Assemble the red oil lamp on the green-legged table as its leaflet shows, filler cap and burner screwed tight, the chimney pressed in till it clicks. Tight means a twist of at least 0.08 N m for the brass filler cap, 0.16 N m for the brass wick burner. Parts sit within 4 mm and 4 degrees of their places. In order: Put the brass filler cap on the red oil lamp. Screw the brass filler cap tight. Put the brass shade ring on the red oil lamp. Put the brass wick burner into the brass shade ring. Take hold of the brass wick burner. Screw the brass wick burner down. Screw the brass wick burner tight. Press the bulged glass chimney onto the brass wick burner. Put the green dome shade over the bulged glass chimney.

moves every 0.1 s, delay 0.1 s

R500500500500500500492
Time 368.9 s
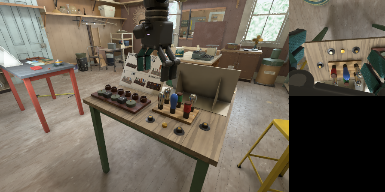C526 R509532356500600500445500583112e581488261 E556526

R502509504500497500500
R506523512500493500480
R509536519500490500500
R511543523500488500486
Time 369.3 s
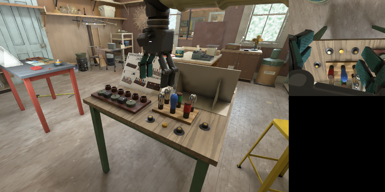C526 R510539359500600500439500579092e583491263 E556526

R512545523500487500500e510525520
R512546523500487500487e509525519
R512546524501487500500e509528520
R512546525501487500487e508530519
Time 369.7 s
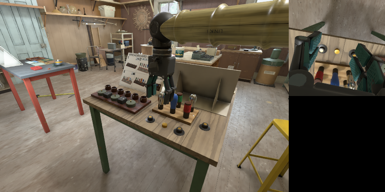C526 R516560370500600500424500566068e587502273 E556526

R512546524501487500500e507530519
R512546523501487500488e506530519
R512545523500487500500e504529518
R512545523500487500494
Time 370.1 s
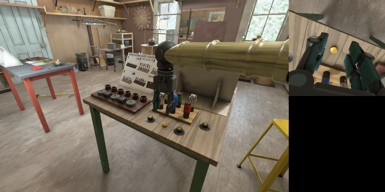C526 R521580380500600500413500549045e591516281 E556526

R510538520501489500500
R508530515501492499500
R505517509501495499500
hold
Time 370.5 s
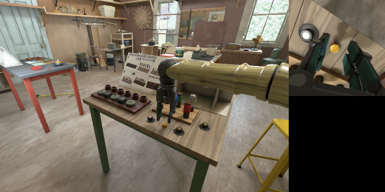C526 R525596388500600499406500535039e591528288 E556526

hold
hold
hold
R500514501
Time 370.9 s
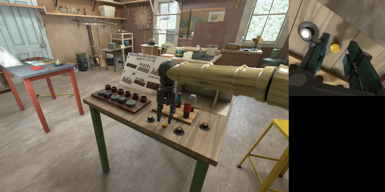C526 R526597389500600500406500534039e591529289 E556526

R500527501
R499529500
R499523500
R500513499
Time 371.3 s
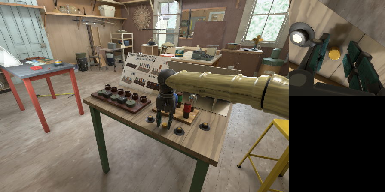C526 R525607389500600500406500534039e592533290 E556526

R500504500
hold
R500499500500500500478
hold
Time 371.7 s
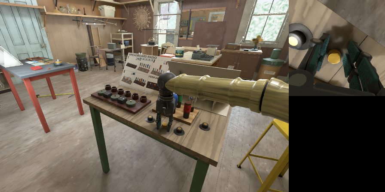C526 R525609389500600500406500534039e593535291 E556526

hold
hold
hold
hold
R499485499e498491497
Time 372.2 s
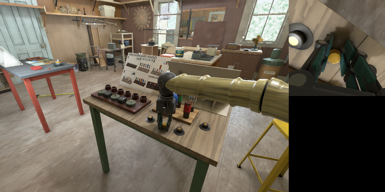C526 R526609389500600500406500534026e593535291 E556526

R500470498500501500500e497484494
R503459493500504500500e500478489
R507458487500508500500e505475484
R512462477500510500500e514474477
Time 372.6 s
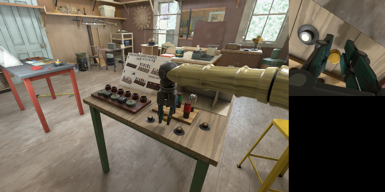C526 R526595387500600500408500539026e592529288 E556526

R516469467500511500500e521475471
R519472463499511501500e524476468
R518473462499511501500
R518474462499511500500
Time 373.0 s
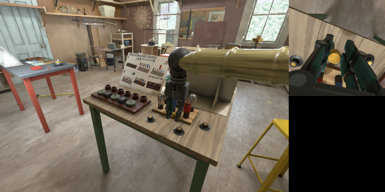C526 R533581373500600501415499553026e601517276 E556526

R519475461499511500500
R519475463499511500500
R517476465499510500500e514481466
R513481472499508500500e510484471
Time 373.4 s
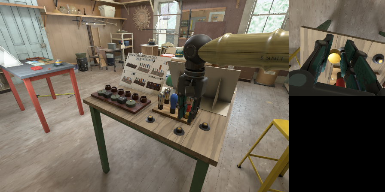C526 R541570356500600501426499567026e610508260 E556526

R509487480499506500500e507490480
R505494490e504495490
R502498497
hold
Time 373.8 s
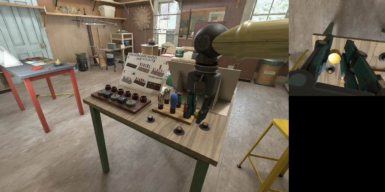C526 R545565348500600501431500572026e614503250 E556526

hold
hold
R500496500e500496500
R500490500e500489500
R499483500e500482500
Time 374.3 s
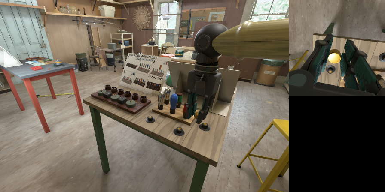C526 R545565348500600500430500572026e614503250 E556526

R499477500e500479500
R500473500e499477499
R500476500e499479500
R500480500e500480500
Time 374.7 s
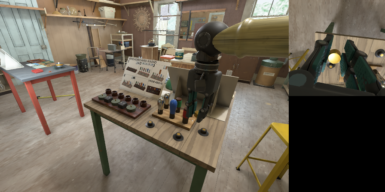C526 R545564349500600500430500572026e613503250 E556526

R500480500e500480500
R500479500e500480500
R500480500e500480500
R500481500e500480500
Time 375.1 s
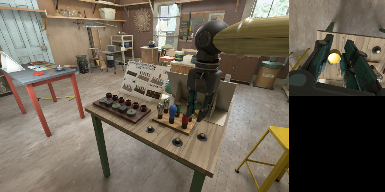C526 R545563349500600500430500572026e613503250 E556526

R499481500e500480500
R499482500e500481501
R500485500e501482501
R500491500e501487501
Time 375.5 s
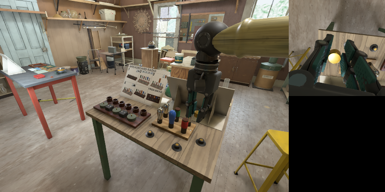C526 R545564349500600500430500572026e613503250 E556526

R500497500
hold
hold
hold
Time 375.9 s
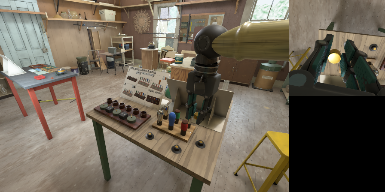C526 R545566349500600500430500572026e614503250 E556526

hold
E492502
E470508
E438517
E405526
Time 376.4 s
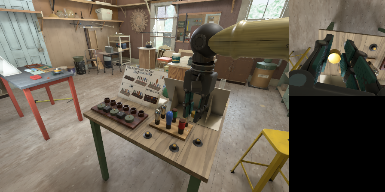C527 R540565350500600500428500569026e613502255 E554527

E381532
E372535
E377533
E398527
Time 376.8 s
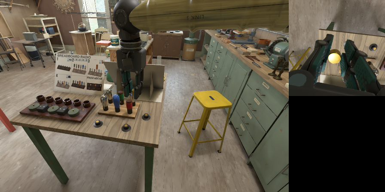C534 R481562356500600500404500529026e589500303 E527534

E431518
hold
hold
hold
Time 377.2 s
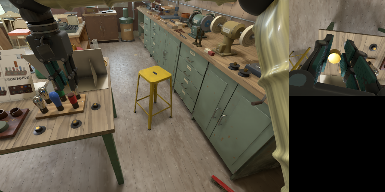C540 R437560342500600500400500494026e556498331 E507540

hold
hold
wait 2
B500500502
B500500507
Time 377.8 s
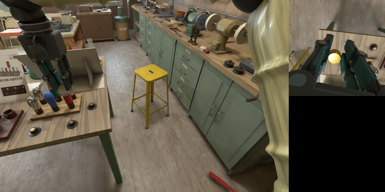C540 R435560341500600500400500492026e555498332 E506540

B500500513
B500500520
B500500526
R499500500 B500500533
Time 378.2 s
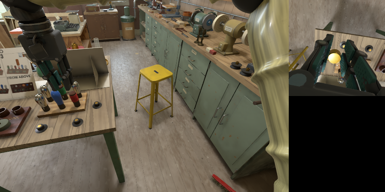C540 R435560341500600500400500492026e556498332 E506540

B500500539
R499500499 B500500545
R499500499 B500500550
B500500555
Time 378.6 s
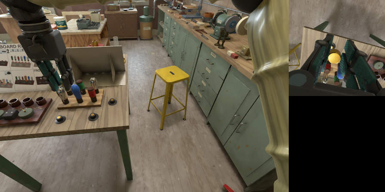C540 R435560341500600500400500492026e557498331 E506540

B500500560
B500500564
B500500569
B500500573
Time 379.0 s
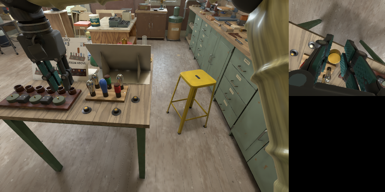C540 R435560341500600500400500492026e557498330 E506540

B500500575
B500500577
R499500499 B500500580
B500500582
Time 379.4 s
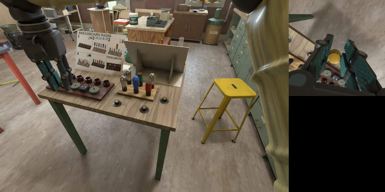C540 R434560341500600500400500492026e558498330 E506540

B500500582
B500500583
B500500583
B500500582
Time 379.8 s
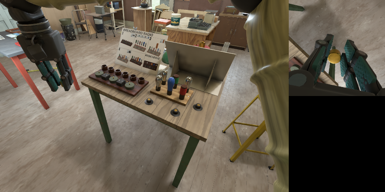C540 R434560341500600500400500492026e558498330 E506540

B500500581
B500500579
B500500578
B500500575
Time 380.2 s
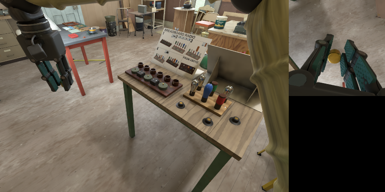C540 R434560341500600500400500492026e557498330 E506540

B500500571
R501499500 B500500568
B500500564
B500500559
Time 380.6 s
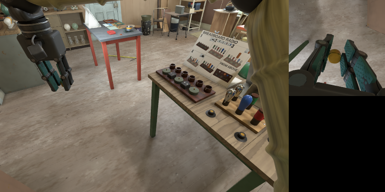C540 R434560341500600500400500492026e557498331 E506540

B500500555
B500500550
B500500543
B500500538
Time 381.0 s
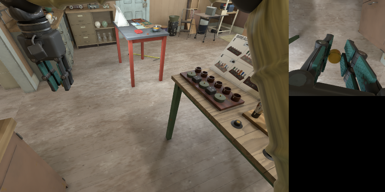C540 R435560341500600500400500492026e556498331 E506540

R501500500 B500500532
B500500525
B500500519
R501499500 B500500513
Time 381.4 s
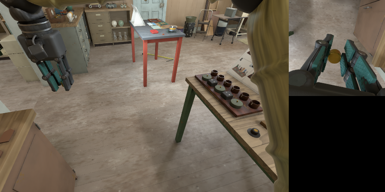C540 R435560341500600500400500492026e555498332 E506540

B500500506
hold
R501500500
hold
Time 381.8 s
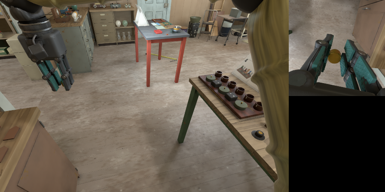C540 R435560341500600500400500492026e554498332 E506540

hold
hold
B502500501
B506500502
B512500503
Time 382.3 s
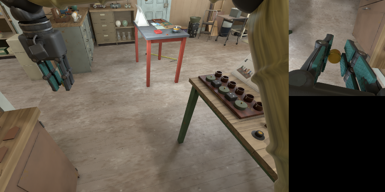C540 R435560341500600500400500492026e555498332 E506540

B518500505
B524500507
B530500508
B535500510
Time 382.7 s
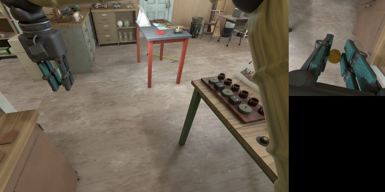C540 R435560341500600500400500492026e555498332 E506540

B540500512
B545501513
B550501514
B553501513
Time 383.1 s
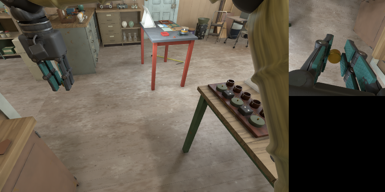C540 R435560341500600501400500492026e555498332 E506540

B557501514
B561501516
B564501517
B567501518
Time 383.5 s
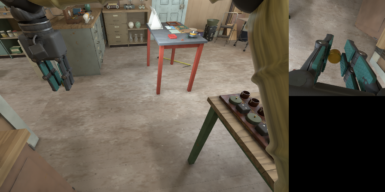C540 R435560341500600501400500492026e555498332 E506540

B569501518
B570501519
B571501520
B572501520
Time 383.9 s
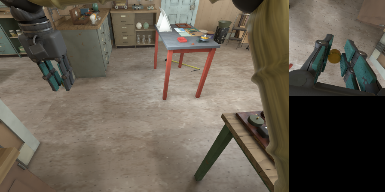C540 R435560341500600500400500492026e555498332 E506540

B572501520
B572501520
B572501519
B570501519
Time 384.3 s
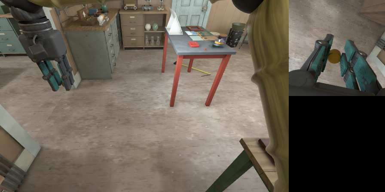C540 R435560341500600500400500492026e555498332 E506540

B568501519
B566501518
B563501518
B561501517
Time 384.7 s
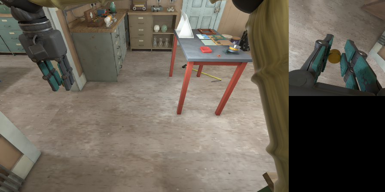C540 R435560341500600500400500492026e555498332 E506540

B557501515
B553501514
B549501513
B544501511
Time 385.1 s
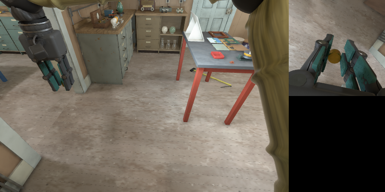C540 R435560341500600500400500492026e555498332 E506540

B538501510
B534501508
B529501506
B523500505
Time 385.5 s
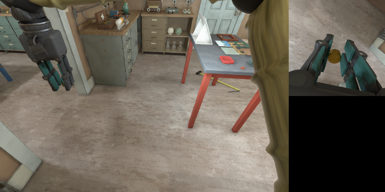C540 R435560341500600500400500492026e555498332 E506540

B517500503
B511500503
hold
B503500500
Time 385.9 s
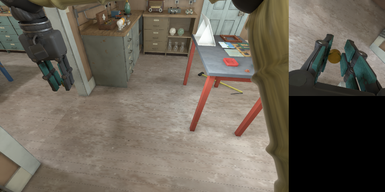C540 R435560341500600500400500492026e555498332 E506540

B507500495
B513500488
B519500481
B524500474
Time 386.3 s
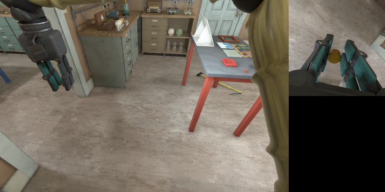C540 R435560341500600501400500492026e555498332 E506540

R501499500 B530499468
R501500501 B536499462
B542499459
B548498454
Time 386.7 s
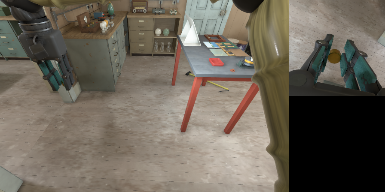C540 R435560342500600501400500492026e555498332 E506540

B552498448
R502499500 B556497445
B560497441
R501500501 B563497440
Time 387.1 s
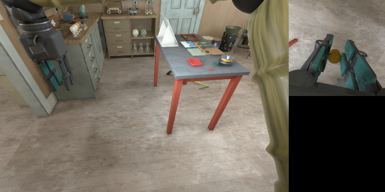C540 R435560342500600500400500492026e555498332 E506540

B566496436
B568496433
B569496433
B571495431
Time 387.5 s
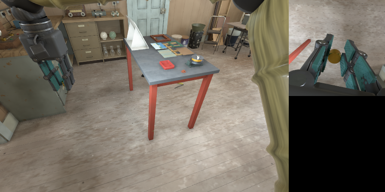C540 R435560342500600500400500492026e555498332 E506540

B573495429
B572495432
B571495432
B571495432
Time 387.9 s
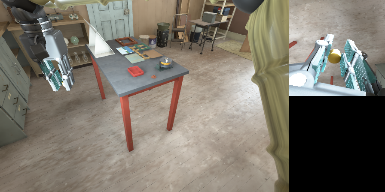C540 R435561342500600500400500492026e555498332 E506540

B569495434
B567496436
B565496439
B562496440
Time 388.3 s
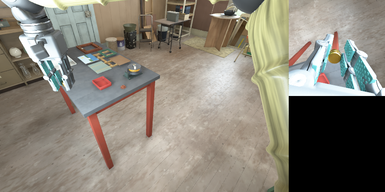C540 R435560342500600500400500492026e555498332 E506540

B558496444
B554497449
B549497454
B544497457
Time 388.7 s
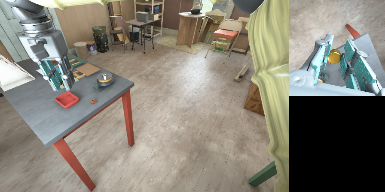C540 R435560342500600500400500492026e555498332 E506540

B540498462
B535498469
B529498473
R499499498 B523499479
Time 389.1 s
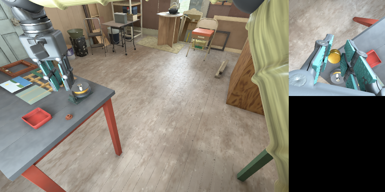C540 R435560341500600500400500492026e555498332 E506540

B517499486
R498500499 B510499491
B504499496
B503499497
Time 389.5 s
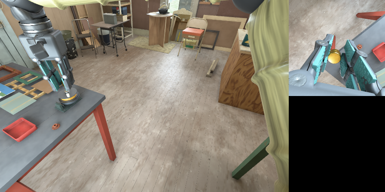C540 R435560341500600500400500492026e555498332 E506540

B507499495
B513499494
B518499494
B524499495
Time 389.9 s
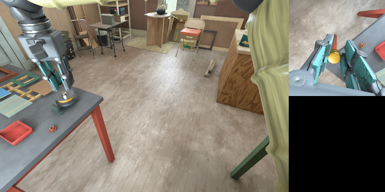C540 R435560341500600501400500492026e555498332 E506540

B530499495
B535499494
B540499493
B545500492
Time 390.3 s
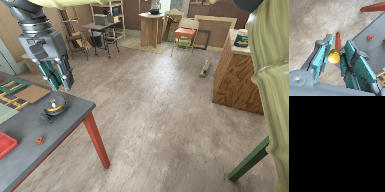C540 R435560341500600500400500492026e555498332 E506540

B550500491
B554500487
B557500485
B561500484
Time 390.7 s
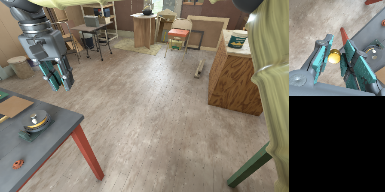C540 R435560341500600500400500492026e555498332 E506540

B564500482
B566500480
B569500478
B571499476
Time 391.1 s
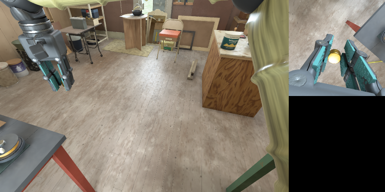C540 R435561341500600500400500492026e555498332 E506540

B571499475
B572499477
R500499499 B572499476
B572499475
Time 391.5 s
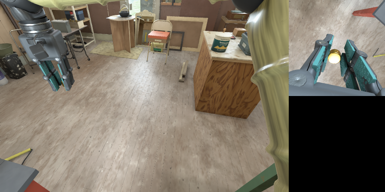C540 R435560341500600500400500492026e555498332 E506540

B571499475
B570499475
B569499476
B567499476
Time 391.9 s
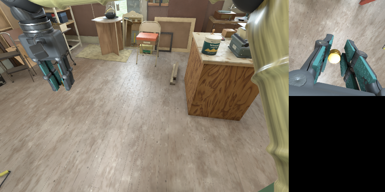C540 R435560341500600500400500492026e555498332 E506540

B564499477
B561499479
B558499480
B554499481
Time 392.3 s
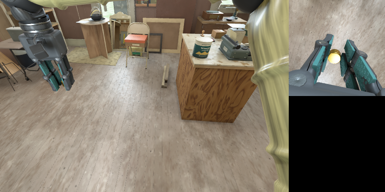C540 R435560341500600500400500492026e555498332 E506540

B551499483
R500500499 B546499485
B541499486
B535499489
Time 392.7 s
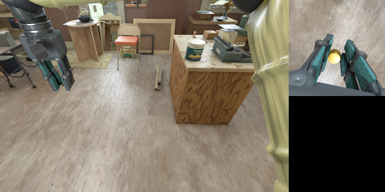C540 R435560341500600500400500492026e555498332 E506540

B531500491
B526500493
B520500492
B514500494
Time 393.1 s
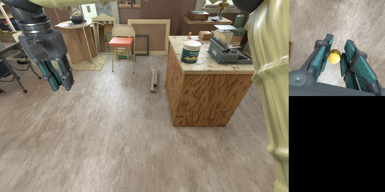C540 R435561341500600500400500492026e555498332 E506540

B508500497
hold
hold
hold
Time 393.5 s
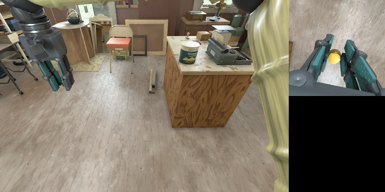C540 R435560341500600500400500492026e555498332 E506540

hold
hold
hold
hold
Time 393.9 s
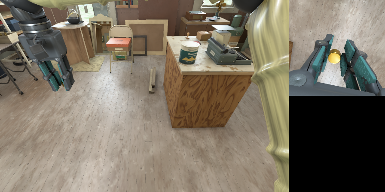C540 R435560341500600500400500492026e555498332 E506540

B501500499
B504500497
B508500495
B511500492
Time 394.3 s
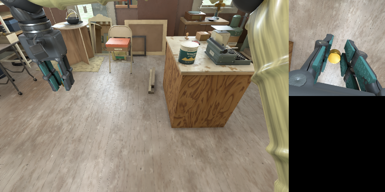C540 R435560341500600501400500492026e555498332 E506540

B515500490
B518500487
B522500484
B526500482
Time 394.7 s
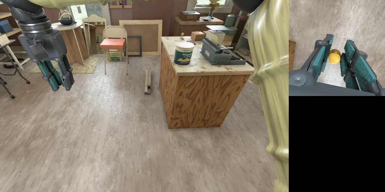C540 R435560341500600500400500492026e554498331 E506540

B529499480
B532499477
B535499476
B538499473
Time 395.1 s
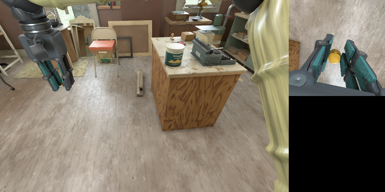C540 R435560341500600500400500492026e554498331 E506540

B542499471
R501500501 B545499469
B547499466
B550498464
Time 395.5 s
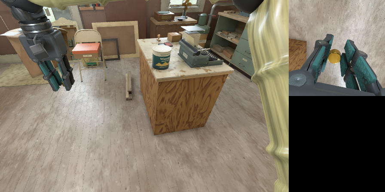C540 R435560342500600500400500492026e553498330 E506540

B553498462
B555498462
B558498460
B560498458
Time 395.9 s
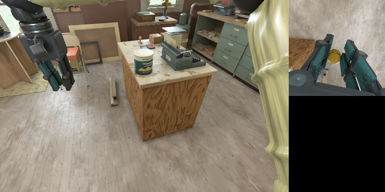C540 R435560342500600500400500492026e553498330 E506540

B562497455
R501500500 B564497454
B566497455
B568497453
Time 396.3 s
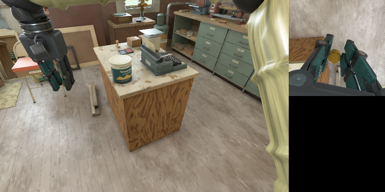C540 R435560341500600500400500492026e553498330 E506540

B569497451
B570496450
B571496450
B573496451
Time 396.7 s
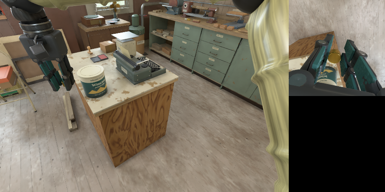C540 R435560342500600500400500492026e552498330 E506540

B573496450
B574496449
B575496448
B574496448
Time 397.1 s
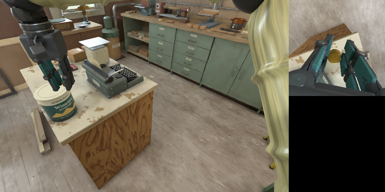C540 R435560341500600500400500492026e552498329 E506540

B575496448
B575496448
B574496448
B573496449
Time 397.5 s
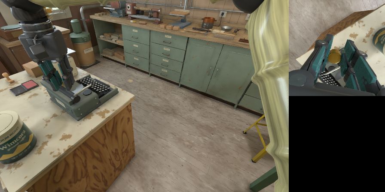C540 R435561341500600500400500492026e552498329 E506540

B573496450
B573496451
B572497451
B570497452
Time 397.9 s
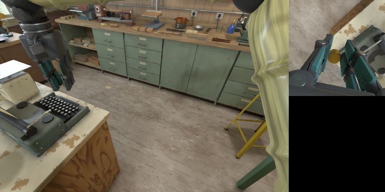C540 R435561341500600500400500492026e553498329 E506540

B569497452
B568497453
B566497454
B565497456
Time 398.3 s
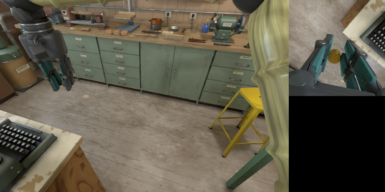C540 R435561341500600500400500492026e553498329 E506540

B562497458
B560497458
B558498461
B557498463
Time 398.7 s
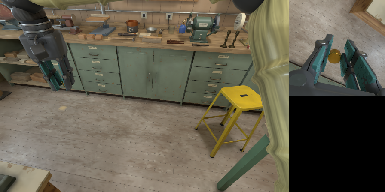C540 R435561342500600500400500492026e553498330 E506540

B554498463
B551498466
B548498468
B545499470
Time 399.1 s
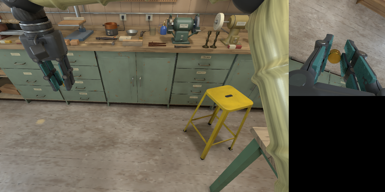C540 R435560341500600500400500492026e553498330 E506540

B542499473
B539499473
B536499475
B533499478
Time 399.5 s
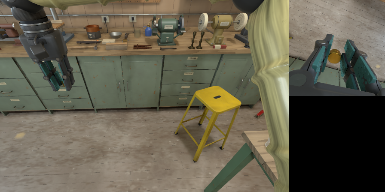C540 R435560341500600500400500492026e554498331 E506540

B530499481
B527499483
R499499499 B523500486
B519500489
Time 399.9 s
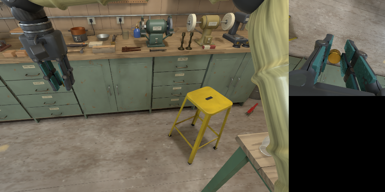C540 R435560341500600500400500492026e554498331 E506540

B516500489
R500500499 B513500490
B509500493
B505500495
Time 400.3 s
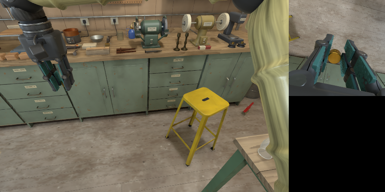C540 R435560341500600500400500492026e554498332 E506540

hold
B500500493
B501500485
B501500477
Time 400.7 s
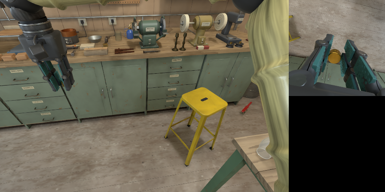C540 R435561341500600500400500492026e554498333 E506540

B501500470
B501500462
R501499500 B502500455
B502500448
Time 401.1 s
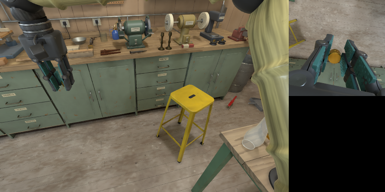C540 R435560341500600500400500492026e553498333 E506540

B502500442
B503500436
B503500432
R501500501 B503500428
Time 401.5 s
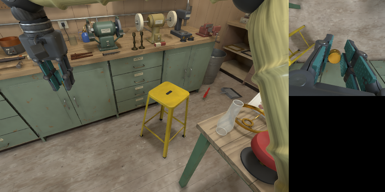C540 R435560341500600500400500492026e552498334 E506540

B504500423
B504499421
B503499420
B503499420
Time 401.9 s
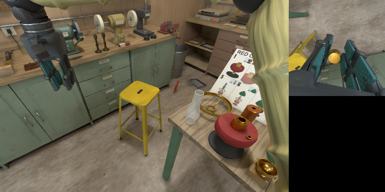C540 R436560342500600500400500492026e552498334 E506540

B503499419
B503499421
B504499423
B504499426
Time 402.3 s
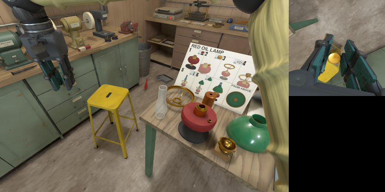C540 R436560342500600500400500492026e552498334 E506540

B503499430
B502499434
B502499439
R499500499 B502499446
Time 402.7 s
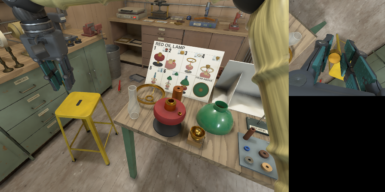C540 R436560342500600500400500492026e552498334 E506540

B502499453
B502499459
B501499467
B500499476
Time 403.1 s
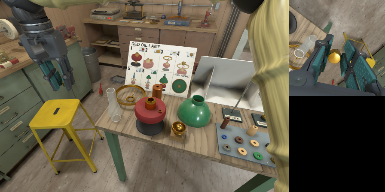C540 R435560342500600500400500492026e554498333 E506540

R499500499 B500499484
R498500499 B500499492
hold
hold
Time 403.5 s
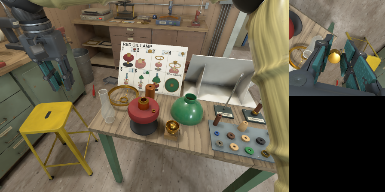C540 R435560341500600500400500492026e555498332 E506540

hold
hold
R515505502500494500500 B500500500
R531511505500488500500
R544515507500485500500
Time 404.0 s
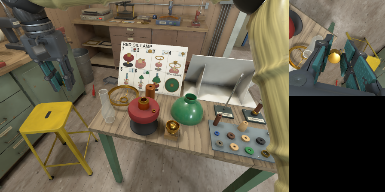C540 R438561342500600501401500488026e558499333 E506540

R548517507500483500500
R548518506500482499500
R550518507500482499500
R550518508500481499500e549521500
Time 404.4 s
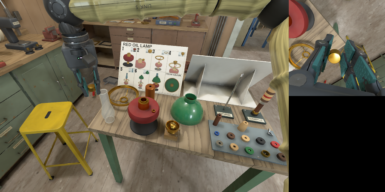C540 R458569345499600501407500463026e578507337 E506540

R550518507499481499500
R549518507500482499500
R549518508500482499500
R550518507500482499500
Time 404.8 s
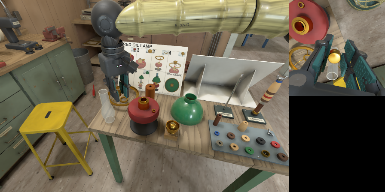C540 R480577348499600501421500439026e600518336 E506540

R549518507500482499500
R548517507500482499500
R546517507500483499500
R537513505500486499500
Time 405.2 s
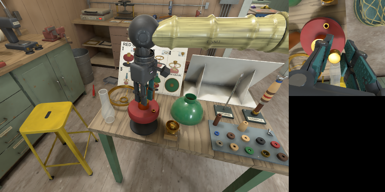C540 R502585351499600500441500419026e621530331 E506540

R526509504500490499500
R512504502500495499500
hold
R499500500500500500500
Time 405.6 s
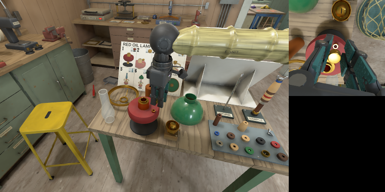C540 R514590353500600500455500411026e631536326 E506540

hold
R500502500
R499513500
R498523500
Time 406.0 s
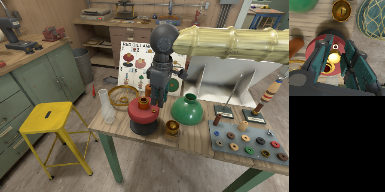C540 R514590353500600500455500411026e631536326 E506540

R498523500
R499518499
R500512499
R500508500
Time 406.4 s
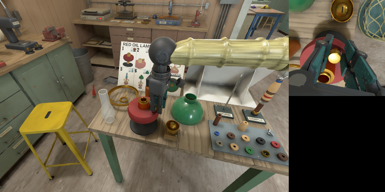C540 R514600353500600500455500411026e631540328 E506540

R500507500
R499507500
hold
R500503500
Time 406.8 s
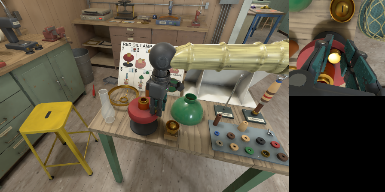C540 R514603353499600500455500411026e631542328 E506540

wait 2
R498503498500519500500e498499501
R496503495500539500500
R495503495499545500500
R494503496499546500500
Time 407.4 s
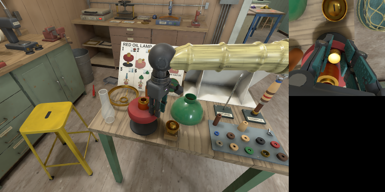C540 R513603352499600501431500427026e631540328 E506540

R493503497499546500500
R493503498499546500500e491488501
R492503500499546500500
R493503500499543501500
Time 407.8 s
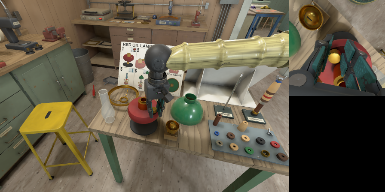C540 R510603351500600501401500489026e627533328 E506540

R495503501499526501500
R498503500499509500510
R499503500500501501506
hold
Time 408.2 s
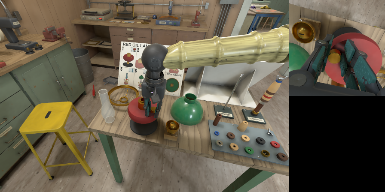C540 R508603351500600501404500530026e625528328 E506540

hold
R500498500
R499488500
R499477500500501500500
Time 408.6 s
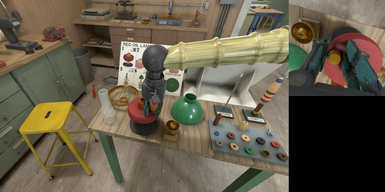C540 R508603351500600501404499529032e625529327 E506540

R500474500500502500500
R501478501500504500500
R503486504500514500500
R506493506500526500503
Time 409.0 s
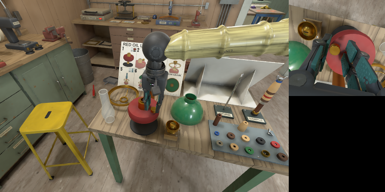C540 R509593351499600501405499532032e626524325 E506540

R507498508499533500500e501492494
R508499509500536500500e502492494
R508501510500536500500
R507503508500531500500
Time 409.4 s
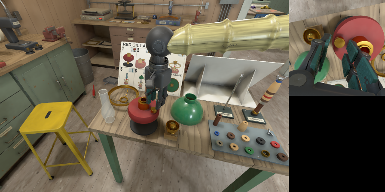C540 R512592354500600500431500572035e627520321 E506540

R505507505500521500500
R502511502500511500500
R501516501500504500500
R500520500
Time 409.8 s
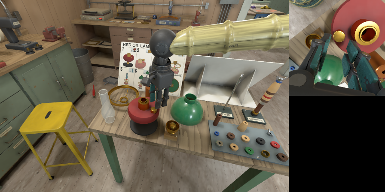C540 R514595357500600500459500591035e627518320 E506540

R499520500
R499516500
R500509500
hold
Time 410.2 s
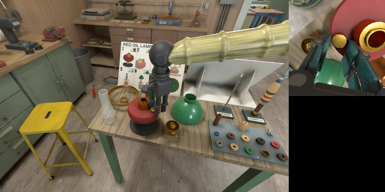C540 R514603357500600500459500591035e627521322 E506540

hold
hold
R499500500500502500482
R500500499500507500500
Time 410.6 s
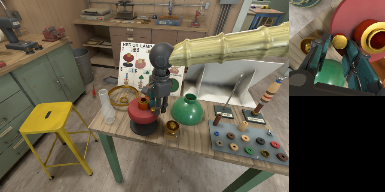C540 R514604357500600500460500591035e627522322 E506540

R501500496500524500500
R501499493500542500500
R500499492500549500500
R498500492500550500500e493481491
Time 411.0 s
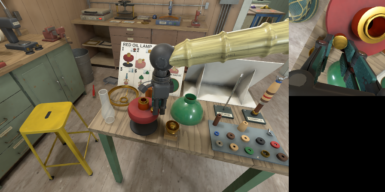C540 R515604355500600500504500600025e626517320 E506540

R497500492500551500500e491481492
R495500493500550500500
R494500493500551500500
R493500495500551500500
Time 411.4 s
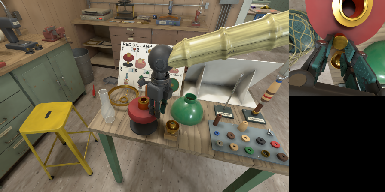C540 R513604351500600501573499569025e622508317 E506540

R492500496499550500500
R491500497500550501500
R491500499500552501500
R493500500500539500500
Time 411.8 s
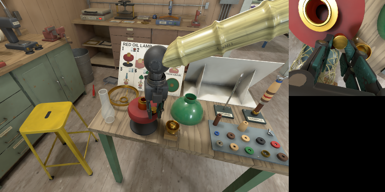C540 R510604350500600501600500497025e612496312 E506540

R496500500500517500510
R499500499500503501506
hold
R502499500500485500500
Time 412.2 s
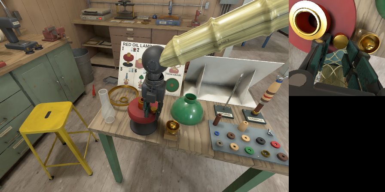C540 R508604350500600501596501472031e607490310 E506540

R505499500500464499500
R508500501500451500500
R509500502500449500500
R508500503500449500500
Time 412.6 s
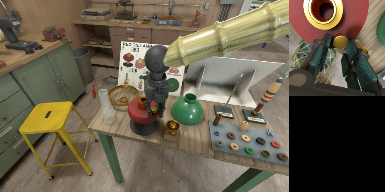C540 R511604350500600500596500527032e614497313 E506540

R506500505500449500500
R506500507500450500500
R505500507500450499500
R502500507500449499500
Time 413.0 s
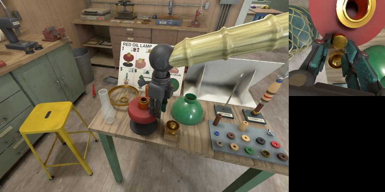C540 R514603353499600500549500587032e623509317 E506540

R500500508500449500500e509525511
R500501509500450500500e507524511
R499501508500456500500e503518509
R498500504500475500500e501509505
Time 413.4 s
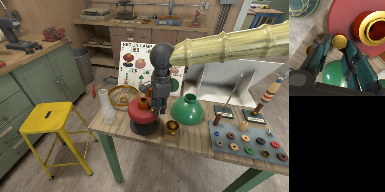C540 R515604356500600500475500597032e626519321 E506540

R498500500500493500485e500502501
R499500499501502500500
R500500498500510500500
R501499495500528500500
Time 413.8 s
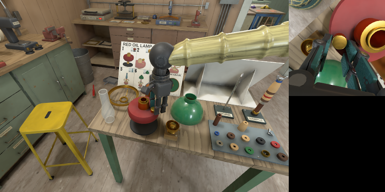C540 R514604357500600501465499594032e627521322 E506540

R501500492500543500500
R500499491500549500500e496481491
R498500492500550500500e493481493
R496500492499551500500
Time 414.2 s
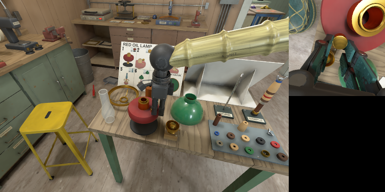C540 R514604353500600501529499596026e625515319 E506540

R495500493499551500500
R494500494500550500500
R493500495500550500500
R492500496499551501500
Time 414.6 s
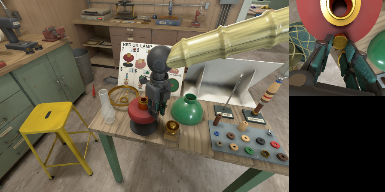C540 R512604351500600501588500548026e619504316 E506540

R491500498500552501500
R491500499500551500500
R493500500500534500500
R497500499500513500500
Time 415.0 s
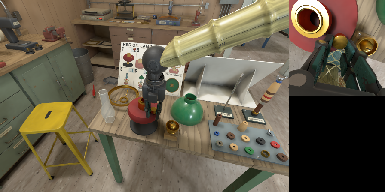C540 R509604350500600501597500475026e609492311 E506540

hold
hold
R499500499500499500510
R499500499500499501506
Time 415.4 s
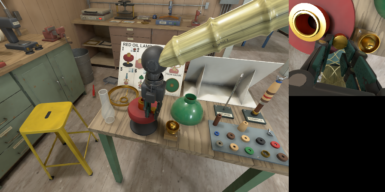C540 R508604350500600501595500469026e607490310 E506540

hold
hold
R502500500500491500500
R505499499500471499500
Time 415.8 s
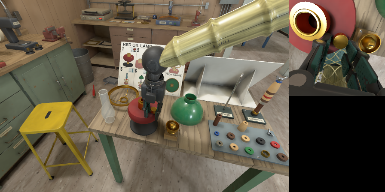C540 R508604350500600501596501471032e607490311 E506540

R508500500500454500500
R509500502500449500500
R508500503500449500500e523530510
R506500504500449499500e520529510
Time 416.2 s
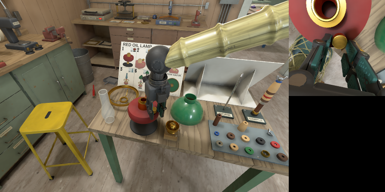C540 R512604350500600501593500538032e616499314 E506540

R506500506500449499500
R505500507500450500500
R503500507500450500500
R501500507500450499500
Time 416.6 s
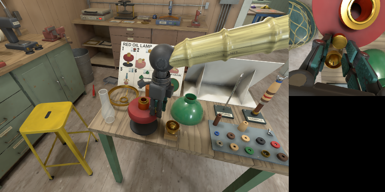C540 R514604353499600500539500592032e624511318 E506540

R500500509500449499500
R499500508500452500500
R499500505500469500500
R499500501500489500485
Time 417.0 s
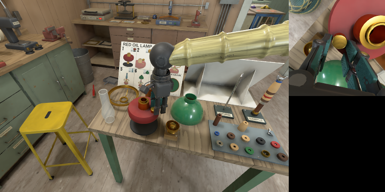C540 R514604356500600500468500595032e627520321 E506540

R498500499500500500500
R499500499500506500500
R500500497500522500500e499494497
R500500494500540500500
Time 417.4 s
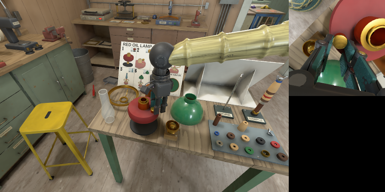C540 R514604356500600500472500596025e626521322 E506540

R499500492500550500500
R498500492500552500500
R496500492500551500500
R495500493500551500500e489479493
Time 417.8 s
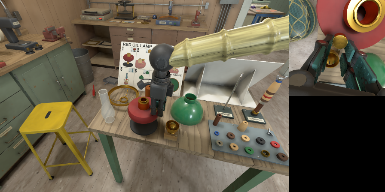C540 R514604353500600500544500590025e624513318 E506540

R493500494500551500500
R492500495500550501500
R491500497500550501500
R491500498500551500500
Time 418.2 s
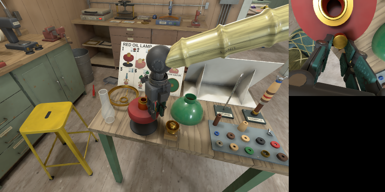C540 R511604350500600501595500533026e618502315 E506540

R490500500500552501500
R492500501500541501500
R496500500500519500500
R499500500500504500510
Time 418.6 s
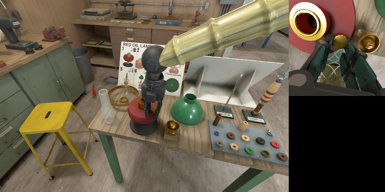C540 R508604350500600500595500468026e608491311 E506540

R500500500500499501506
hold
hold
R501500499500488500500
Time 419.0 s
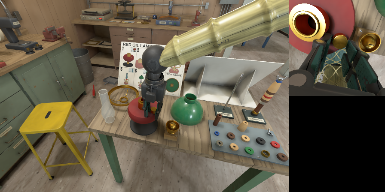C540 R508604350499600500594501467032e608491311 E506540

R505500498500467500500
R508500500500452500500
R509500502500448500500
R508500503500448499500
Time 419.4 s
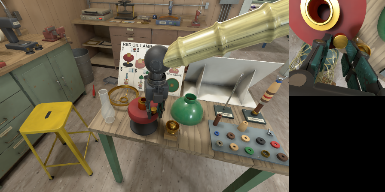C540 R511604350499600500598501520032e614497313 E506540

R507500504500449499500
R506500506500450500500
R505500507500450500500
R503500508500450500500
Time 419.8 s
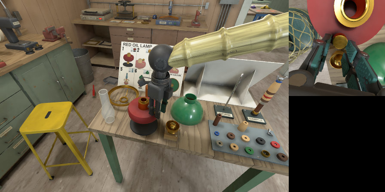C540 R514604352500600500555500584032e622509317 E506540

R501500508500450500500e509525510
R500500508501450500500e507524510
R499501508500450500500
R497500508500450499500
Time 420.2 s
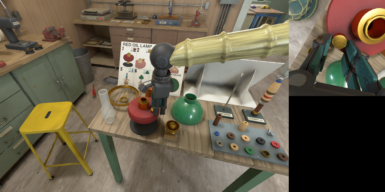C540 R515604356499600500481499598032e627519321 E506540

R496500506500461500500
R497500502500482500500
hold
hold
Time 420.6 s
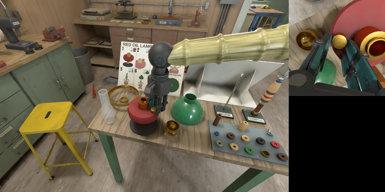C540 R514604358500600500440500580032e627525324 E506540

hold
hold
R500500500500501500485
R501500499500506500500
R502500497500524500500
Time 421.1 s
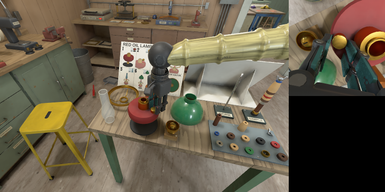C540 R514604358500600500441500581030e627525324 E506540

R502500494500541500500
R502500493500548500500e498484491
R500500492500550500500e497483491
R499500492500550500500e494480491
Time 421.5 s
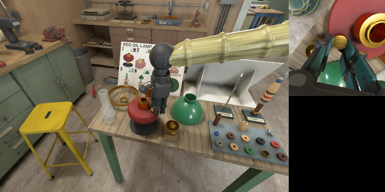C540 R515604355500600500489500599026e626519321 E506540

R497500492500550500500e492478492
R496500492500550500500
R494500493500550500500
R493500494500551500500
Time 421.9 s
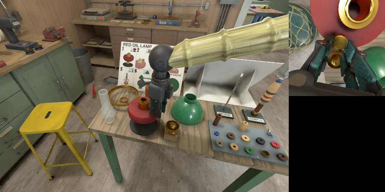C540 R514604352500600500562500579026e623510317 E506540

R492500495500552500500
R491500497499552500500
R490500498499553501500
R491500500500547500500
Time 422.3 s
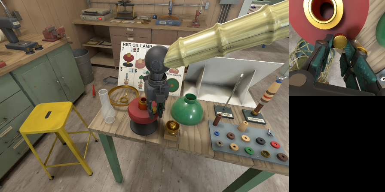C540 R510604350500600500599500511026e614498314 E506540

R495500500500526500500
R498500499500508501510
R499500499500500500506e502503501
R499499500500499500500e502503502
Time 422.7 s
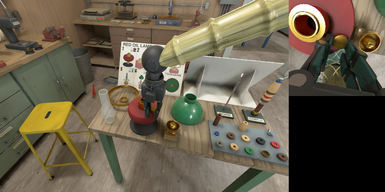C540 R508604350500600500594500466030e608491311 E506540

R499500500
R501500499500493500500
R505500499500473500500
R508500500500455500500
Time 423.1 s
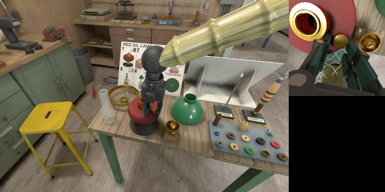C540 R508604350500600500596500471032e609492312 E506540

R509500501500448500500
R508500502500448500500
R507500504500449500500
R506500506500450500500
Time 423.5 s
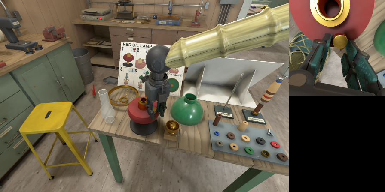C540 R512604350500600500590500544032e619503315 E506540

R505500507500450500500
R503500507500450499500
R502500508500450499500
R500500509501450500500e508524509
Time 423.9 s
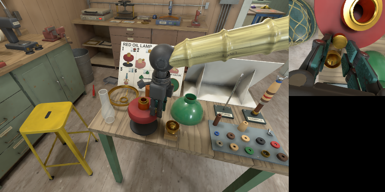C540 R514604353500600500534500594032e625514319 E506540

R499500508500450500500
R498500508500450500500
R496500506500457500500
R497501503500476500500
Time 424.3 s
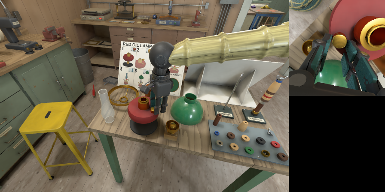C540 R514603357500600500459500591032e627523323 E506540

R499500501500493500485
R500499500500501500500
R500499499501510500500
R501499496500528500500
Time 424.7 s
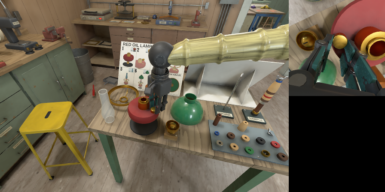C540 R514604358500600500441500580026e627525324 E506540

R502499493500544500500
R501499492500550500500e497483492
R499499492500551500500
R498499492500551500500
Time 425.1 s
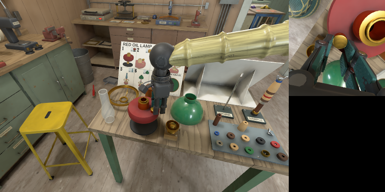C540 R515604355500600500494500600026e626519321 E506540

R496500492500550500500
R495500493500550501500
R494500494500550501500
R492500495500551500500e484477493
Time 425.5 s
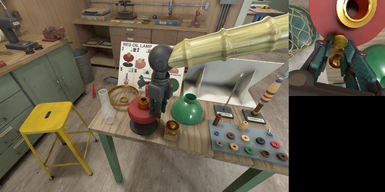C540 R514604352500600500566500575026e622509317 E506540

R491500496500551500500
R491500498500551501500
R491500499500551501500
R493500500500540500500
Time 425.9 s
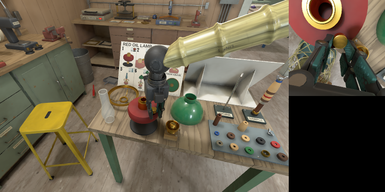C540 R510604350500600501600500507026e614498314 E506540

R496499500500522500500
R498499500500510501500
R499499500
hold
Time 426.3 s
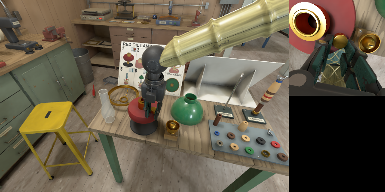C540 R508604350500600500595500469026e609492311 E506540

hold
R499499500500501500510
R499499500500501500506
hold
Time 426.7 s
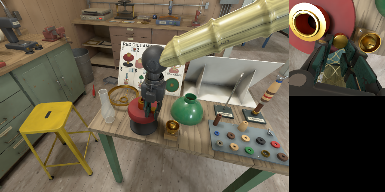C540 R508604350500600500595500468031e608492312 E506540

R500500500
hold
hold
R500485500
R499469501500500500504
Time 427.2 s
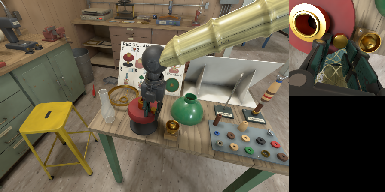C540 R508603350500600500594500467032e608492311 E506540

R495459506500503500500
R490458514500506500508
R481471527500507499500
R474486537500507499503
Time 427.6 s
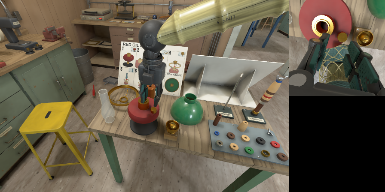C540 R505586355499600501592501462040e608487306 E506540

R470499542500507500500
R471506542500507500504
R471508542500506500500
R471508542501506500503
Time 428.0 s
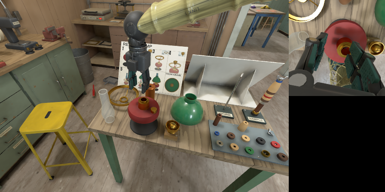C540 R493585373500600500588500452047e593488316 E506540

R471509542501506501500
R471510542501506501504
R472514542501506500500
R472519540501507500504
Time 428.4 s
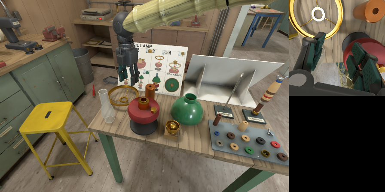C540 R480589391500600500583500444055e577494327 E506540

R475528535501508500500
R480536530501508500503
R486542522501507501500
R491544514501506501500
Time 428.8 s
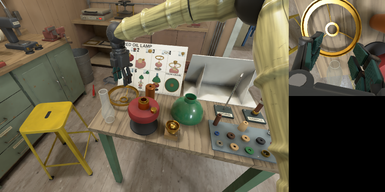C540 R470602406500600499576499435062e562504337 E506540

R495537506501505500500
R498527502501504500500
R500514500
R501505500501500500503
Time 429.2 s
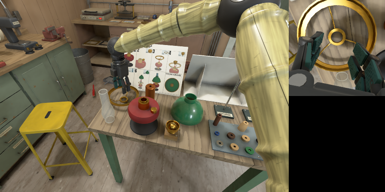C540 R468616409500600500572500430062e557512342 E506540

R501500500501500500503
hold
hold
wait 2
R499513500
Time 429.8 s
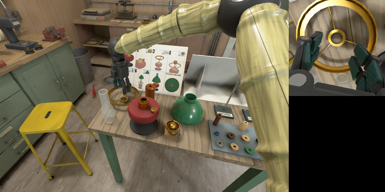C540 R469616409500600501572500430065e557512342 E506540

R499526501
R500533501
R500532500
R499528499
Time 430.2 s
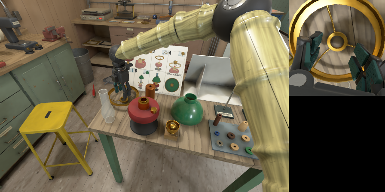C540 R469626409500600500572500430065e556517344 E506540

R500522500
R500513500
hold
hold
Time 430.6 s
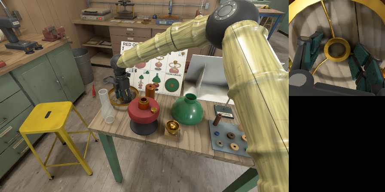C540 R469636409500600500572500430065e555522347 E506540

R500499499500500500476
R500500500
hold
hold
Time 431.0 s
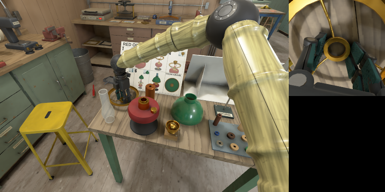C540 R469635409500600500572500430049e555521347 E506540

hold
hold
R500484500500500500490
R500467499
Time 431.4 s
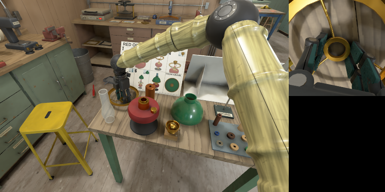C540 R469635409500600500572500430048e555522347 E506540

R502453496
R505449492
R509449487
R513452482
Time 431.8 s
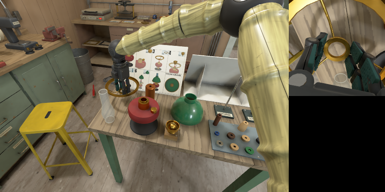C540 R470615407500600501572501430048e559512342 E506540

R517456475
R520461470
R523469465
R526475461
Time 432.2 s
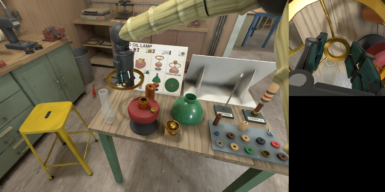C540 R478596395500600501572501430048e569499332 E506540

R528481458
R529486457
R529490458
R528492460
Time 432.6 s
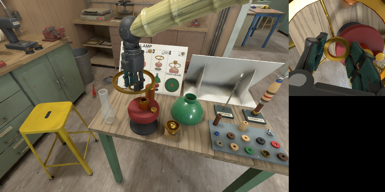C540 R490589377499600501572501430048e584488320 E506540

R523495466
R516496476499501499500
R508498488
hold
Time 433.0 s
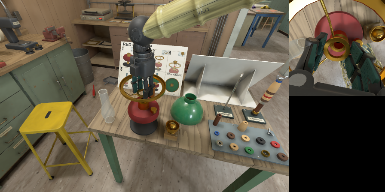C540 R499586364500600501571501430048e595483310 E506540

hold
hold
R500511499500499500500
R500521498500498500500
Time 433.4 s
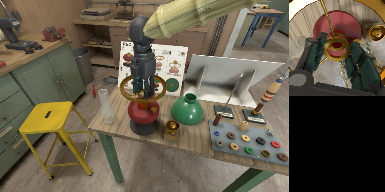C540 R499587363500600500571500430048e595483309 E506540

R500519499
R500512500
R500507500
R500506500
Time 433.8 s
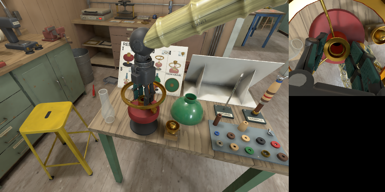C540 R499595363500600500572500431048e594485312 E506540

R500504500
hold
hold
R500502500500500500514
hold
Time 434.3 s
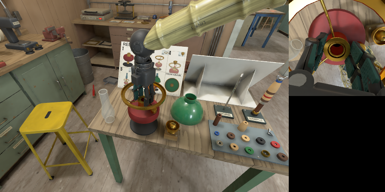C540 R499596363500600500572500431048e594485313 E506540

hold
hold
hold
hold
R499484500
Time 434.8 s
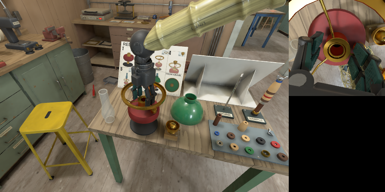C540 R499596363500600500572500431062e594485313 E506540

R500467499500498500500
R504462498500489500500
R508467496500478500500
R517476493500470500500
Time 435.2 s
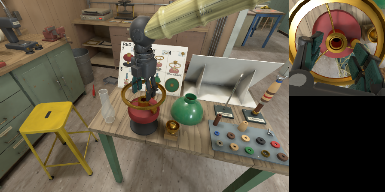C540 R500585363500600500577500436062e598484309 E506540

R526484489500465500503
R532488486500464500500
R535491486500464500500
R534495485499464499500
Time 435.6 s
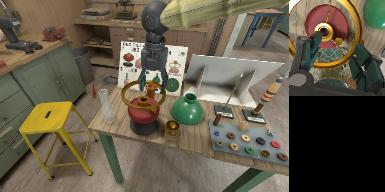C540 R510576358499600501598501482065e614490305 E506540

R533497485499464499500
R530500487500464499500
R527505488500464499503
R522511490499464499500
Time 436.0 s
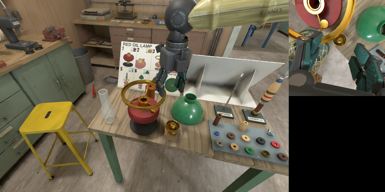C540 R525575352499600501593500537065e632500300 E506540

R518516493499465499500
R513522495500465500500e519528505
R510526495500464500500e516530508
R506531497500464499500
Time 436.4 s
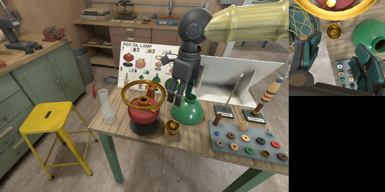C540 R533582348499600501560500580068e643512299 E506540

R502536499500464499503
R500538500500464500500
R500538500499465500500
R500534499500469500500
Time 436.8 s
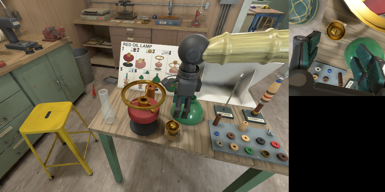C540 R535597347500600501508499600071e646523305 E506540

R499526500500476500500
R499514499500487500500
hold
R500500500
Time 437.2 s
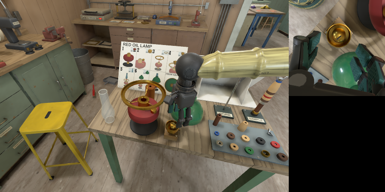C540 R535609347500600500472500596071e647530309 E506540

R500500500500500500500
hold
R499502500
R499513500e500508505
R498525500e500513508
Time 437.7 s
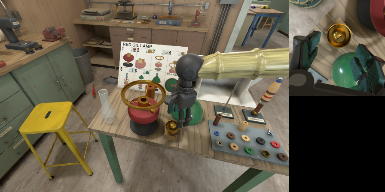C540 R535610347500600500472500596071e647531309 E506540

R498528500e500513508
R499523500e499511507
R500513499
hold
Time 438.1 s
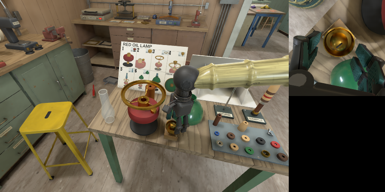C540 R535621347500600500472500596071e646536312 E506540

R499500500
R499500500500500500478
hold
hold
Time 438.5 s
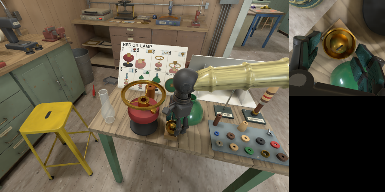C540 R535622347500600500472500596069e646537313 E506540

hold
hold
hold
R500483500
R500465500
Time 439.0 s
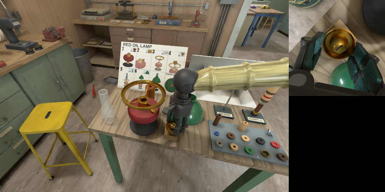C540 R535622347500600500472500596057e646537313 E506540

R499453499
R499448499
R500446500e500480487
R500446500e499482488
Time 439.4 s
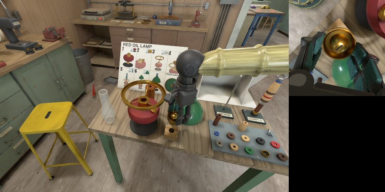C540 R535603347500600500472500596057e647528307 E506540

R500446500e497480488
R498446501e494478490
R490448505e488478498
R481452510
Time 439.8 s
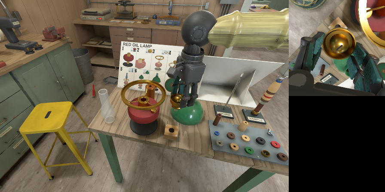C540 R534579347499600500472500596057e646519302 E506540

R469465516
R458478521
R453491524
R453502524
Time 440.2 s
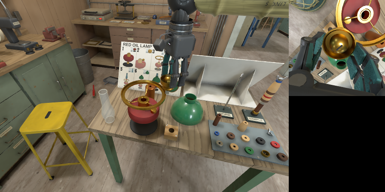C540 R522562354500600500472500596057e633509308 E506540

R460518521
R469531517
R482533510
R493526504e497512511
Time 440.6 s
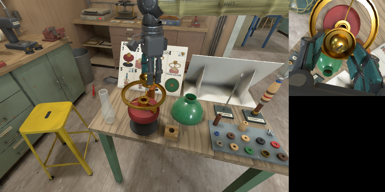C540 R504569363500600499472501596057e616508321 E506540

R498515500e501509506
hold
hold
hold
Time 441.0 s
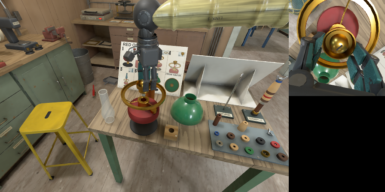C540 R502576364500600500472500596057e615511324 E506540

R500508499
R500515499
R500516499
R500512500501500500500
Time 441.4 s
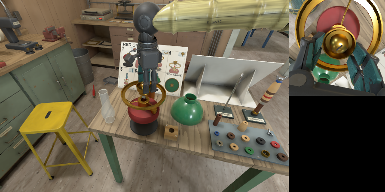C540 R502580364500600500472500596057e615512324 E506540

R500510500
R500510499
R499510500
R499510500
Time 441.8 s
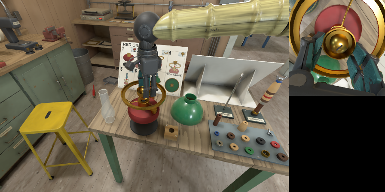C540 R503585364500600501472499596057e616514325 E506540

hold
R500502499
hold
hold
R500503496500522500500
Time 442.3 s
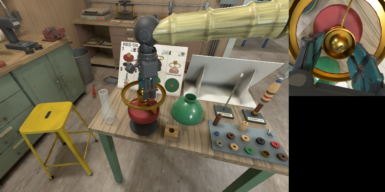C540 R502587364500600501472499596057e615515326 E506540

R500503494500544500500
R499503493500552500500
R499503493499552500500
R497503493499552500500
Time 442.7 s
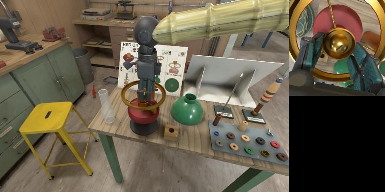C540 R502587362499600501534499594057e614507322 E506540

R496503494499552500500e486476488
R495503494499552500500e484476488
R495503495499552500500e481474487
R494503496499553500500e478473486
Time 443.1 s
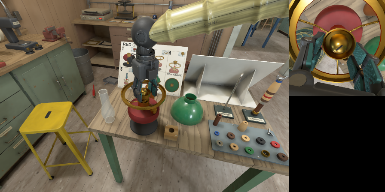C540 R501587360500600501591499542057e608496316 E506540

R494503497499553500500
R494503498499552500500
R494503499500552500500
R494504500500553500500
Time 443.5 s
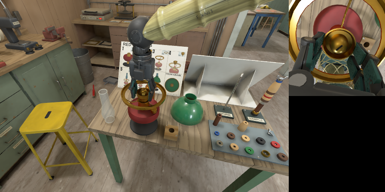C540 R498587360500600501593500464057e597484309 E506540

R495504501500553500500
R496504502500553501500
R497504503500552500500
R498504503500552500500
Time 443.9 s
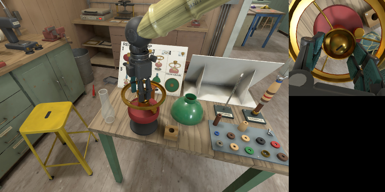C540 R496587362500600500539500408057e583473301 E506540

R499504503500549500500
R499504501500531500500
R499504499500511500500
hold
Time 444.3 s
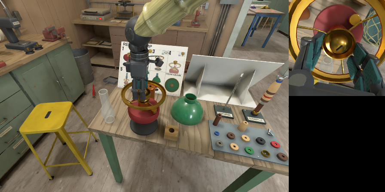C540 R496587364500600500484501401057e570465294 E506540

R499504498500501500500
R499504498500501500511
hold
hold
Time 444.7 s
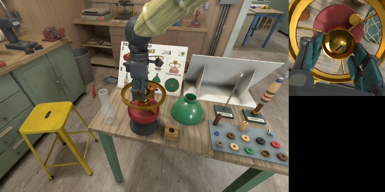C540 R496587363500600500483500401066e569465294 E506540

hold
R500499499500496500500
R501500497500476500500
R503500496500455500500
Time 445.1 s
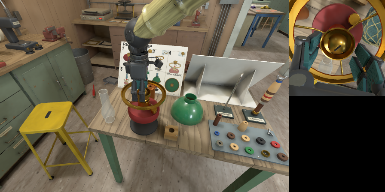C540 R496588363500600500491500400069e570465294 E506540

R505500496500447500500
R505500496500445500500
R503500497500445500500
R504500500500445500500e531527521
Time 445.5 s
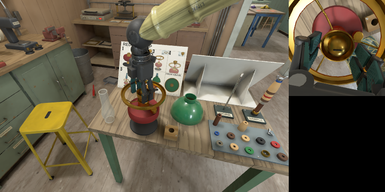C540 R497588361500600501566500425069e586475303 E506540

R504500502499445499500e528528521
R503500502500445499500e526530521
R502500502500445500500
R501500502499445500500
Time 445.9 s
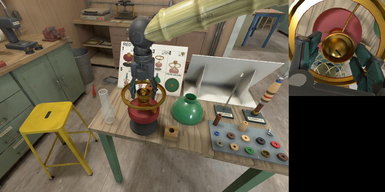C540 R499588362501600501600499501069e600488312 E506540

R500500503500445500500
R498501502500445500500
R499500501500446499500
R500500500500448499500
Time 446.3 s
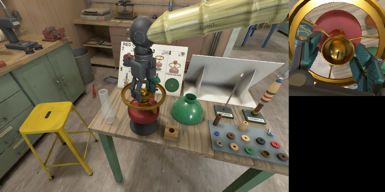C540 R499588363500600501565499576069e608501320 E506540

R500500500500448500500
R499501500499448500500
R500501500499447499500
R499500500500447500500
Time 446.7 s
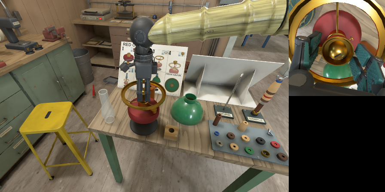C540 R499588363500600500490500600069e612512326 E506540

R499500499500448500500
R500500499500447500500
R500500500500448499500
R500500500500448499500
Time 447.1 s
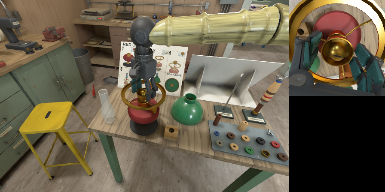C540 R499588363500600500421499561069e615521330 E506540

R499500500500447500500e503523510
R499500500500447500500
R500501501500458499500
R500500500500479499500
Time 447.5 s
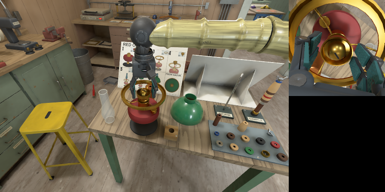C540 R499588363500600500401500487069e616531334 E506540

R499500499
R500500499500500500500
hold
R500500500500500500480
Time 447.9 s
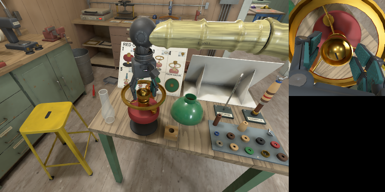C540 R499588363500600500403500476069e616532335 E506540

hold
hold
hold
R500500500500510500500
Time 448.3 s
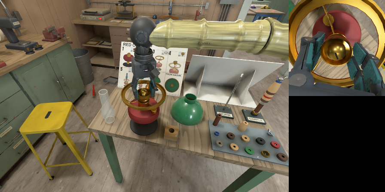C540 R499588363500600500403500476057e616532335 E506540

R499500500500532500500
R500500500500548500500
R500500500500552501500e499484492
R500501500500552501500
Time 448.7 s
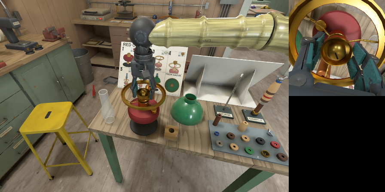C540 R499588363500600500404500528057e615527333 E506540

R500501500500553501500
R500501499500553500500
R500501499501552500500
R501501499501552500500e496480490
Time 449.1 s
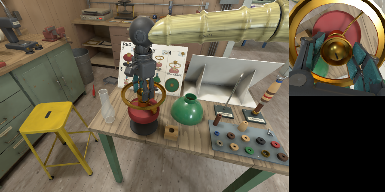C540 R499588363500600500455500589057e613518329 E506540

R501501499500553500500
R501501499500552500500
R501501498501552500500
R501501498501553500500
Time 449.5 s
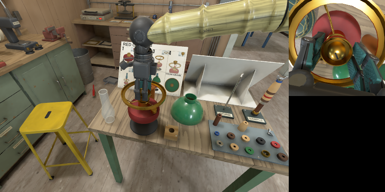C540 R499588363500600500533500594057e611509325 E506540

R501501498500554500500
R500501497500554500500
R500501497500555500500
R500501497500555500500
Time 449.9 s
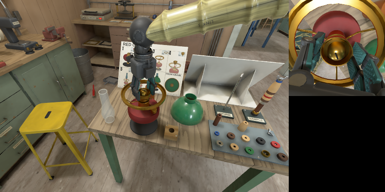C540 R499588363500600501592500539057e606497318 E506540

R500502497500555500500
R500502497500555500500
R499502497500555500500
R499502497500555500500
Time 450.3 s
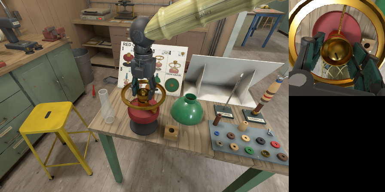C540 R499588363500600501590500456057e597485310 E506540

R499502497500555500500
R498502497500555499500
R498502497500555499500
R498502497500554499500
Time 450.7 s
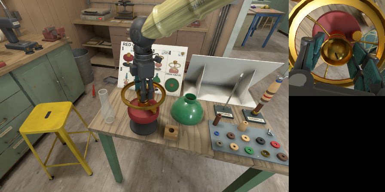C540 R499588363500600500526500403057e584472301 E506540

R498502498500536500500
R498502498500513500500
hold
hold
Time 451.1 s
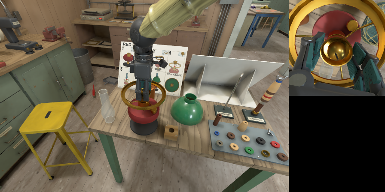C540 R499587363500600500482500402057e573466293 E506540

R498502498500499499512
hold
hold
hold
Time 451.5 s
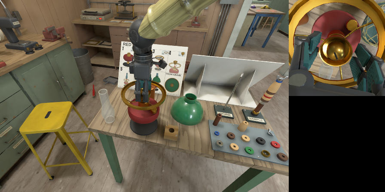C540 R499588363501600500483500402069e573465293 E506540

R500500500500498500500
R500500500500481500500
R500499500500459500500
R501500501500447500500
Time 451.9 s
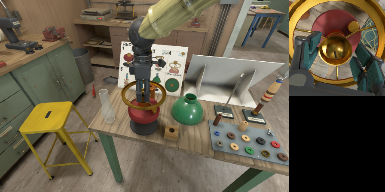C540 R499588363501600501504501400069e575467295 E506540

R501500501499445500500
R499500500499445500500
R499500500500445500500
R500500500500445500500
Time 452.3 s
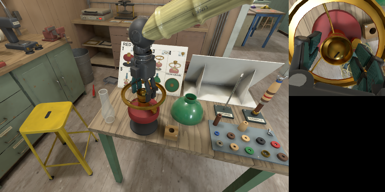C540 R499588363501600501578500437069e591479306 E506540

R500500500500445500500
R499501500499445500500
R499501499499445500500
R500500500500445500500
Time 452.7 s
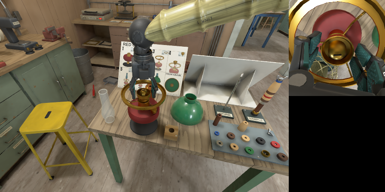C540 R499588363501600501598499518069e602492315 E506540

R500500500500445500500
R500500500500446500500
R500500500500448500500
R500500500500448500500
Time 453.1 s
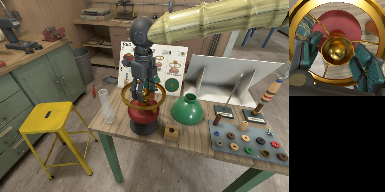C540 R499588363500600501553499585069e609504322 E506540

R499500500500447499500
R499500500500447499500
R499500500500447499500
R500500499499448500500
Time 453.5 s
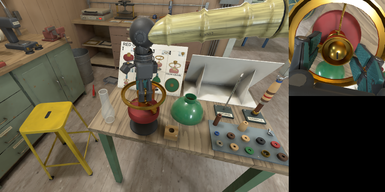C540 R499588363500600501474499597069e613514327 E506540

R500500500499448500500
R500501500500448500500
R500501500500448500500
R500500500500447499500e502522510
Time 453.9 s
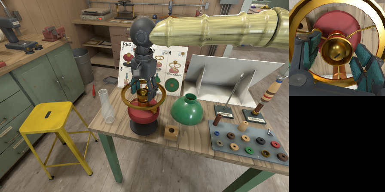C540 R499588363499600500412499548069e615524331 E506540

R499500500500447499500
R499500500500454500500
R499500499500474500500
R500500499
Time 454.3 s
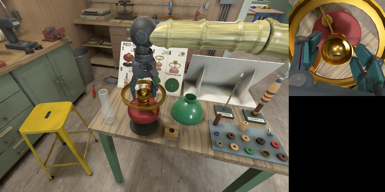C540 R499588363500600500402500478069e616533335 E506540

hold
hold
R500500500500500500480
hold
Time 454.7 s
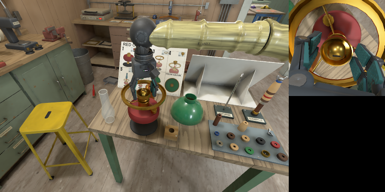C540 R499588363500600500403500476069e616533335 E506540

hold
hold
R499500500500507500500
R499500500500527500500
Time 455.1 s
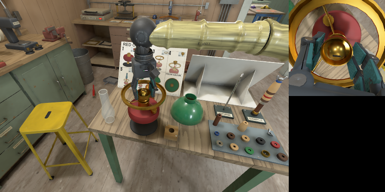C540 R499588363500600500403500477057e616533335 E506540

R499500500500545500500
R500500500500552500500e499483493
R500500500500553500500
R500500500500553500500
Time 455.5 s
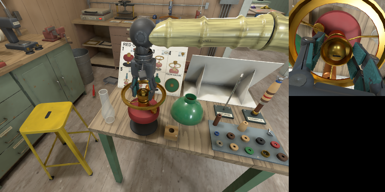C540 R499588363500600500410500543057e615527333 E506540

R500500500500553500500
R500501499500553500500
R501501499501552500500
R501501499500552500500e495480490
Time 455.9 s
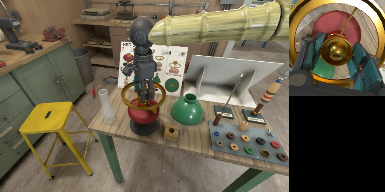C540 R499588363500600500470500595057e613517329 E506540

R501501499500553500500
R501501498501552500500
R501501498500552500500
R501501498500553500500
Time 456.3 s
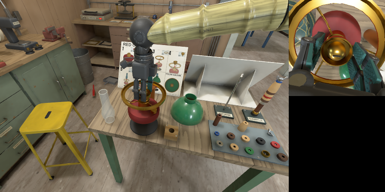C540 R499588363500600501548500588057e610507324 E506540

R500501498500555500500
R500501497500555500500
R500501497500555500500
R500501497500555500500
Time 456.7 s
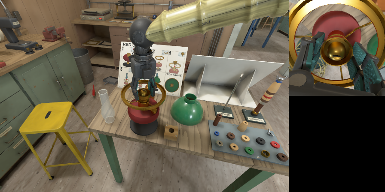C540 R499588363500600501597500522057e604496317 E506540

R500502497500555500500
R499502497500556500500
R499502497500556500500
R499502497500555500500
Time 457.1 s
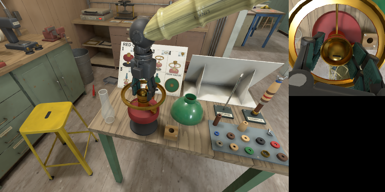C540 R499588363500600500581500441057e595483309 E506540

R499502497500555500500
R499502497500555499500
R498502497500555499500
R498502498500540499500
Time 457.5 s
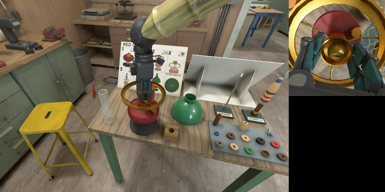C540 R499588363499600500509500400057e582471299 E506540

R498502498500517499500
R499502498500504499500
hold
R498502498500499499512
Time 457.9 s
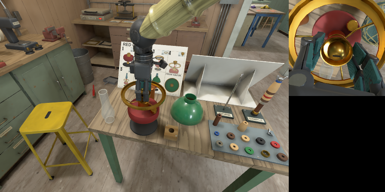C540 R499588363500600500482500402057e574466294 E506540

hold
hold
hold
hold
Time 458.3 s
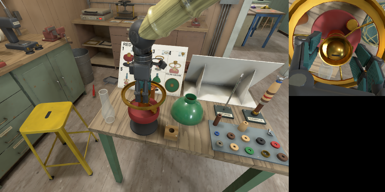C540 R499589363501600500483500401069e574466294 E506540

R500500500500485500500
R500500500500461500500
R501500501500447500500
R501500501500444500500
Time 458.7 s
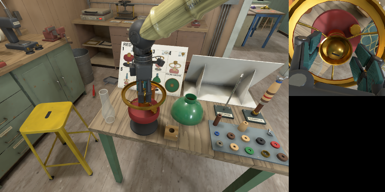C540 R499589363501600500522500402069e580470298 E506540

R499500500500444500500
R499500499500444500500
R500500500499444500500
R500500500499444500500
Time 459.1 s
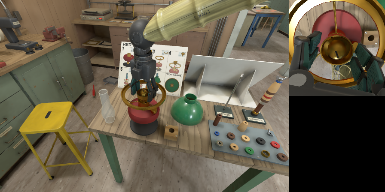C540 R499588363501600501589500454069e595482309 E506540

R499500500500444500500
R499500500500445500500
R500500500500446500500
R500501500500447500500
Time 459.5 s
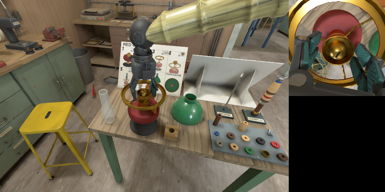C540 R499588363500600501593499537069e605496318 E506540

R500500500500447500500
R499500500500446499500
R499500500500447499500
R500500500500448500500
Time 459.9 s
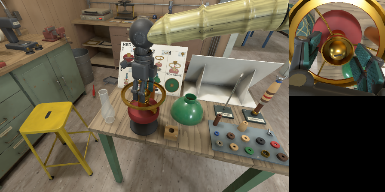C540 R499588363500600501535499594069e610507324 E506540

R500500500499448500500
R500501500500448499500
R499501500500449500500
R499500499500449500500e505524510
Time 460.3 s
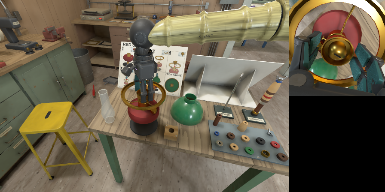C540 R499589363500600501458499591069e613517329 E506540

R500499500500449499500
R500500501500448499500
R499500500500449500500
R500500499500449500500
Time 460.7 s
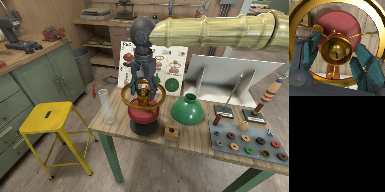C540 R499588363500600500406500533069e615526333 E506540

R500500500500449499500e501520509
R500501500500457499500
R499501500500477500500
hold
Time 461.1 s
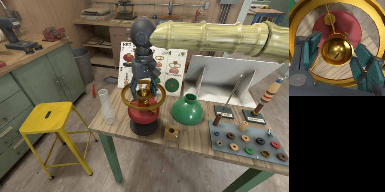C540 R499589363500600500406500466069e616535336 E506540

hold
hold
R500500500500500499480
hold
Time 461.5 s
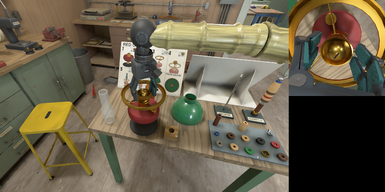C540 R499589363500600500406500465069e616535336 E506540

hold
hold
R499500500500509500500
R499500500500529501500
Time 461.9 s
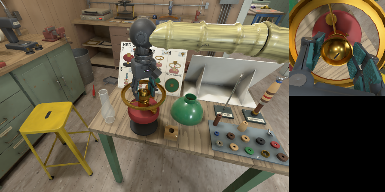C540 R499589363500600500406500466057e616535336 E506540

R499500500500545501490
R500500500500550500500
R500500500500551501500e500484492
R500500500500551501500
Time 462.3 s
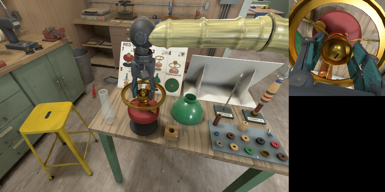C540 R499589363500600500405500532056e615528334 E506540

R500501500500551501500
R500501500501552500500
R500501499501551500500
R500501499501551501500e497482491
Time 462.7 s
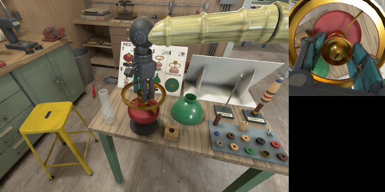C540 R499588363500600500457500590056e614519330 E506540

R501501499501552501500
R501501499501553500500
R501501499501553500500
R501501498501553500500
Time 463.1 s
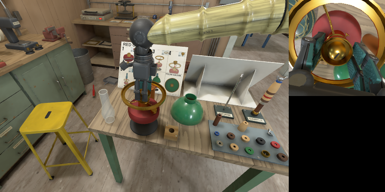C540 R499588363500600500535500594056e611510326 E506540

R500501498501554500500
R500501498501554500500
R500501497500554500500
R500501497500554500500
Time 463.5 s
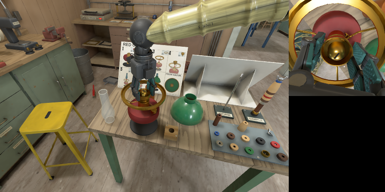C540 R499588363500600501593500537056e606499320 E506540

R500502497500553500500
R500502497500553500500
R499502497500554500500
R499502497500554500500
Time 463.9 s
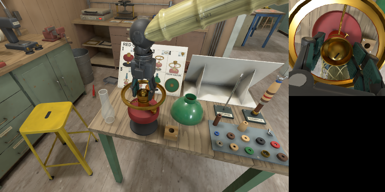C540 R499588363500600501590500456056e598487312 E506540

R499502497500554500500
R499502497500554499500
R499502497500553499500
R499502498500541499500
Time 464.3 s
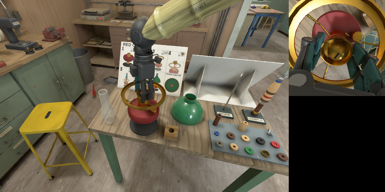C540 R499588363500600500528500404056e587475303 E506540

R498502498500525499500
R499502499500513499500
hold
R500502500
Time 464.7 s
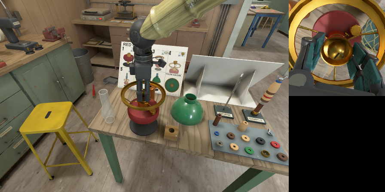C540 R499588363500600500498500400056e579469297 E506540

hold
R500502500500503500514
hold
hold
hold
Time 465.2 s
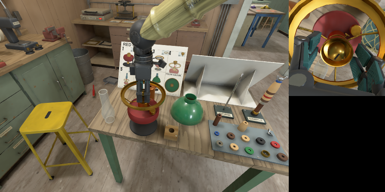C540 R499589363500600500496500400070e578469297 E506540

hold
hold
R499485500500499500500
R496471500500496500500
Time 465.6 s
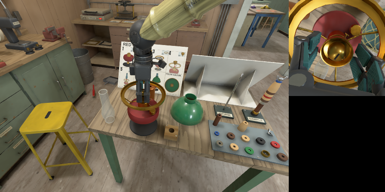C540 R499589363500600500495500400070e578469297 E506540

R488470500500490500500e511504502
R478478503500484500500e512516519
R467489507500482500497e499518527
R459497508500481500500
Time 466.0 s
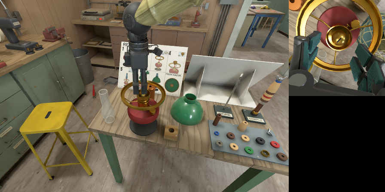C540 R494577363500600501509501400070e582470298 E506540

R454500507500481500500
R453501506500481500500
R455501507500482501500
R457501507500482501500
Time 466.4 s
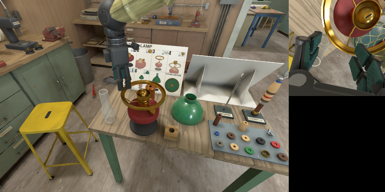C540 R475576367501600500537500407067e572476310 E506540

R460504507500482500500
R465510506500482500500
R476516503500484501500
R489520502500487501500
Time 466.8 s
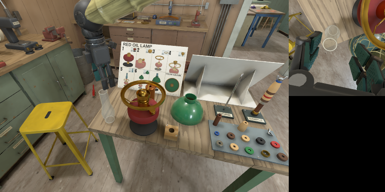C540 R457578370501600500562499421067e559483319 E506540

R497513500501493501500
hold
hold
hold
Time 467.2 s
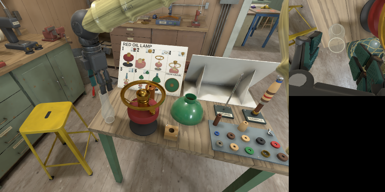C540 R454584370500600501571500429067e557487323 E506540

R500516501
R499531501
R498539500
R499538500
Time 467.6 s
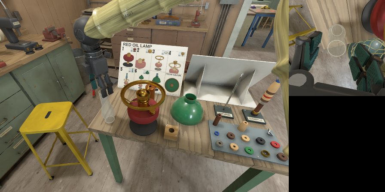C540 R454590370500600501571501429067e556489325 E506540

R500533499
R501528500
R501516500
R500504499
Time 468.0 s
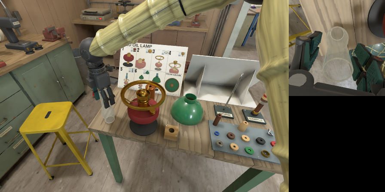C540 R454606370500600501571500429067e553494329 E506540

hold
R499500500500500500461
hold
R500500500
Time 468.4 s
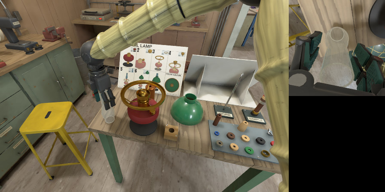C540 R454607370500600501571501429067e553494330 E506540

hold
hold
hold
hold
hold
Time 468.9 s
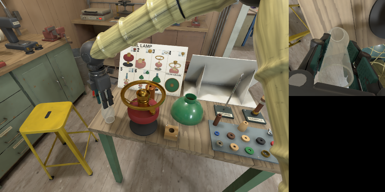C540 R454607370500600501571500429036e553494329 E506540

R500485500
R500469500
R500457499500499500500
R500452499
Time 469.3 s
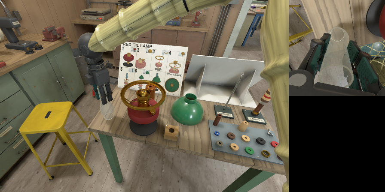C540 R454598370500600501571501429036e555492328 E506540

R500450500499499500500
R500450500499498500500
R501451500500498500500
R503451500500498500500
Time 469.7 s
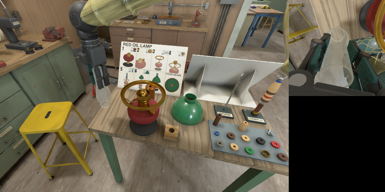C540 R454576370499600500572500431036e559486322 E506540

R508452498500498500500
R516455497500498499500
R527460496500498499500
R535467494500498500500
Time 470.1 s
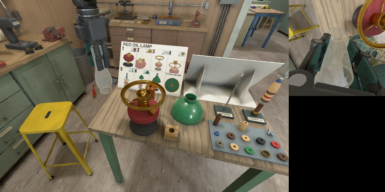C540 R460555369500600501575501433036e564480316 E506540

R542476493500498500500
R546483493499498500500
R547488492499498499500
R548492492500498499500
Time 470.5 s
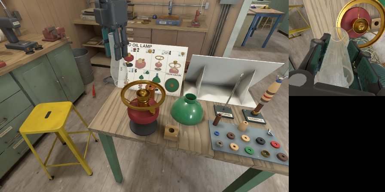C540 R479545366499600501577501436036e581477308 E506540

R546497492500498500500
R541503493
R527512496499499499500
R511518499
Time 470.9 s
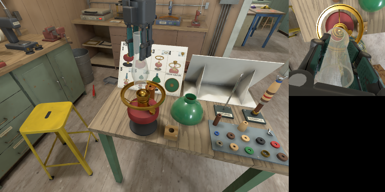C540 R497545363499600501578501438036e599478301 E506540

R502513500500499499500
R500504500
hold
hold
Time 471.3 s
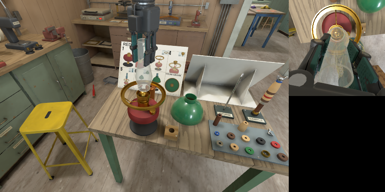C540 R499549363500600500579500439036e602480301 E506540

R498509500
R497518500
R498517500
R499511500
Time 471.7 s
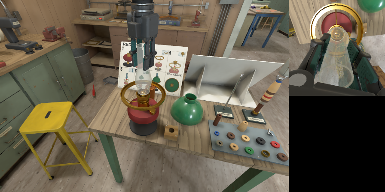C540 R499554363500600500579500439036e602480302 E506540

R500509499
R500508499
R499505500
hold
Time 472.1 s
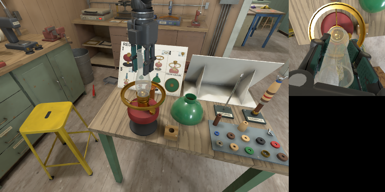C540 R499558362500600501579501439036e602481303 E506540

R500500500
hold
R500500500
R500503500
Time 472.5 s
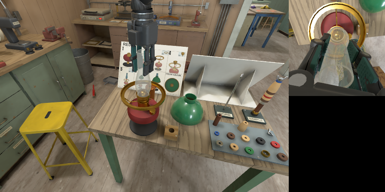C540 R499558363500600501579501439036e602481304 E506540

R499506500
R499510500
R500512500
R500512500
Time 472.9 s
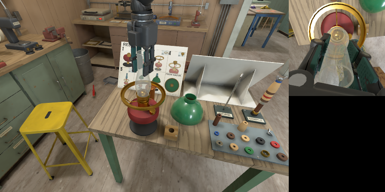C540 R498559363500600501579501439036e601481304 E506540

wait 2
R500509500
R500505500
R500501500
R500497500
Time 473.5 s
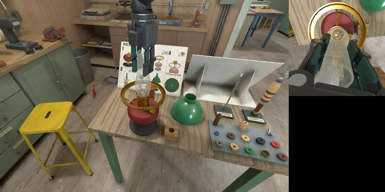C540 R498559363500600501579501439036e602481304 E506540

hold
hold
R499497500500500500526
hold
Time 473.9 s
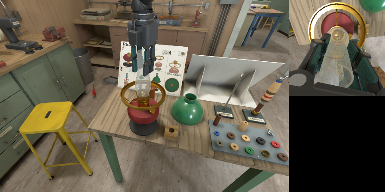C540 R499559363499600501579501438036e602481303 E506540

hold
hold
hold
hold
R500500499
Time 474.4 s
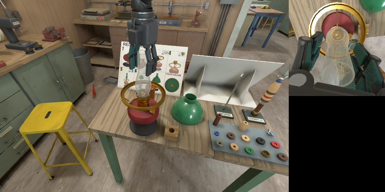C540 R498558363499600501579501438062e602481303 E506540

hold
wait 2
R500485500e501499499
R500468500
R500457499
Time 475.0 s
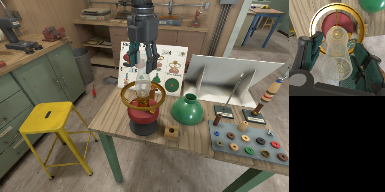C540 R499553363499600501579501438062e602481303 E506540

R501453500500500500503
R510455504
R522466507
R535488511
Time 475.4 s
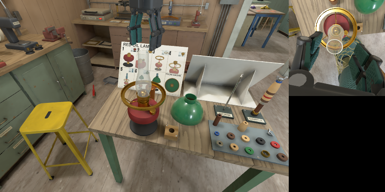C540 R502534364499600501579501439065e603477298 E506540

R543510514499500499503
R544522515e531518500
R542524515e531520499
R542524514e530519497
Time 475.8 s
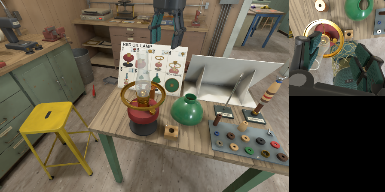C540 R520538369499600500579500439068e614482296 E506540

R542526513501500500503
R540528513
R538530513
R535534511500500499500
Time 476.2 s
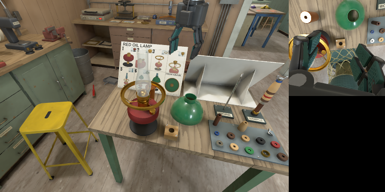C540 R538550375499600501579501439071e627491295 E506540

R532537510500500499504
R528541509
R524544508
R518545507e515521506
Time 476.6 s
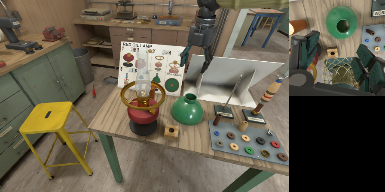C540 R552568380499600500579501439075e636499295 E506540

R514547505500500500504e513522508
R510547504e509518508
R507545502e506516508
R503536501e504513507
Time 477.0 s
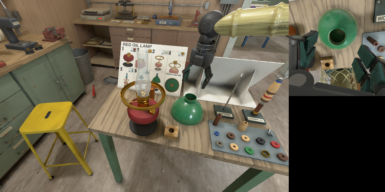C540 R558589382499600500579500439079e641508298 E506540

R500525500e502509506
R499512499
hold
R499499500
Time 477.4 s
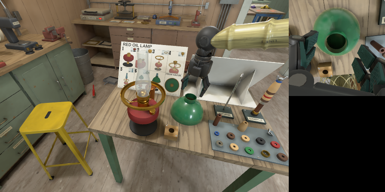C540 R559598382500600500579500439079e642513300 E506540

hold
hold
hold
hold
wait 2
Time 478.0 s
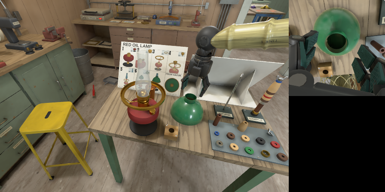C540 R559598382499600500579501439079e642512300 E506540

R498514499
R497529498
R498533499
R500527499
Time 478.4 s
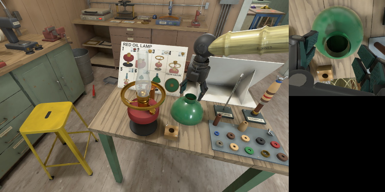C540 R558607382500600500579500439079e642514302 E506540

R500515499
hold
hold
R500499500500500500468
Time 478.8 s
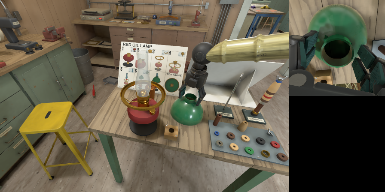C540 R558612382500600500579500439079e642517304 E506540

hold
hold
R499500499
hold
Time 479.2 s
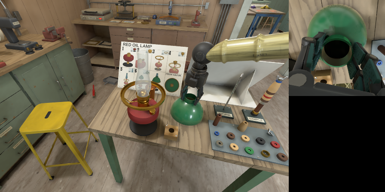C540 R558612382500600500579500439055e642517304 E506540

R499500500
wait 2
R500484500
R500467500
R499454499
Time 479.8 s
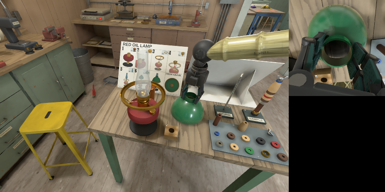C540 R558608381500600500579500439055e642516303 E506540

R499448499e499485487
R499445500e498485487
R500445500e496483488
R499446500e495482489
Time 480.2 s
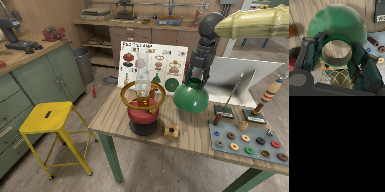C540 R558585381499600500579501439055e642509297 E506540

R499445500e494483490
R499446500e493484490
R500446500e492484491
R500446499
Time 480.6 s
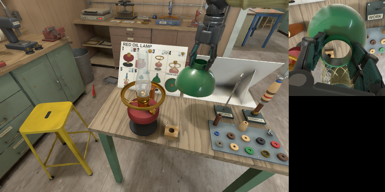C540 R558561381499600500579501439055e640502293 E506540

R498446499
R495447499
R491447498
R484449495
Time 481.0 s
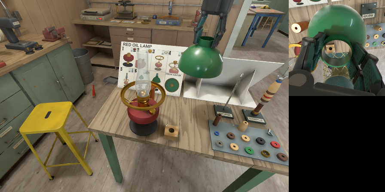C540 R557538381499600500579501439055e635494289 E506540

R477453492e479482500
R469459490
R463464489
R458472487
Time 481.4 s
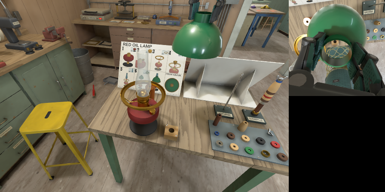C540 R546518377499600500579501439055e625486289 E506540

R454478485
R452484485
R451488485500499500500
R450489484
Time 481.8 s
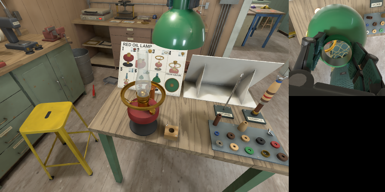C540 R526509371500600500579500439055e612477290 E506540

R450490484e470488505
R452494484e471490505
R457501487e474492504
R472509491
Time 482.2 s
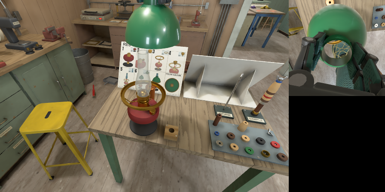C540 R504506364500600500579500439055e599471291 E506540

R488516496
R498512499
hold
hold
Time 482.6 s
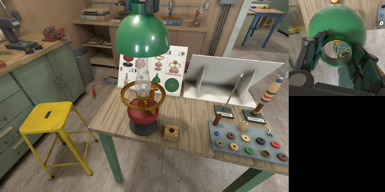C540 R498512362499600500579501439055e594471292 E506540

hold
R501514500
R501531501
R501540501
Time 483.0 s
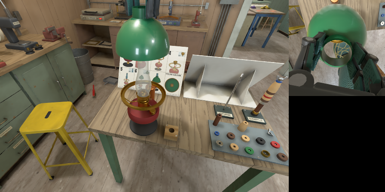C540 R499516363500600500580501439055e596471293 E506540

R500542500
R499544499
R499544499
R500543500e506510512
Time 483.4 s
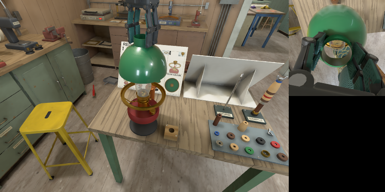C540 R498536363500600500580500439055e599475296 E506540

R501542500e505511513
R500534500
R500524499
R499512498
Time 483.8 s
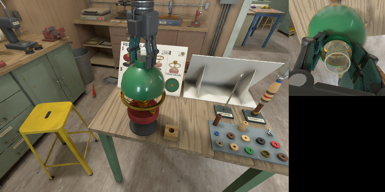C540 R498553363500600500579501439055e600479301 E506540

R500503500
R500499500
hold
R500500500
R500507500
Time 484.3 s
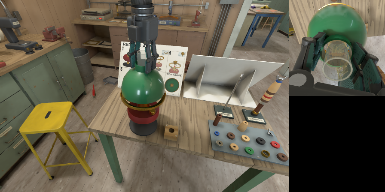C540 R499556363500600500579500439055e601480302 E506540

R500514499
R500514499
R500509499
hold
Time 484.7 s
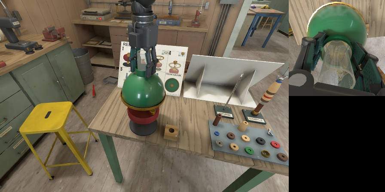C540 R499561363500600500580500439055e601481303 E506540

R500500500
hold
hold
R500500500500500500524
hold
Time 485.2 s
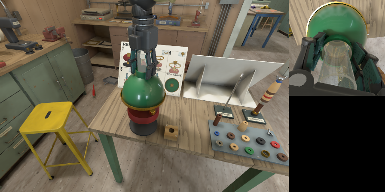C540 R499562363499600500579501439055e601481304 E506540

hold
hold
R499500499
hold
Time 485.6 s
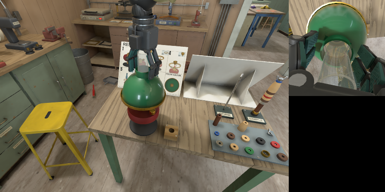C540 R499562363499600500579501439080e601481304 E506540

hold
R500500500
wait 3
R500484500500500500505
R500467500500500500512
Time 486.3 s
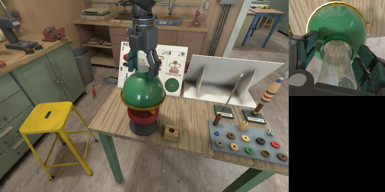C540 R499561363500600500580500439080e601481303 E506540

R499454499
R499450499500500499508
R499449495
R498451489500500500508e498490485
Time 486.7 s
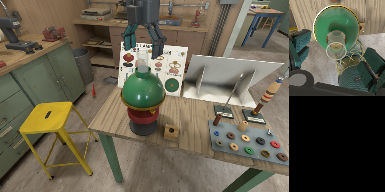C540 R499541362500600500579500439100e600477298 E506540

R498460476e502490482
R497472465500500500504e507493484
R496485465e509498490
R497495473e509503498
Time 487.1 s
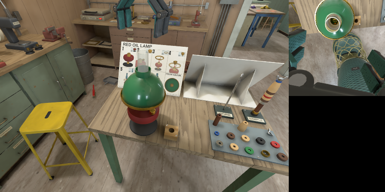C540 R498525351499600501579501439112e601472291 E506540

R498500486e506504502
Re502502502
hold
hold
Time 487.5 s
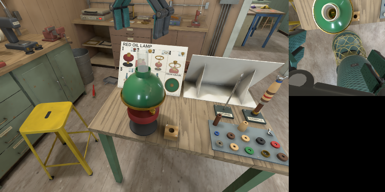C540 R497524345499600501579501439112e604473290 E506540

hold
hold
R500500499
hold
hold
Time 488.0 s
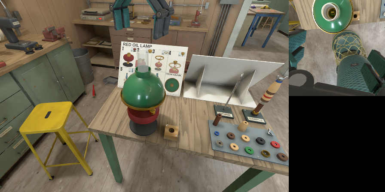C540 R497524345500600500579501439112e604473290 E506540

hold
hold
hold
hold
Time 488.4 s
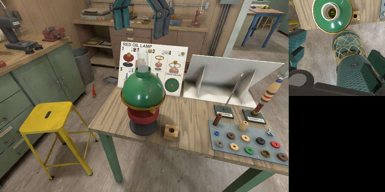C540 R497524345500600500579501439112e604473290 E506540

hold
hold
hold
hold
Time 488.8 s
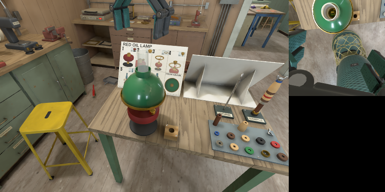C540 R497524345500600500579501439112e604473290 E506540

done
